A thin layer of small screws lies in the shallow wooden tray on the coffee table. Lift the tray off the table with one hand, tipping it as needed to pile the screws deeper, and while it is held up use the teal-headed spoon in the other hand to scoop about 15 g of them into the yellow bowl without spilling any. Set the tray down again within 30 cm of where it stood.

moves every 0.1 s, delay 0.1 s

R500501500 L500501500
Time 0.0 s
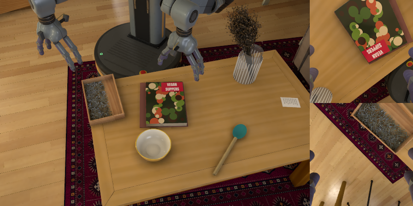C552 R403704473500600500585500447151t522413676i522587676m478587676r478413676e361649572 L528714467500600500415500553151t522588676i522412676m478412676r478588676e577690555

Rt500498499i500503499m500503499r500497499
Rt500490494i500510495m500510495r500490495
Rt500480487i500520489m500520489r500480489
Rt500476483i500524485m500524485r500476485
Rt500483486i500520487m500520487r500480487
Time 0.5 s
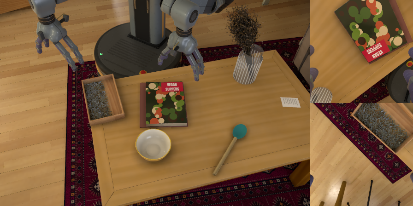C552 R403704473500600500585500447151t522398667i522601669m478601669r478399669e361649572 L528714467500600500415500553151t522588676i522412676m478412676r478588676e577690555

hold
Ri500505496m500505496r500495496
hold
hold
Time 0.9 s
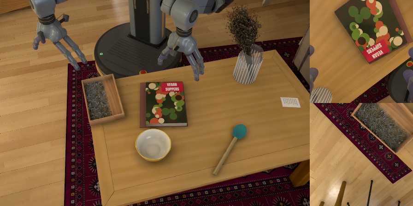C552 R403704473500600500585500447151t522385656i522616659m478616659r478384659e361649572 L528714467500600500415500553151t522588676i522412676m478412676r478588676e577690555

hold
hold
hold
hold
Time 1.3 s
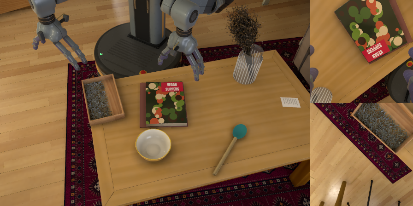C552 R403704473500600500585500447151t522385656i522616659m478616659r478384659e361649572 L528714467500600500415500553151t522588676i522412676m478412676r478588676e577690555

hold
hold
hold
hold
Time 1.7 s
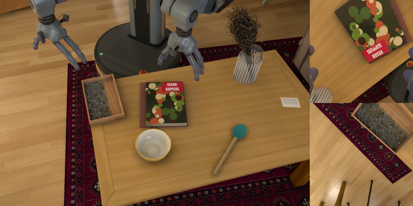C552 R403704473500600500585500447151t522385656i522616659m478616659r478384659e361649572 L528714467500600500415500553151t522588676i522412676m478412676r478588676e577690555

Rt500503503i500499501m500499501r500501501 L500502500t500499500i500501500m500501500r500499500
R502504501499498500500t500507507i500489506m500489506r500511506 L501507501t500491500i500509500m500509500r500491500e503497502
R505508503499496501500t500506506i500487508m500487508r500513508 L502514502t500488500i500512500m500512500r500488500e508493506
R509514506498494501500t500505504i500489506m500489506r500511506 L503523503499500499500t500489500i500511500m500511500r500489500e514486509
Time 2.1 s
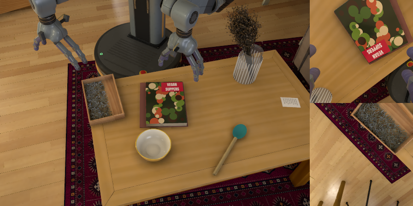C552 R403705473500600499586500448151t522390661i522610662m478610662r478390662e361650573 L528716467500600500415500553144t522582676i522418676m478418676r478582676e578689556

R512518507497492502500t500505504i500498501m500498501r500502501 L504533504499500498500t500492500i500511500m500511500r500489500e519480512
R515523509496489502500t500505504i500498501m500498501r500502501 L505542506499501498500t500495500i500511500m500511500r500489500e520476513
R517526510495487502500t500501500i500496502m500496502r500504502 L506548507499501499500t500495500i500511500m500511500r500489500e514484514
R517528511495487502500t500505502i500488506m500488506r500512506 L506550507498500499500t500494500i500511500m500511500r500489500e506496515
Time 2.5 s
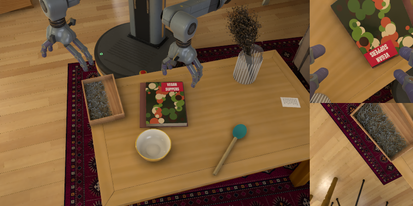C552 R409713476497600494592500461151t522396666i522604666m478604666r478396666e359653575 L530732469503600499416503554119t522571676i522433676m478433676r478567676e585681560

R517527511495487501500t500501501i500499500m500499500r500501500 L506550507498500498500t500493500i500511500m500511500r500489500
R515524509495488501500 L506544506t500492500i500511500m500511500r500489500e498508512
R512520507496490501500i500506497m500506497r500494497 L504536505498501499500t500492500i500511500m500511500r500489500e495511511
R509515505497493500500 L503526503t500491500i500512498m500512498r500488498
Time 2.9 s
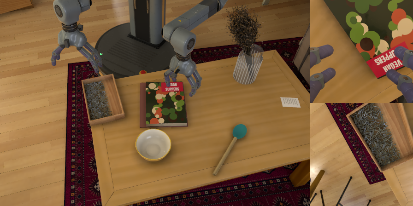C552 R416724480497599486598500480151t522397667i522600667m478600667r478400667e357659579 L533752472505600498416506554097t522562676i522446676m478446676r478554676e586681565

R505510503498496500500 L502517502t500491500i500512492m500512492r500488492
R502505502 L501509501t500491500i500512486m500512486r500488486
Lt500491500i500512483m500512483r500488483
Lt500489492i500511488m500511488r500489488
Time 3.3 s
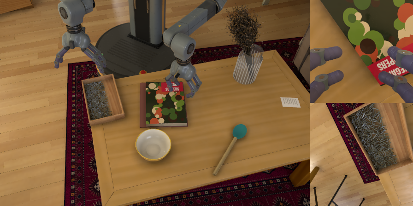C552 R418727481497599483599500485151t522397667i522603666m478603666r478397666e356661580 L534758473506600496416507554069t522551676i522462665m478462665r478538665e585683568

Lt500488486i500509493m500509493r500491493
Lt500488482i500502498m500502498r500498498
Lt500489487i500503499m500503499r500497499
R499502500 L500502500t500491493
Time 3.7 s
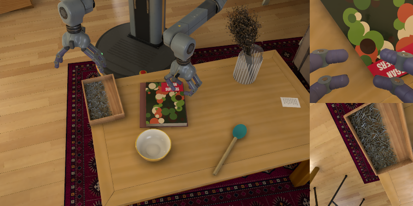C552 R418727481497599484599500485151t522397667i522603666m478603666r478397666e356661580 L534758473505600496416507554044t522535660i522471656m478471656r478529656e585683568

Lt500495500i500501500m500501500r500499500
Lt500501504i500508497m500508497r500492497
Lt500506502i500501500m500501500r500499500
Lt500497497
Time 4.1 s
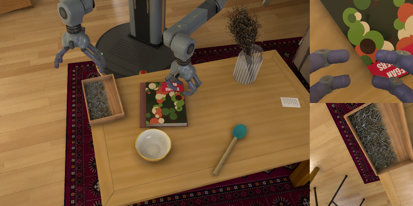C552 R418728481497599484599500485151t522397667i522603666m478603666r478397666e356661580 L534758473505600496416507554035t522531659i522476654m478476654r478524654e585683568

hold
Lt500495498
hold
Le497505502
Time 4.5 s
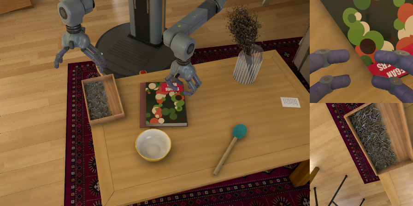C552 R418728481497599484599500485151t522397667i522603666m478603666r478397666e356661580 L534758473505600496416507554033t522527656i522474656m478474656r478526656e585683568

Le490516506
Le484524510
Le481525510
Le479524509
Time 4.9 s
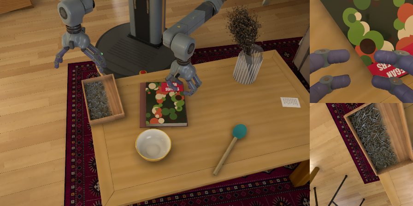C552 R418728481497599484599500485151t522397667i522603666m478603666r478397666e356661580 L534758473505600496416506554033t522527656i522474656m478474656r478526656e581690571

L500502500500500499500e478524508
Le477523507
Le476522507
Le475521506
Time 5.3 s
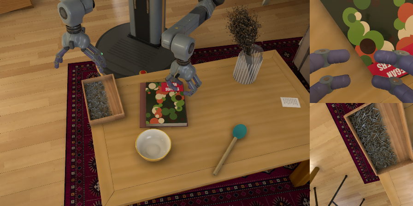C552 R418728481497599484599500485151t522397667i522603666m478603666r478397666e356661580 L534758473506600496416507554033t522527656i522474656m478474656r478526656e572701575

L499501500e475519505
Le476517504
hold
hold
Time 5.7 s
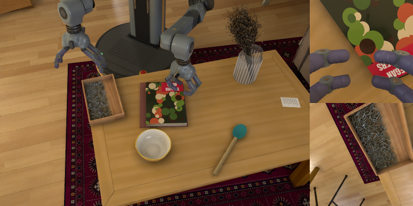C552 R418728481497599484599500485151t522397667i522603666m478603666r478397666e356661580 L533758473505600496416507554033t522527656i522474656m478474656r478526656e560709578

hold
R501503500499499500500 L504502495
R503506501499498500500 L509502489
R505509503499496500500 L515502481
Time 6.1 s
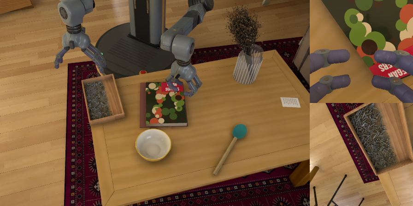C552 R418728482497598483599500486151t522397667i522603666m478603666r478397666e356661580 L535758471506600496416507554033t522527656i522474656m478474656r478526656e560710577

R507511504498495500500 L520503474499500499500
R507514504497494500500 L526504467
R509517505497492500500 L530504461499501499500
R509517505497492500500 L532504459499501499500
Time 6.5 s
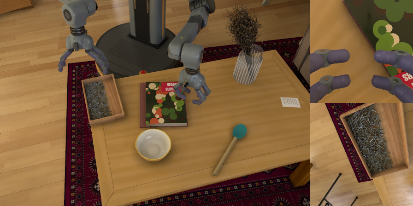C552 R421733483499598479600500495151t522397667i522603666m478603666r478397666e355663582 L545759459507600496417508554033t522527656i522474656m478474656r478526656e561708568

R509517505496492500500 L532504460498500499500
R508517505496492500500 L533504460498500498500
R508517505497492500500 L532504459e504483466
R509517505497492500500 L532504459498501499500
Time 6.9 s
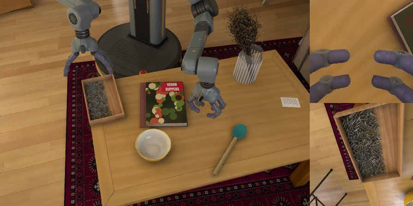C552 R425740485502597474600500507151t522397667i522603666m478603666r478397666e355666584 L559761440509599495417510555033t522527656i522474656m478474656r478526656e561704553

R510518504496492499500 L532505459498501498500
R509517504496492499500 L531505459
R507517504497493499500 L531503460498500499500
R507515504497494499500 L528503465498500499500
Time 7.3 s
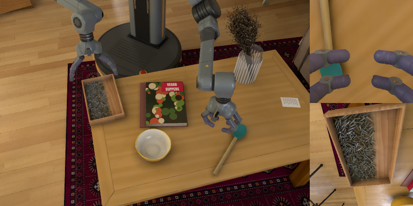C552 R429747487506595470598500520151t522397667i522603666m478603666r478397666e354670587 L574763422510599494417512555033t522527656i522474656m478474656r478526656e560695536

R506513504498494499500 L523503471498501498500
R504509502498496499500 L516503479
R502506501499498500500e498497500 L510502486
R502503501 L504502493
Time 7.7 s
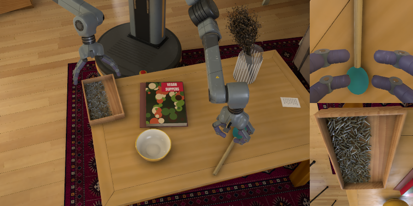C552 R432752488509594467596500527151t522397667i522603666m478603666r478397666e354672588 L583763411511599493418513556033t522527656i522474656m478474656r478526656e554686521

hold
hold
hold
L500501500
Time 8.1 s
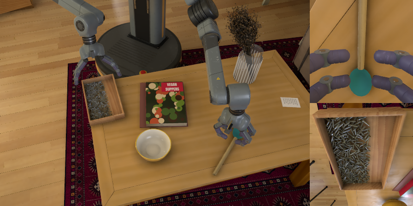C552 R432752488509594468596500527151t522397667i522603666m478603666r478397666e354671588 L584763410512599492418514556033t522527656i522474656m478474656r478526656e553685520

R500502499
R500505497 L500504498
R500510496 L500508496
R500518493 L500514493
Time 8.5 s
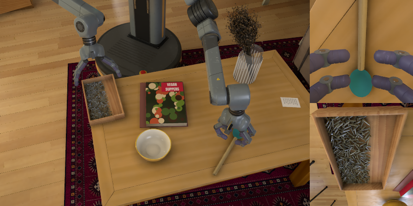C552 R432754487509594468596500527151t522397667i522603666m478603666r478397666e355672587 L584765409512599493418514556033t522527656i522474656m478474656r478526656e552685518

R501524492499499500500 L501519492
R501527494 L501521494
R500526497 L501521497
R500523499 L500519498499501500500
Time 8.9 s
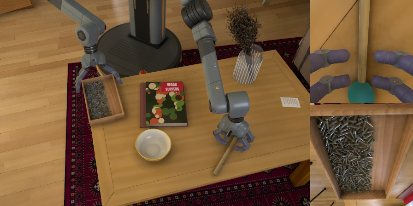C552 R432764484509594467596500528151t522397667i522603666m478603666r478397666e358675586 L584772407511599493418514556033t522527656i522474656m478474656r478526656e546681512

R501519500 L500516499
R500512500 L501511499
R500507500 L501506498
R500504500 L500505499
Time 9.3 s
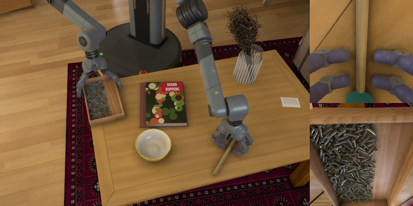C552 R432770484509594467596500528151t522397667i522603666m478603666r478397666e361679586 L584777407511599492419514556033t522526655i522474656m478474656r478526655e540678507

Lr500501501
R500501500
Lt500501501
Rt500507504i500496503m500496503r500504503 Lt500497501i500504500m500504500r500497501
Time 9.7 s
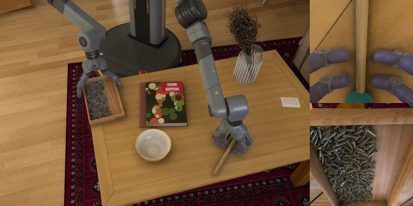C552 R432771484509594467596500528151t522397667i522603666m478603666r478397666e361679586 L584777407511599492419514556032t522526655i522474656m478474656r478526655e538676506

Rt500508505i500495504m500495504r500505504 Lt500496501i500505500m500505500r500496501
Lr500496501
Rt500503502i500495503m500495503r500505503 Lt500497500i500505500m500505500r500496500
Ri500494504m500494504r500506504 Li500505500m500505500r500496500
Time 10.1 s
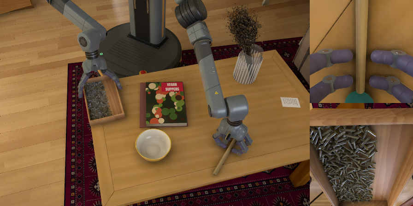C552 R432771484509594467596500528151t522405671i522598670m478598670r478402670e361679586 L584778407511599492418514556024t522522655i522478656m478478656r478522655e538676506

Rt500502501i500499500m500494503r500506503 Lt500498500i500505500m500505500r500496500
Rt500502502m500495503r500505503 Lt500497501i500505500m500505500r500496501
Rt500502502m500495503r500505503 Lt500497501i500505500m500505500r500496501
Rt500498499m500501500 Lt500497501i500505500m500505500r500496501
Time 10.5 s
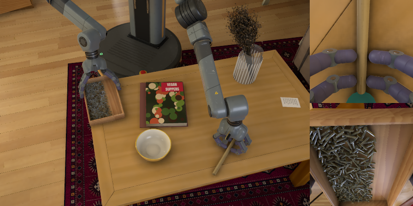C552 R432771484509594467596500528151t522406673i522597670m478593673r478408673e361679586 L584778407511599492419514556015t522519655i522484656m478484656r478517655e538676506

Rr500505502 Lt500497501i500505500m500501500r500501501
Rt500513504i500483506m500479506r500519505 Lt500501500i500501499m500501499r500499500
Rt500528508i500462510m500456509r500541508 Lt500494496i500511493m500511493r500489494
Rt500539508i500445509m500438508r500559506 Lt500487492i500520486m500521486r500479487
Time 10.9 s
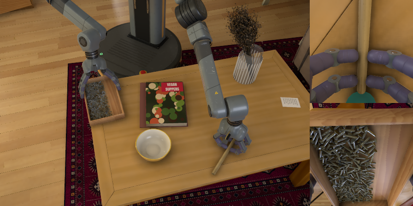C552 R432771484509594467596500528151t522411674i522592672m478591674r478411675e361679586 L584778407511599492418514556010t522517655i522487655m478486655r478516655e538676506

Rt500535507m500439507r500560506 Lt500483489i500526481m500527481r500473482
Lm500526482
Rm500440507 Li500525483m500525483
Rr500559505
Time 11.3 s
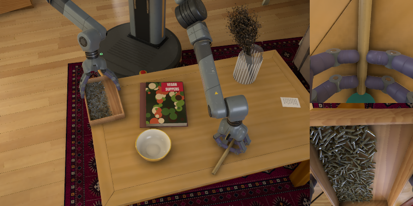C552 R432771484509594467596501528151t522412674i522591672m478591674r478413675e361679586 L584778407511599492418514556007t522515654i522488654m478488654r478514654e538676506

hold
hold
hold
R500499500e498494500 L501500499e500496500
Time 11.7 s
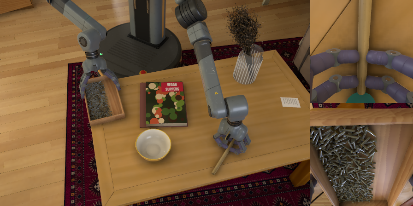C552 R432771484509594467596501528151t522412674i522591672m478591674r478413675e361679586 L584778407511599492418514556007t522515654i522488654m478488654r478514654e538676506

R500494500e498488500 L501494499e500491500
R500486499e499483500 L500487498e500485500
R500478500e498479500 L500481499e503483502
R500473500e497476501 L501476499e510487509
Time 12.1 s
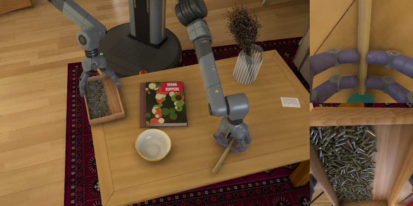C552 R432767484509594468596500528151t522412674i522591672m478591674r478413675e361675586 L584774407511599492419514556007t522515654i522488655m478488654r478514654e538673506

R500472500e496476501 L501475500e511489510
R500475500e497477501 L500479500e505483504
R500477500e497477501 L500480499e503480501
R500480500e498479501 L501481499e501480500
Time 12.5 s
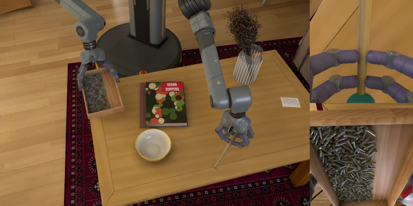C552 R432755484509594468596500528151t522412674i522591672m478591674r478413675e360665586 L584763407511599492418514556007t522515654i522488655m478488654r478514654e541667509

R500482500e498480501 L501483500e500480499
R500481500e498480501 L500482500e501480500
R500479500e498479502 L500481499e502480501
R500478500e497479501 L500480499e502480501
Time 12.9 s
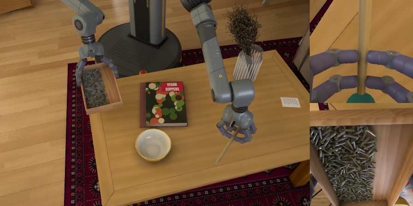C552 R432747484509594468596500528151t522412674i522591672m478591674r478413675e360656586 L584754407511599492418514556007t522515654i522488655m478488654r478514654e541658509

R500479501498500500500e497479501 L501481500e501481501
R500480500e498479501 L501482500e501480500
R500481500e498479501 L500482500e501480500
R500481501e498479501 L500481499e501479500
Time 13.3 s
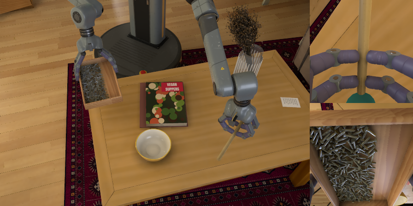C552 R433738484509594467596500528151t522412674i522591672m478591674r478413675e360647586 L584745407511599492418514556007t522515654i522488655m478488654r478514654e541649509

R500479501e498479501 L500481499e501479500
R499480501e498479501 L501481499e500480500
R499483500e499481501 L500485500e497478497
R500489500e500484501 L500491500e490472490
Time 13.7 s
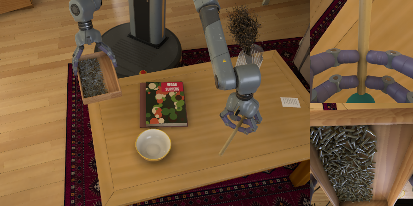C552 R432729484509594467596500528151t522412674i522591672m478591674r478413675e360637586 L584736407511599492418514556007t522515654i522488655m478488654r478514654e540637508

L500496499e492482492
R500499501 Le499496498
hold
hold
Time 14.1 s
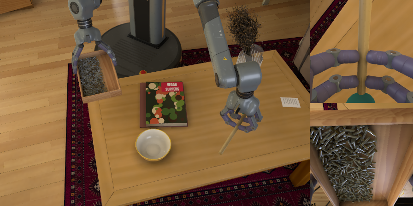C552 R432728484509594467596500528151t522412674i522591672m478591674r478413675e361635586 L584735407511599492419514556007t522515654i522488655m478488654r478514654e538633506

hold
R499499500499500499500 L493500500500502500500
R499500500 L486500500500504500500
R498502500499501499500 L477499503500508500500e514528525
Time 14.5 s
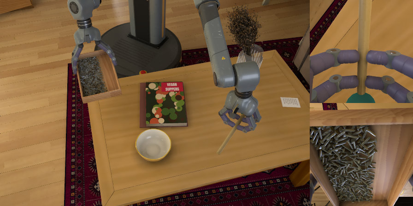C552 R432728484510594467596500528151t522412674i522591672m478591674r478413675e361635586 L582735407511599492420514558007t522515654i522488655m478488654r478514654e540636508

R497503499499501499500t500533506i500450508m500438507 L468497504499511501500e511530528
R495504499500501498500 L460497508499514502500
R496505498500501497500 L453496510500517502500
R495505498499502498500 L450496511500518502500
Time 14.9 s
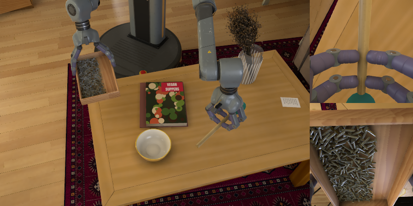C552 R431730484512594468596497526151t522412674i522591672m478591674r478413675e361635587 L566733409508599489432514572007t522515654i522488655m478488654r478514654e545648520

R495505498499502498500 L449496511500518502500
R495505497499501497500 L450496513500518502500
R495505498499501497500 L451496513501519503500
R495505498499501498500 L453496513501519503500
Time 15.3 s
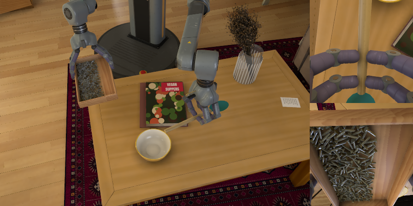C552 R429733482515594468597492524151t522412674i522591672m478591674r478413675e361637588 L541731415502599487457512590007t522515654i522488655m478488654r478514654e547657532

R496506498500501498500 L454496514501518503500
R496506498500502498500 L456496515501518502500
R495505498499502498500 L458496515501518502500
R495505498499501497500 L459496515501519502500
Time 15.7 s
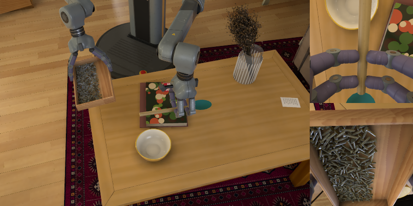C552 R427736481518593469597489522151t522412674i522591672m478591674r478413675e361638588 L521729422496599488484511598007t522515654i522488655m478488654r478514654e546660536

R495505498499501497500 L460496516501519503500
R495506498499501498500 L462495515501518503500e502500501
R495506498499501498500 L464496515501518502500
R496505498499502498500 L466495515501518502500
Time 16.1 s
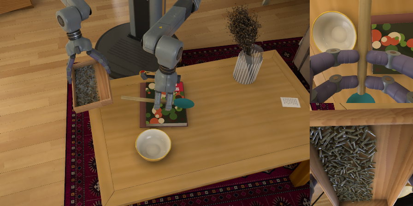C552 R425739480521593469597485521151t522412674i522591672m478591674r478413675e362639589 L506727428490599491509510599007t522515654i522488655m478488654r478514654e546661537

R495505497499502498500 L466495515502518502500
R495506498500501497500 L468495514502518501500
R496506498500501497500 L469496514502518502500
R495505498499502498500 L471496513502518502500
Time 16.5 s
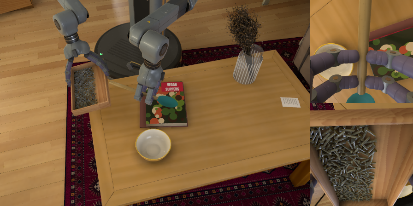C552 R423742479524592470596481518151t522412674i522591672m478591674r478413675e362640589 L491725435487599496536508593007t522515654i522488655m478488654r478514654e545661536

R496505498499501498500 L471495513502518501500
R495506498499501498500 L473495512501518501500
R495506498499501497500 L474496512502518502500
R495506498499502497500 L475496510502518501500
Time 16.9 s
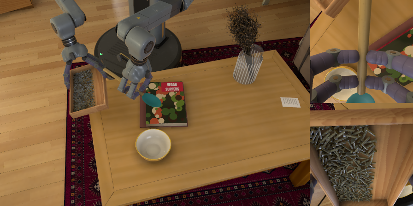C552 R421745478527591469596477516151t522412674i522591672m478591674r478413675e363641589 L478723441485599503560507579007t522515654i522488655m478488654r478514654e542661534

R496505497499502498500 L476496509502518501500
R497505498499501498500 L480496510502518501500
R496504499499501498500 L485496510502518501500
R496503499499501497500 L490497510502518500500
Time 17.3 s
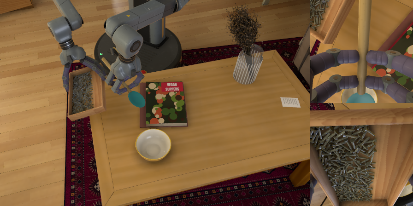C552 R420748477530590469595473514151t522412674i522591672m478591674r478413675e364642589 L468720446486598510580506559007t522515654i522488655m478488654r478514654e538660530

R497501498499500497500 L496499511502517500500
R498500499500500497500 L501501513502517501500
R499499500500500497500 L506501513502517500500
R498500500499500497500 L508501512502517500500
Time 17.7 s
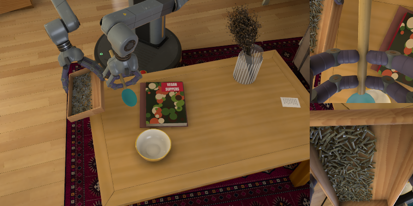C552 R419748477534589470594468513151t522412674i522591672m478591674r478413675e365643589 L467720451489598516593505535007t522515654i522488655m478488654r478514654e539658528

R498500500499500497500 L508501511502518500500
R498499500500500497500 L507501510502518499500
R499499500500500497500 L508501508502517499500
R499499500499500497500 L508501506502517500500m500525484
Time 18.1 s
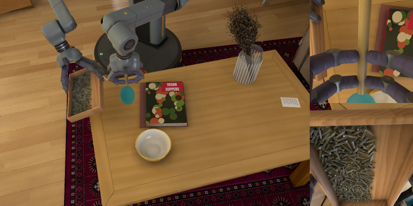C552 R418748477538588471592464513151t522412674i522591672m478591674r478413675e365643590 L471720456495598521600503509007t522515654i522488655m478488654r478514654e542656527

R499500500499500497500 L508501506502517499500
R498499500499500497500 L508501505502517499500
R498499499499500497500 L508501503501517499500
R499499499500500496500 L507501502501517499500e505490492
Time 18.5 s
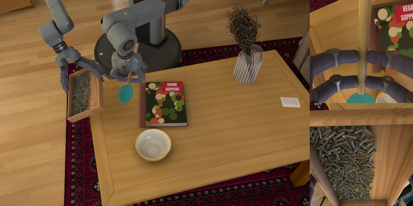C552 R418748477543585471590459513151t522412674i522591672m478591674r478413675e365644590 L475721458503597524598502479007t522515654i522488655m478488655r478515654e544653525

R499499500500500496500 L507501501501517499500e504489491
R499500500499500497500i500451508m500438507r500560505 L507501499501517498500
R498500500499500497500 L506501498501517498500
R498500500500500497500 L506501497501517499500
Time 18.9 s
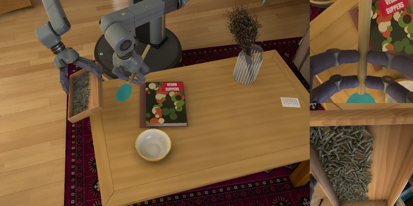C552 R418748477547583471588454513151t522412674i522591672m478591674r478413675e366645590 L478721458511597524590501456007t522515654i522488655m478488655r478515654e545650522

R498499500500500497500 L505501497501518499500
R499500500499500497500 L504501496501518498500
R499500500499500497500 L503501495501517498500
R499499499500500497500 L502501493500517499500
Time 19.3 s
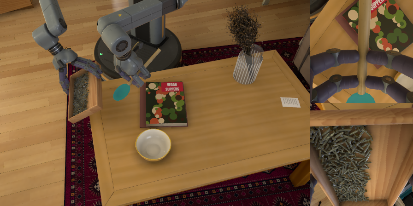C552 R417749477551581472586450512151t522412674i522591672m478591674r478413675e367646590 L480721456519596521575500433007t522515654i522488655m478488655r478515654e544648519

R499499499500500497500 L501501493500517499500
R498500500499500497500 L500501492500517498500
R499500500499500496500 L499502492500517498500
R498500500499500496500 L498501491500517498500
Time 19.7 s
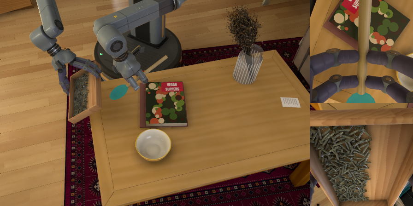C552 R417748477556579473583445512151t522412674i522591672m478591674r478413675e368646590 L481721452526595516554499416007t522515654i522488655m478488655r478515654e542646517

R499500500499500497500 L497501490499518499500
R499500500500500497500 L496501490499517499500
R499500500500500497500 L496501491500516498500
R499499499 L494501492500514498500
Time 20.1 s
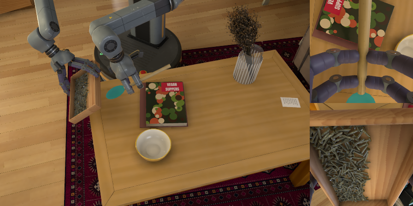C552 R417748477560575474579440511151t522412674i522591672m478591674r478413675e370647589 L480722447532594507527498404007t522515654i522488655m478488655r478515654e538644514

R499499499499500501500 L493501493499511498500
L495501496499507498500
R500499500
hold
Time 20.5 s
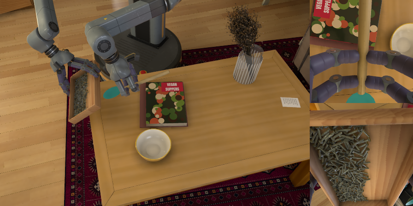C552 R417748477560576474580441511151t522412674i522591672m478591674r478413675e370647589 L478722445535593503516497401007t522515654i522488655m478488655r478515654e536644513

Ri500452508m500437507
hold
R501500500498500504500 L495501500501501498500
R502500500497500510500 L490502500501502495500
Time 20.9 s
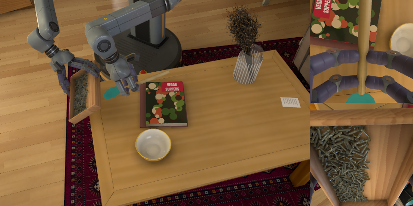C552 R417748477559576474581442511151t522412674i522591672m478591674r478413675e370647589 L478722445536593503516497401007t522515654i522488655m478488655r478515654e536644513

R503499500497500514500 L485502502501501492500
R504499501497500516500e486487498 L482502502501500491500
R506499501496500517500 L481502502501500491500
R506500501496500518500 L481503502501500490500
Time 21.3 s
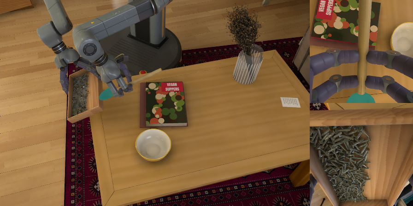C552 R418749477541587471591461513151t522412674i522591672m478591674r478413675e366644589 L471723446547588504514497401007t522515654i522488655m478488655r478515654e524645511

R506501502496500518500 L482504502501500491500
R507500501496500518500 L483506503501501492500m500524484r500474481
R507500501496500518500 L486511503500501495500
R507500500496500517500 L489517503499500498500
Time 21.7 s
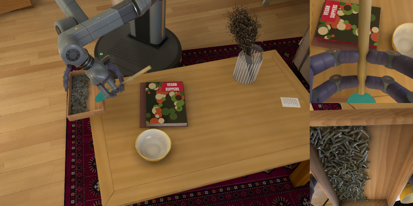C552 R420749477515593467598489514151t522412674i522591672m478591674r478413675e366642587 L463725447558581506513498401007t522515654i522488655m478488655r478514654e508646510

R505500500497500514500 L494520503
R504499500497500512500 L497521503500500501500
R503499500497500509500 L499517502500500502500
R502500501498500506500 L499511502
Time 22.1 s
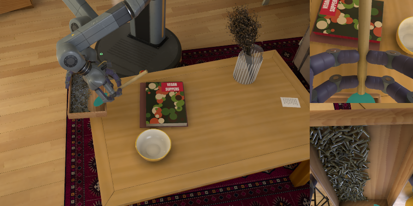C552 R421749477495593464599510514151t522412674i522591672m478591674r478413675e372643584 L461733448558581506514497401007t522515654i522488655m478488655r478514654e500647512

L500506501
L500503500499501501500
hold
hold
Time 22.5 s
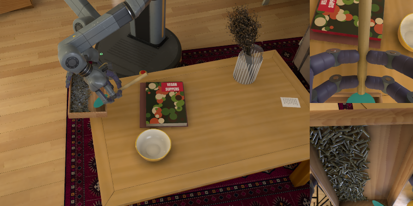C552 R422750477492593464598513514151t522412674i522591672m478591674r478413675e373643583 L461735448557582505513497401007t522515654i522488655m478488655r478514654e500648513

hold
R501499500499500502500 L500503501
L499505501
R501499500498500503500 L498509501
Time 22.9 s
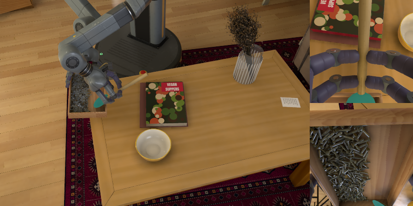C552 R422750477491593464598515514151t522412674i522591672m478591674r478413675e373643583 L461736448557582505513497401007t522515654i522488655m478488655r478514654e501648513

R501500500498500504500e501496495 L498512501
R502500501499500504500 L498513501500500502500
R501499500499500504500 L497513501500500504500
L497512501499500508500
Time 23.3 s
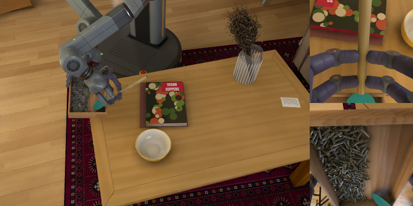C552 R422750477486592464597520513151t522412674i522591672m478591674r478413675e375642581 L460741449556583505513497401007t522515654i522488655m478488655r478514654e498649514

R501499501 L497512500498500511500
R501499501498500501500i500453508r500561505 L497512499498500512500
R501499500498500502500 L495511500498500512500
R501499500498499502500 L494510499498500511500
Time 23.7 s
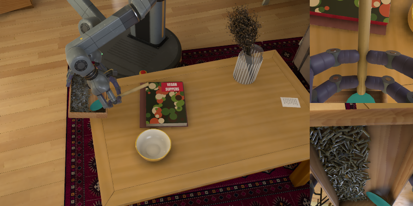C552 R422750478484592463597522513151t522412674i522591672m478591674r478413675e376643580 L457747449539592502514497401007t522515654i522488655m478488654r478514654e508651515

R501499500498499503500 L494509499499500510500
R502499500498500504500 L494508499499500509500
R502499500498500505500 L495507500499500508500
R503499500498500505500 L495505500499500507500
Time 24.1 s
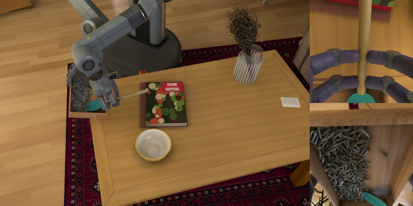C552 R422750477480591463595527513151t522412674i522591672m478591674r478413675e378643580 L455750448527596501514497401007t522515654i522488655m478488654r478514654e512652516

R503499501498500504500 L498505500499500505500
R502500501498499503500 L500504500499500504500
R501500501498499504500 L500504500500500503500
R501499500498500504500 L500504500500500503500
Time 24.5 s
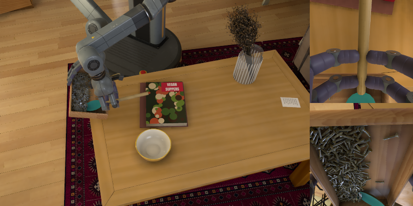C552 R423750478475589462594532513151t522412674i522591672m478591674r478413675e380643579 L454752448519598500514497401007t522515654i522488655m478488654r478515654e517653517

R502499500498500503500 L501504500499500503500
R502499500498499504500 L502504500499500503500
R502500501498499504500 L501504500500500503500
R502500501498500504500 L500505501500500503500
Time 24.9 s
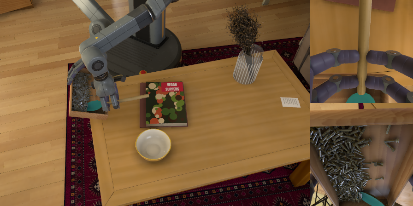C552 R423750477470587461592538513151t522412674i522591672m478591674r478413675e383644578 L454753448514599499515497401007t522515654i522488655m478488654r478514654e520654518

R501500501498500503500m499436507 L500505501500500503500
R501499500498500503500 L501504500499500503500
R502499499497499504500 L501503500499500503500
R503499500497499504500 L501504500500500503500
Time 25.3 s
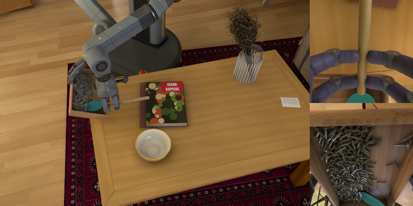C552 R423750478465585461590542512151t522412674i522591672m478591674r478413675e385644577 L454755448509600498515497401007t522515654i522488655m478488654r478514654e522654518

R502500501498500504500 L500505501500500504500
R501500501498500504500 L500505500499500504500
R502500500498499505500 L501505500499500504500
R503500500498499506500 L501506500499500505500
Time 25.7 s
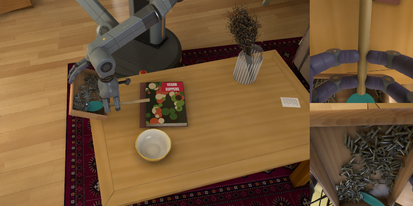C552 R424751478460582460587548512151t522412674i522591672m478591674r478413675e388645576 L454756448503600498515497401007t522515654i522488655m478488654r478514654e525655520

R503500501498500506500 L501508501499500506500
R503500501498500506500 L500507501499500506500
R502500500498500505500 L500505500499500505500i500525482m500524486r500474482
L500503499500500503500
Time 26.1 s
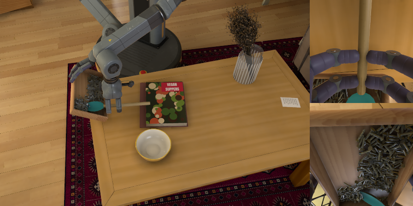C552 R424751478452578459582556512151t522412674i522591672m478591674r478413675e394646575 L454759448494600496515497401007t522515654i522488655m478488654r478514654e529656521

R501500501498499501500 L501502500500500503500
L502501501499500503500
Rt501532507m499435507r499561505 L503500501499500504500
R499498500499500498500 L502498500499500504500
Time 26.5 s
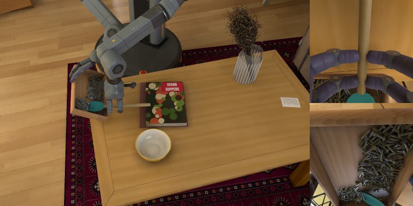C552 R425751478451577458581558512151t522412674i522591672m478591673r478413675e396647575 L454760448489599496515497401007t522515654i522488655m478488655r478514654e532656522

R499498499499500495500 L503496500500500503500
R497499499500500492500 L502492501500500503500
R497499500501500490500 L502488501
R497497500501500489500 L503486500500499501500
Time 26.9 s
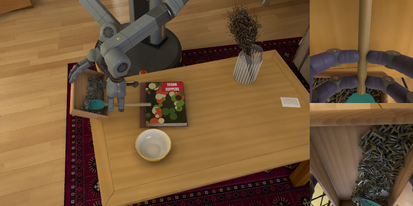C552 R424751478458581459586550512151t522412674i522591672m478591674r478413675e391646576 L455757448484599495515497401007t522515654i522488655m478488655r478514654e537655523

R500496499500498489500 L504486501
R505496497500495491500 L512487503500496500500
R511495496500493493500 L519489505500493500500
R518494495500491494500 L526490505500491500500
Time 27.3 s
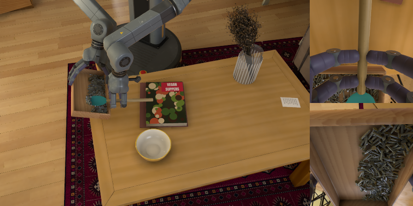C552 R425750477472587459591537517151t522412674i522591672m478591674r478413675e383644578 L459750449484599494520497402007t522515654i522488655m478488655r478514654e543653524

R521494493500489495500 L529490506500489500500
R521494492501488495500 L530490506501488499500
R520494492501489495500e499491492 L529491506501489499500
R520494492500489496500 L528491506501489499500
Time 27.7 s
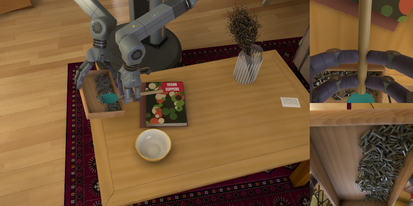C552 R435747473486590458589530533151t522412674i522591672m478591674r478413675e382642577 L472746452486599492536497407007t522515654i522488655m478488655r478515654e555648527

R520494492500489496500 L528491507501489499500
R520494492501489495500 L527490506500489499500
R519493491501489495500 L525491505500489499500
R516494493501492496500 L519493504501492500500
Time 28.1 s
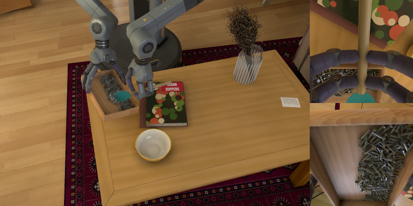C552 R444745469498591459584524549151t522412674i522591672m478591674r478413675e384639574 L484741454489599490552497415007t522515654i522488655m478488655r478514654e565641530

R511497495501495498500 L513495502501495500500
R504498497 L506498502
R500499500499500499500 L501500500500499500500
hold
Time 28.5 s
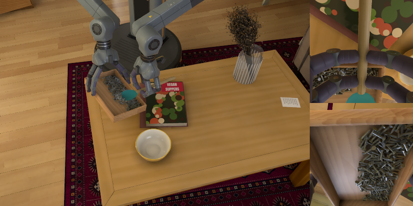C552 R448744468503592460580522555151t522412674i522591672m478591674r478413675e387638572 L489739455489599490558498418007t522515654i522488655m478488655r478514654e570637531

R500499501
R501499500
hold
R500499500500500498500
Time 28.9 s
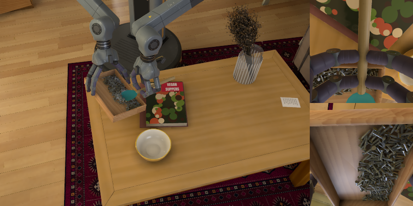C552 R448744468503592460581522555151t522412674i522591672m478591674r478413675e387638572 L489739455490599490558498419007t522515654i522488655m478488655r478515654e570637531

L500499501501500498500
L501497501503500496500
Ri500454508m500434506 L501495500505500493500
L501492500507500489500
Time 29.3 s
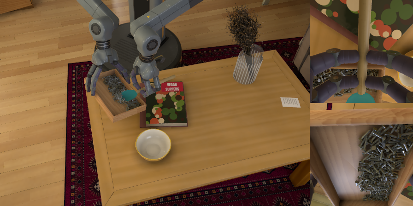C552 R448744468504592460581521555151t522412674i522591672m478591674r478413675e387638572 L489738455494600493558498419007t522515654i522488655m478488655r478515654e569638530

L499490500508500488500
L499491500508500489500
L499494501506500491500
L499496500503500495500
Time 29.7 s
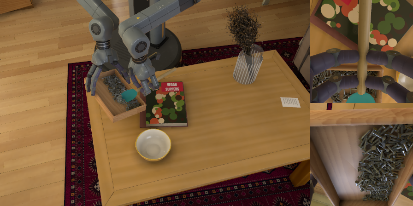C552 R448744468504592460581521555151t522412674i522591672m478591674r478413675e387638572 L490734456510599504558498418007t522515654i522488655m478488655r478515654e560642525

L500500500500500500500
L500504500497500505500
L501508501494500509500
L501511501491500512500
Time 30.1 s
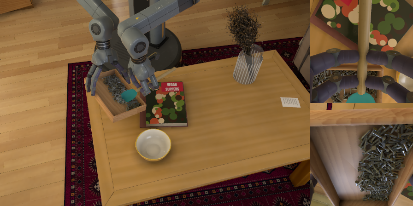C552 R448744468504592460581521555151t522412674i522591672m478591674r478413675e387638572 L489735456508600503558498418007t522515654i522488655m478488655r478515654e560642525

L500511501490500513500
L499509501492500511500
L499505499495500507500
Rt500531506
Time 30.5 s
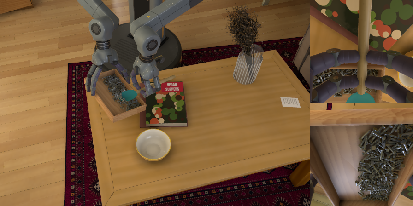C552 R448744468504592460581521555151t522412674i522591672m478591674r478413675e387638572 L489739455491599491558497419007t522515654i522488655m478488655r478515654e569638530

hold
hold
hold
hold
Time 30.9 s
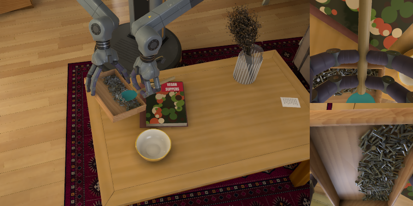C552 R448744468504592460581521555151t522412674i522591672m478591674r478413675e387638572 L489739455490599490558497419007t522515654i522488655m478488655r478515654e570637531

L502500498500499500500
L505500495500498500500
L509500491500497500500
L513500488500495500500
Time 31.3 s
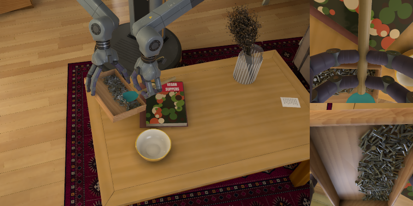C552 R448744468504592460581521555151t522412674i522591672m478591674r478413675e387638572 L491739453490599490560497420007t522515654i522488655m478488655r478515654e570637531

L516500485500494500500
L518500482500493500500
L518500480499493500500
L518500480499493500500
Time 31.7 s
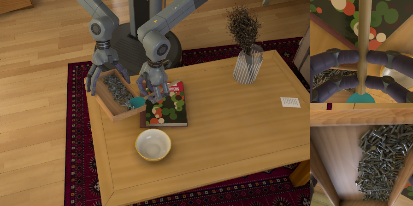C552 R448744468504592460581521555151t522412674i522591672m478591674r478413675e387638572 L498739446491599489567497426007t522515654i522488655m478488655r478515654e570636530

L518500481500492500500
L518500481500492500500
L518500480500492500500
L517500480500493500500
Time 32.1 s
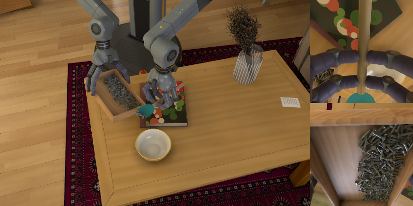C552 R448744468504592460581521555151t522412674i522591672m478591674r478413675e387638572 L507739436492599488577498436007t522515654i522488655m478488655r478515654e568637528

R501500501 L517501480500494499500
R502501503500500499500 L517503481500495499500
R503503506501501497500 L516508483501499498500
R504504509502502495500 L515514486502503497500
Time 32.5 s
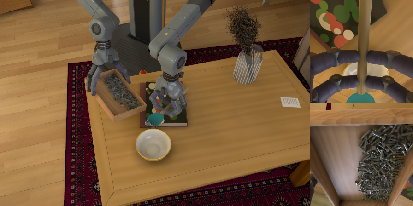C552 R449744468504592461581520555151t522412674i522591672m478591674r478413675e387638572 L514740428494599488581498441007t522515654i522488655m478488655r478515654e566638527

R506506513503504494500 L513519488503507496500
R508508516503504493500 L511523490503511495500
R509509517503504493500 L510525491503512493500
R508509517503504493500 L510525491503512492500
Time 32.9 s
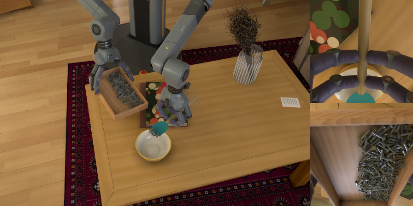C552 R452748476510593466586509551151t522412674i522591672m478591674r478413675e385641575 L520751423501600495571496429007t522515654i522488655m478488655r478515654e552644521

R507507514503504493500 L508520491502512491500
R505505510502503495500 L507513491501511489500
R504503507501501496500 L505505492500509486500
R502502505 L503499493499508484500
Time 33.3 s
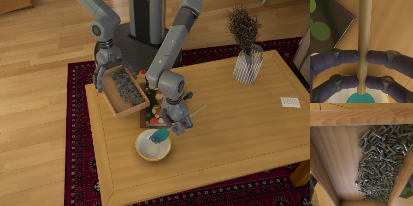C552 R455751480515594469588501547151t522412674i522591672m478591674r478413675e384643577 L524757419513599497558490419007t522515654i522488655m478488655r478515654e542646517

L501495494498507483500
L499494494498507482500
L498494495497507482500
R500499500t500531507i500455508m500433506r500562505 L497495495496507482500
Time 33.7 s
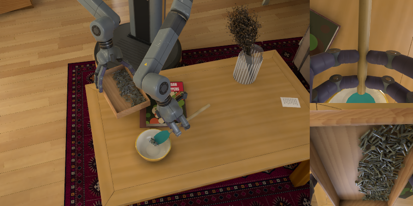C552 R455752481516594469588500547151t522412674i522591672m478591674r478413675e383644578 L525754416538592492544475414007t522515654i522488655m478488655r478514654e533647514

L497495495496507483500
L496496496496507483500
L494496497495507483500
L493497498495507483500t500485491m500524484r500474480
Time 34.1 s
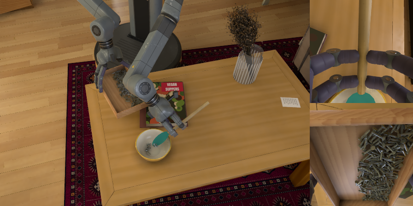C552 R455751481516594469588500547151t522412674i522591672m478591674r478413675e384644578 L524751414559579482526460412007t522515654i522488655m478488655r478515654e524648513

L494498498495506485500
L495499498496505488500
L497500499497503492500
L497500500497502495500
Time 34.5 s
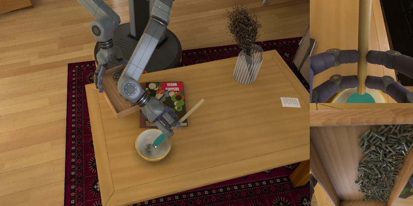C552 R455751481516594469588500547151t522412674i522591672m478591674r478413675e383644578 L522750413572564472509451413007t522515654i522488655m478488655r478515654e514651514

L498500500498502497500
hold
R500499500
hold
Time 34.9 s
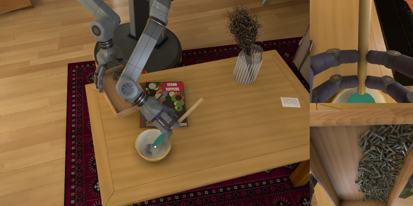C552 R455751481516594469588500547151t522412674i522591672m478591674r478413675e383644578 L522749413573560469505449414007t522515654i522488655m478488655r478515654e512652515

hold
R499499500499501499500 L501501496501503499500
R497499501 L501501491501507498500
R495499502500501499500 L501501487500511497500
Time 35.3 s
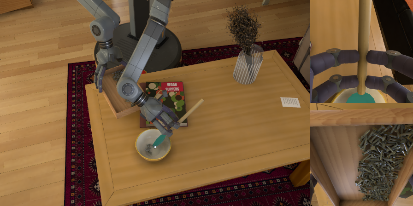C552 R455751481516594469589500546151t522412674i522591672m478591674r478413675e383644578 L522749412573560467502450414007t522515654i522488655m478488655r478515654e512652515

R493499501499502499500 L501501484500514496500
R493499501499502499500 L501501483501515496500
R493500502500502499500 L500502483500515496500
R493499501 L500501482499516496500
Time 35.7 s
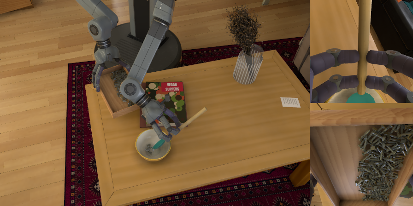C552 R451751482515594469590500543151t522412674i522591672m478591674r478413675e381644579 L522749403567555450478451416007t522515654i522488655m478488655r478515654e516652515

R493499501499502499500e492497500 L499501483499516496500
R493499501 L498501483499516496500
R493500502499502500500 L497501483499516496500
R493500502 L497501484499516496500
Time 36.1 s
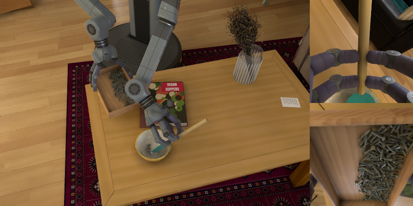C552 R449751482514594468591500541151t522412674i522591672m478591674r478413675e379643579 L521749396558551436458452423007t522515654i522488655m478488655r478515654e519652515

R493499502499502499500 L496502484498516496500
R493499501 L496502484497516496500
R494499501500501499500 L495501485498515497500
R494499501500502499500 L495502487498513498500
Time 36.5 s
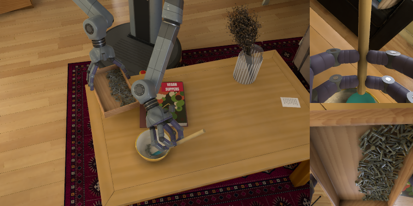C552 R445751483513594468592500539151t522412674i522591672m478591674r478413675e377643581 L518749388542545422436454439007t522515654i522488655m478488655r478515654e522652516

R495499500 L496502489498511498500
R497500501 L496504492
L499504493
L499504497500499500500
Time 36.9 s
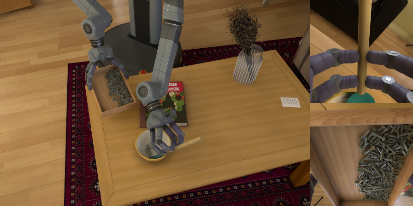C552 R444751483513594468593500537151t522412674i522591672m478591674r478413675e376643581 L517750384535543417429454446007t522515654i522488655m478488655r478515654e520652516

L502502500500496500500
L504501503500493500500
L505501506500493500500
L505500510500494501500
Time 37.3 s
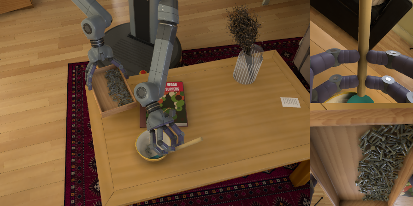C552 R444751483513594468593500538151t522412674i522591672m478591674r478413675e376643581 L518750385541544420433454441007t522515654i522488655m478488655r478515654e514654517

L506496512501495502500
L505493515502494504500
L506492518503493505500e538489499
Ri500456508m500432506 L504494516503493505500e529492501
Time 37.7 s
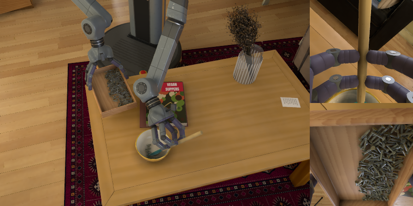C552 R444751483513594468593500538151t522412674i522591672m478591674r478413675e376643581 L521748391545548425441453434007t522515654i522488655m478488655r478515654e526651515

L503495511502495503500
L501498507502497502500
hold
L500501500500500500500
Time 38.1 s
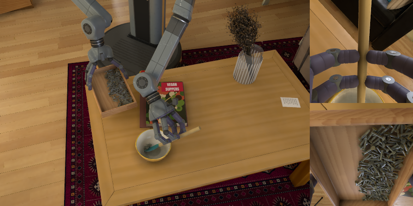C552 R444751483513594468593500538151t522412674i522591672m478591674r478413675e376643581 L522746396548553430448453429007t522515654i522488655m478488655r478515654e535648516

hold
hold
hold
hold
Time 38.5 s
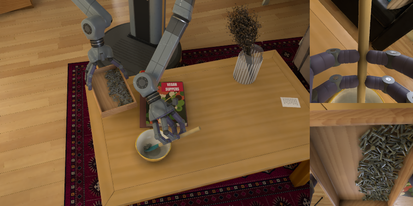C552 R444751483513594468593500538151t522412674i522591672m478591674r478413675e376643581 L522746396548552429447453430007t522515654i522488655m478488655r478515654e535648516

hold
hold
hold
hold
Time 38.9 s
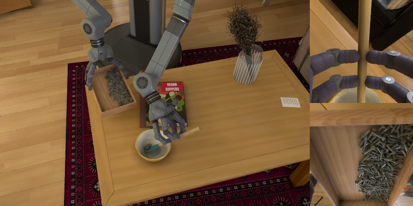C552 R444751483513594468593500538151t522412674i522591672m478591674r478413675e376643581 L522746396548552429447453430007t522515654i522488655m478488655r478515654e535648516

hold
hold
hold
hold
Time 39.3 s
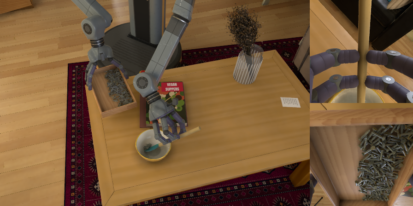C552 R444751483513594468593500538151t522412674i522591672m478591674r478413675e376643581 L522746396548552429447453430007t522515654i522488655m478488655r478515654e535648516

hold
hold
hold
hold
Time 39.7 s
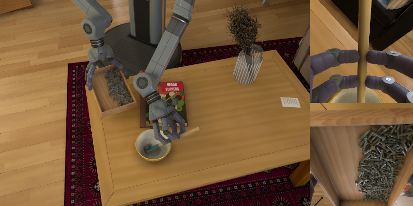C552 R444751483513594468593500538151t522412674i522591672m478591674r478413675e376643581 L522746396548552429447453430007t522515654i522488655m478488655r478515654e535648516

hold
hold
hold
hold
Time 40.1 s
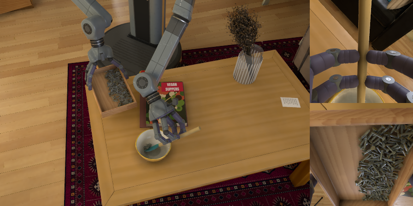C552 R444751483513594468593500538151t522412674i522591672m478591674r478413675e376643581 L522746396548552429447453430007t522515654i522488655m478488655r478515654e535648516

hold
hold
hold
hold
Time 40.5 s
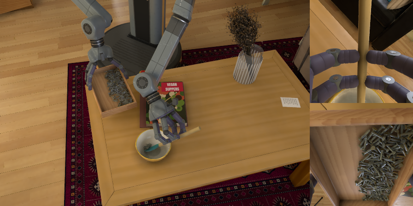C552 R444751483513594468593500538151t522412674i522591672m478591674r478413675e376643581 L522746396548552429447453430007t522515654i522488655m478488655r478515654e535648516

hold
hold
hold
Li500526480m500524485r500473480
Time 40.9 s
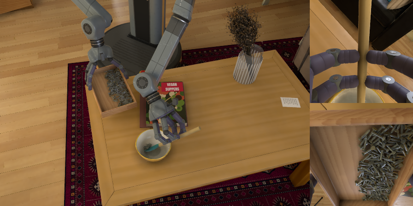C552 R444751483513594468593500538151t522412674i522591672m478591674r478413675e376643581 L522746396548552429447453430007t522515654i522488655m478488655r478515654e535648516

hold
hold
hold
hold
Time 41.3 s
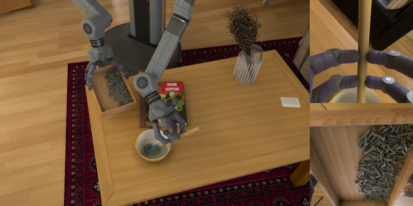C552 R444751483513594468593500538151t522412674i522591672m478591674r478413675e376643581 L522746396548552429447453430007t522515654i522488655m478488655r478515654e535648516

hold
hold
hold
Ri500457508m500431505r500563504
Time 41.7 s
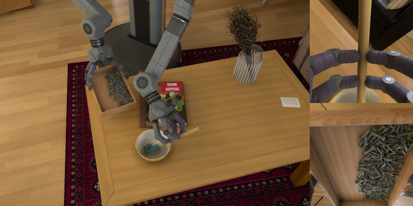C552 R444751483513594468593500538151t522412674i522591672m478591674r478413675e376643581 L522746396548552429447453430007t522515654i522488655m478488655r478515654e535648516

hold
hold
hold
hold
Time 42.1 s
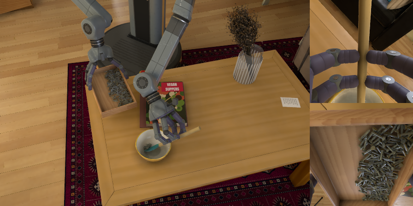C552 R444751483513594468593500538151t522412674i522591672m478591674r478413675e376643581 L522746396548552429447453430007t522515654i522488655m478488655r478515654e535648516

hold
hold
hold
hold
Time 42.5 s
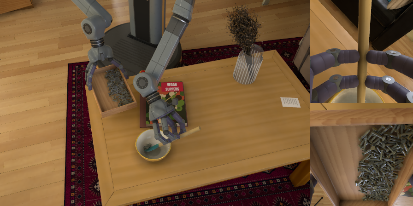C552 R444751483513594468593500538151t522412674i522591672m478591674r478413675e376643581 L522746396548552429447453430007t522515654i522488655m478488655r478515654e535648516

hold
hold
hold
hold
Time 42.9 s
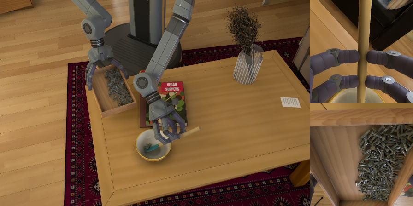C552 R444751483513594468593500538151t522412674i522591672m478591674r478413675e376643581 L522746396548552429447453430007t522515654i522488655m478488655r478515654e535648516

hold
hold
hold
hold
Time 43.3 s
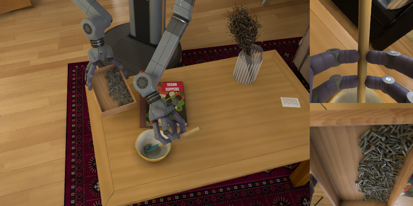C552 R444751483513594468593500538151t522412674i522591672m478591674r478413675e376643581 L522746396548552429447453430007t522515654i522488655m478488655r478515654e535648516

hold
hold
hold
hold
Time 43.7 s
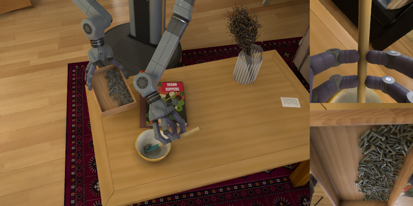C552 R444751483513594468593500538151t522412674i522591672m478591674r478413675e376643581 L522746396548552429447453430007t522515654i522488655m478488655r478515654e535648516

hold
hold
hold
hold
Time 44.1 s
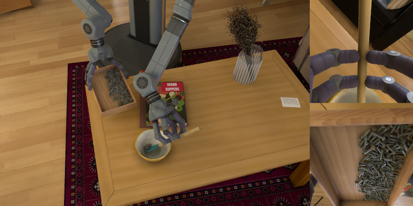C552 R444751483513594468593500538151t522412674i522591672m478591674r478413675e376643581 L522746396548552429447453430007t522515654i522488655m478488655r478515654e535648516

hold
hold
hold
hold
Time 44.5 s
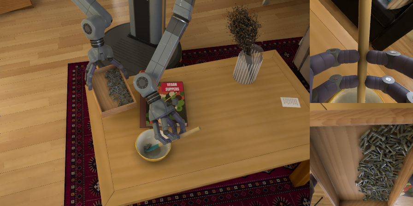C552 R444751483513594468593500538151t522412674i522591672m478591674r478413675e376643581 L522746396548552429447453430007t522515654i522488655m478488655r478515654e535648516

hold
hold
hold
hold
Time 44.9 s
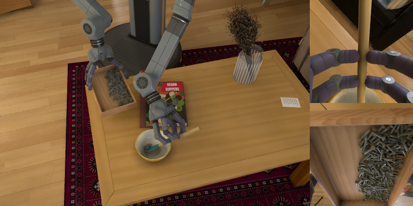C552 R444751483513594468593500538151t522412674i522591672m478591674r478413675e376643581 L522746396548552429447453430007t522515654i522488655m478488655r478515654e535648516

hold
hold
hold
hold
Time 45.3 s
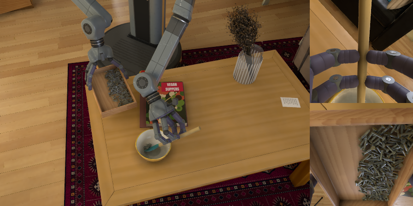C552 R444751483513594468593500538151t522412674i522591672m478591674r478413675e376643581 L522746396548552429447453430007t522515654i522488655m478488655r478515654e535648516

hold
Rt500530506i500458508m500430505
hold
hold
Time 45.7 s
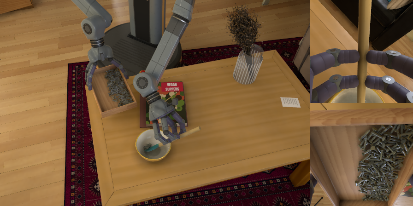C552 R444751483513594468593500538151t522412674i522591672m478591674r478413675e376643581 L522746396548552429447453430007t522515654i522488655m478488655r478515654e535648516

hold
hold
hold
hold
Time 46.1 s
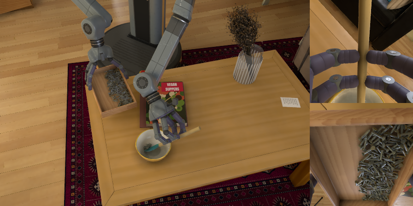C552 R444751483513594468593500538151t522412674i522591672m478591674r478413675e376643581 L522746396548552429447453430007t522515654i522488655m478488655r478515654e535648516

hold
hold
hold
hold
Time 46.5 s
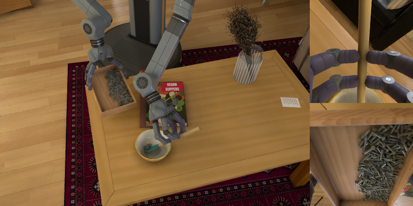C552 R444751483513594468593500538151t522412674i522591672m478591674r478413675e376643581 L522746396548552429447453430007t522515654i522488655m478488655r478515654e535648516

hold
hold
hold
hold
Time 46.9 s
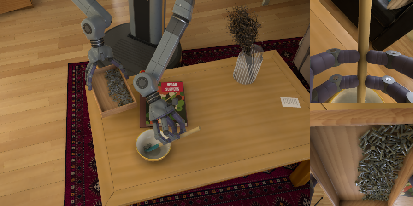C552 R444751483513594468593500538151t522412674i522591672m478591674r478413675e376643581 L522746396548552429447453430007t522515654i522488655m478488655r478515654e535648516

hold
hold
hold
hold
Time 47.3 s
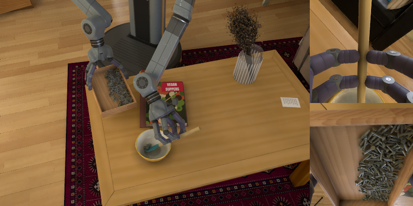C552 R444751483513594468593500538151t522412674i522591672m478591674r478413675e376643581 L522746396548552429447453430007t522515654i522488655m478488655r478515654e535648516

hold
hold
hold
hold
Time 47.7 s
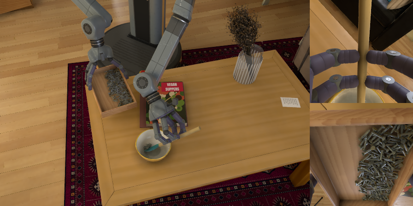C552 R444751483513594468593500538151t522412674i522591672m478591674r478413675e376643581 L522746396548552429447453430007t522515654i522488655m478488655r478515654e535648516

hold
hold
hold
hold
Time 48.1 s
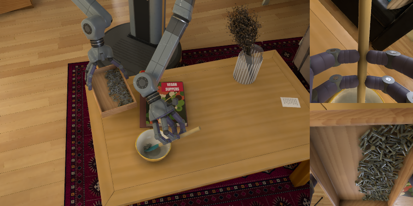C552 R444751483513594468593500538151t522412674i522591672m478591674r478413675e376643581 L522746396548552429447453430007t522515654i522488655m478488655r478515654e535648516

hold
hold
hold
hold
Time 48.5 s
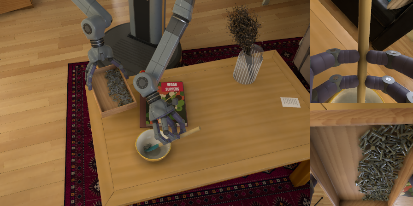C552 R444751483513594468593500538151t522412674i522591672m478591674r478413675e376643581 L522746396548552429447453430007t522515654i522488655m478488655r478515654e535648516

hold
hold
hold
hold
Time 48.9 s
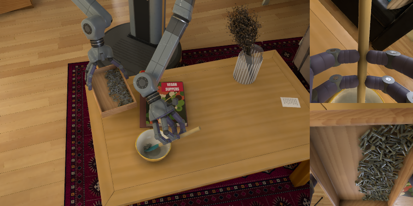C552 R444751483513594468593500538151t522412674i522591672m478591674r478413675e376643581 L522746396548552429447453430007t522515654i522488655m478488655r478515654e535648516

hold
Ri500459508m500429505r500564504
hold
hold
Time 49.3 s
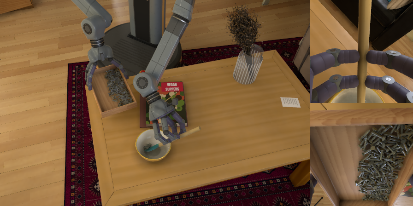C552 R444751483513594468593500538151t522412674i522591672m478591674r478413675e376643581 L522746396548552429447453430007t522515654i522488655m478488655r478515654e535648516

hold
hold
hold
hold
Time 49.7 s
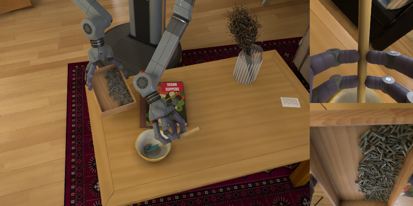C552 R444751483513594468593500538151t522412674i522591672m478591674r478413675e376643581 L522746396548552429447453430007t522515654i522488655m478488655r478515654e535648516

hold
hold
hold
L500499495499502498500
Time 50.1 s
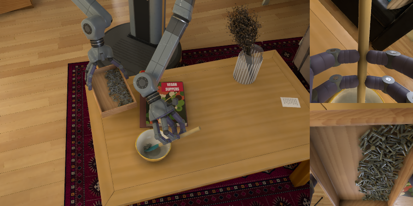C552 R444751483513594468593500538151t522412674i522591672m478591674r478413675e376643581 L522746396548552429447453430007t522515654i522488655m478488655r478515654e535648516

L501496490499504497500
L502494485498507496500
L503493481498510494500
L503493480498510494500
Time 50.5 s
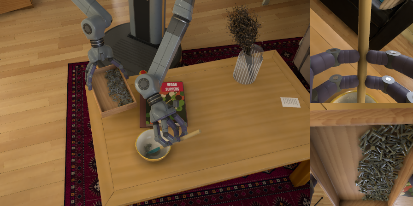C552 R444751483513594468593500538151t522412674i522591672m478591674r478413675e376643581 L523744390544548424439454435007t522515654i522488655m478488655r478515654e534648515

L502494482497508495500
L501497487498505497500
L500501492499501499500
L502502496499497500500
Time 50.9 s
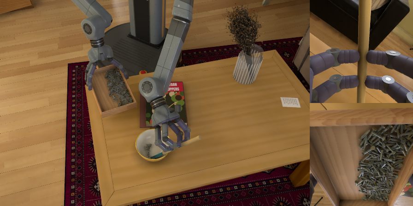C552 R444751483513594468593500538151t522412674i522591672m478591674r478413675e376643581 L523741383540543419430457443007t522515654i522488655m478488655r478515654e531648514

L502502501500494500500
L504502505500490500500
L506502509499487500500
L507501512499486499500
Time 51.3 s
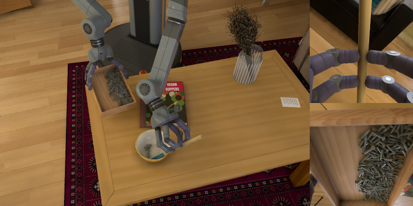C552 R444751483513594468593500538151t522412674i522591672m478591674r478413675e376643581 L525742384548543424437457435007t522515654i522488655m478488655r478515654e525650514

L507501513499485499500
L504500514500486499500
L503499515500487499500
L503498516500490500500
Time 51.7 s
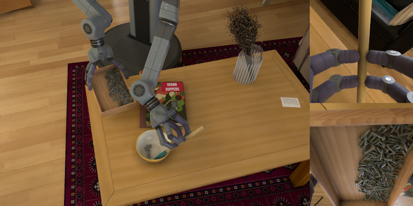C552 R444751483513594468593500538151t522412674i522591672m478591674r478413675e376643581 L528742391563543435451457424007t522515654i522488655m478488655r478515654e518652515

L502497517501493502500
L503496517502494505500
L503495517503494507500
L502495514502496506500
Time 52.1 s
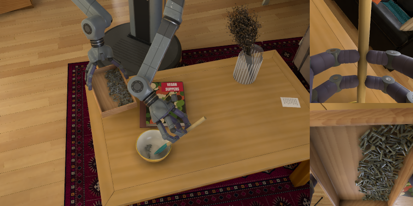C552 R444751483513594468593500538151t522412674i522591672m478591674r478413675e376643581 L529740399567548444462456418007t522515654i522488655m478488655r478515654e525651515

L501497510502497504500
L501499505501498502500
hold
L500501500
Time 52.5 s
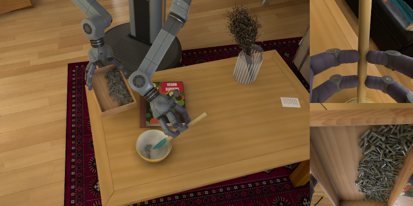C552 R444751483513594468593500538151t522412674i522591672m478591674r478413675e376643581 L530739403566553447468456416007t522515654i522488655m478488655r478515654e533649516

hold
Ri500460508
L503500500501499502500
R499500499499501499500 L507498500503498504500
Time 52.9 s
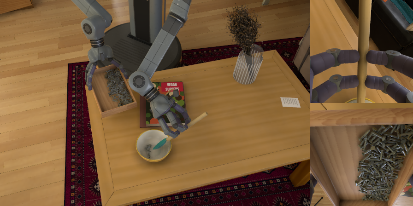C552 R444751483513594468593500538151t522412674i522591672m478591674r478413675e376643581 L530739403566553447468456416007t522515654i522488655m478488655r478515654e533649516

R498500499 L512496501504497507500
R497500499499501500500 L514495502505495510500
R496500499499502500500 L519494503507494512500
R496500498 L521495505507493514500
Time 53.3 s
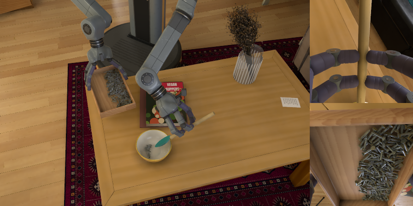C552 R443752482512594468593500536151t522412674i522591672m478591674r478413675e376644581 L535737403562564455478459411007t522515654i522488655m478488655r478515654e540646516

R496501498499501499500 L523498507507492515500
R496501498499502499500 L522501510507491515500
R496502499 L523505514506489514500
R496502498499502499500 L523509517506488513500
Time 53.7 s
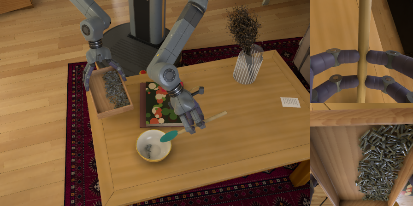C552 R441753481511594467594500533151t522412674i522591672m478591674r478413675e376644582 L546738409549582472502467406007t522515654i522488655m478488655r478515654e553639517

R496503498 L523514520506487512500
R496503498499502499500 L522517522505487512500
R496503499 L522518524504487512500
R497503499499501500500 L521517525503486513500t500486492i500526479m500524486
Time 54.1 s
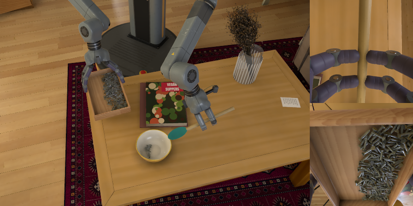C552 R439754480511594467595500531151t522412674i522591672m478591674r478413675e377645582 L556745419537592487526477406007t522515654i522488655m478488655r478515654e559638521

R496503498499502500500 L519518525503486513500
R497504498 L517519524503487512500
R497505499499501499500 L515521525502487512500e516492508
R498506500 L513522526501486512500
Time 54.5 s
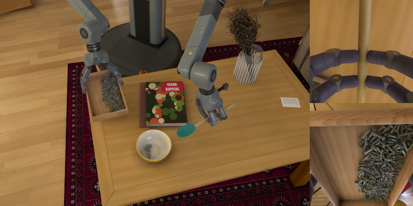C552 R438756479510594467596500529151t522412674i522591672m478591674r478413675e378645582 L562753429522597496546486412007t522515654i522488655m478488655r478515655e564636524

R498508499 L511525526501486512500
R499511499 L508527525501487511500
R500514500500501499500 L506528521500489509500
R500516501 L504528516500491507500
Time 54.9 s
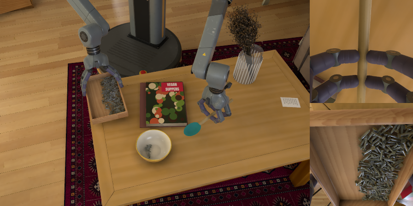C552 R437761479510594467596500528151t522412674i522591672m478591674r478413675e380647582 L566764440506600500565496424007t522515654i522488655m478488655r478515655e569636528

R500517501499500500500 L502526510500495504500
R500516500 L501522505500498502500
R499512499 L500517502
R500509500 L500512500
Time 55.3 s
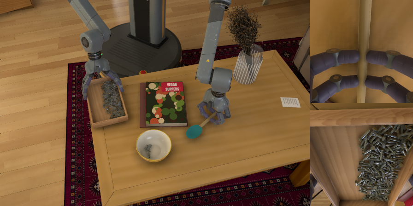C552 R437768479509594467596500528151t522412674i522591672m478591674r478413675e386650582 L567775444499600500570501428007t522515654i522488655m478488655r478515655e565642530

R499506500 L500508499
R501503500 L500504499
hold
R500501501
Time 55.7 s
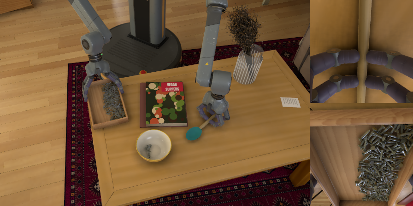C552 R437771479509594466596500528151t522412674i522591672m478591674r478413675e388651582 L567778444500600500570500428007t522515654i522488655m478488655r478515655e561645529

hold
L500501500499499500500
hold
L500501500500500500500
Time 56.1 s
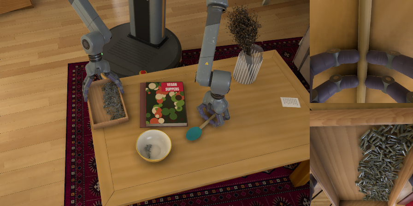C552 R437771479509594466596500528151t522412674i522591672m478591674r478413675e388651582 L567778444500600500570500429007t522515654i522488655m478488655r478515655e561645529

Ri499461508m499428505r499565504
R500500500
hold
hold
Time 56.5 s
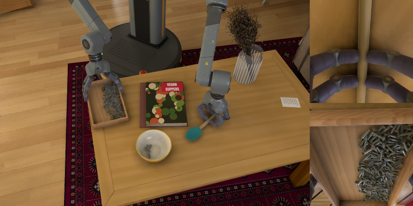C552 R437771479509594466596500528151t522412674i522591672m478591674r478413675e388651582 L567778444500600500570500429007t522515654i522488655m478488655r478515655e561645529

hold
R500499500
hold
hold
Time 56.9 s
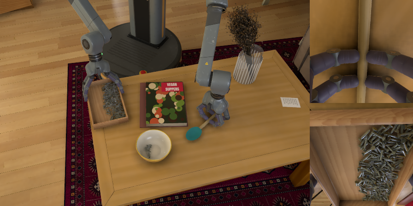C552 R437771479509594466596500528151t522412674i522591672m478591674r478413675e388651582 L567778444500600500570500429007t522515654i522488655m478488655r478515655e561645529

hold
Rt501528507i499463508m499433506r499562505 Lt500487492i500525480m500523486r500474480
R500501500500500500500t500513504i500483506m500467509r500529507 Lt500493497i500513492m500512495r500486492
Rt499500500i500500501m500500501r500500501 Lt500501500i500501500m500501500r500499500
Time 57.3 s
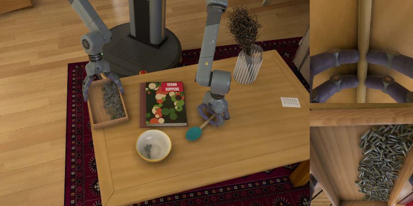C552 R437771479509594467596501528151t522412674i522591672m478591674r478413675e388651582 L567778444500600500570500429007t522515654i522488655m478488655r478515655e561645529

Rt500499500i500501500m500501499r500499500 Lt500502500i500499500m500499500r500501500
Rt500498500i500502500m500502498r500498499 Lt500503500i500497500m500498500r500502500
Rt500497500i500502501m500503498r500498499 Lt500503499i500496499m500497499r500503499
Rt500492496i500508497m500509494r500493496 Lt500508501i500489500m500489500r500509500
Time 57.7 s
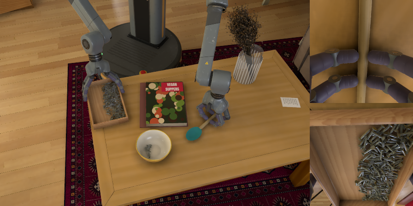C552 R437770479509594466596500528151t522408673i522596671m478594672r478409674e388651582 L567778444500600500570500429013t522518655i522485655m478486656r478517655e561645529

R500502500t500486491i500511493m500514490r500487491 Lt500508501i500489501m500487500r500511501
Rt500491493i500507494m500509493r500490493 Lt500505501m500491500r500507501
Rt500497498i500502498m500503498r500495496 Lr500502500
Ri500498501m500497503
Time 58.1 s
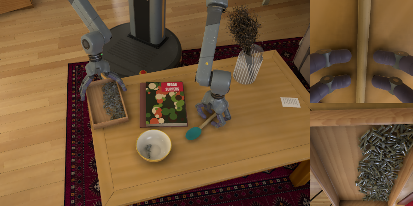C552 R437771479509594467596500528151t522397666i522605665m478605664r478398667e388651582 L567778444500600500570500429031t522526655i522475656m478474656r478526656e561645529

Rm500496503 Lr500499500
Ri500498501
R500500500 L500500499
R500498499 L500498499
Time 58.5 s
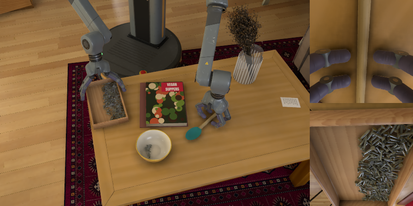C552 R437771479509594467596500528151t522398667i522603667m478602667r478399667e388652582 L567778444500600500570500429031t522526655i522475656m478474656r478526656e561645529

R499493499 L500492500
R499486500 L500486500
R500479500 L501479500
R500474499 L500473500
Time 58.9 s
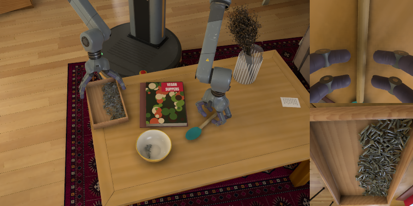C552 R437766479509594466596501528151t522398667i522602667m478602667r478399667e385650582 L566773444500600500570500429031t522526655i522475656m478474656r478525656e565642530

R500472500 L501472499
R500473500 L500473499
R500479500 L500478500
R500485499 L500485500
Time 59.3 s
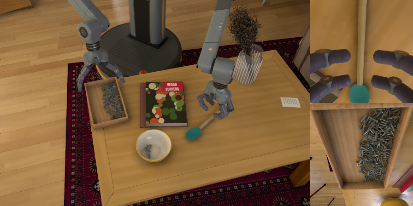C552 R437753479509594466596501528151t522398667i522602667m478602667r478399667e377646583 L567760444500600499570499429031t522526655i522475656m478474656r478525656e574632531

R500492500 L500492500
R500497500
hold
hold
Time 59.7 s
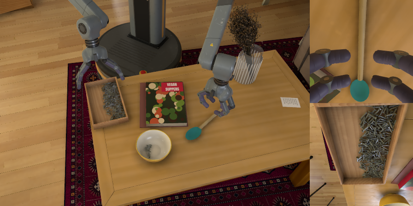C552 R437750479509594467596500528151t522398667i522602667m478602667r478399667e375644583 L567757444500600500570500429031t522526655i522475656m478474656r478525656e577627531

hold
hold
hold
hold
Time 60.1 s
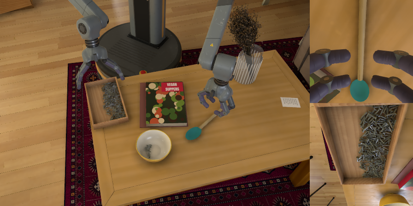C552 R437750479509594467596500528151t522398667i522602667m478602667r478399667e375644583 L567757444500600500570500429031t522526655i522475656m478474656r478525656e577627531

hold
hold
hold
hold
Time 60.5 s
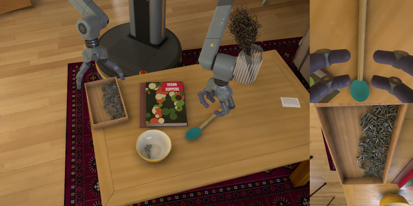C552 R437750479509594467596500528151t522398667i522602667m478602667r478399667e375644583 L567757444500600500570500429031t522526655i522475656m478474656r478525656e577627531

hold
hold
hold
hold
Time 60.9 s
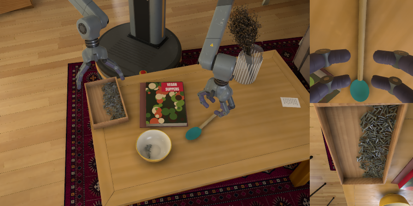C552 R437750479509594467596500528151t522398667i522602667m478602667r478399667e375644583 L567757444500600500570500429031t522526655i522475656m478474656r478525656e577627531

hold
hold
hold
hold
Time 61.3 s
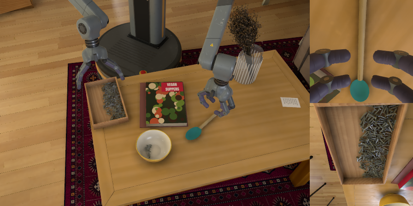C552 R437750479509594467596500528151t522398667i522602667m478602667r478399667e375644583 L567757444500600500570500429031t522526655i522475656m478474656r478525656e577627531

done
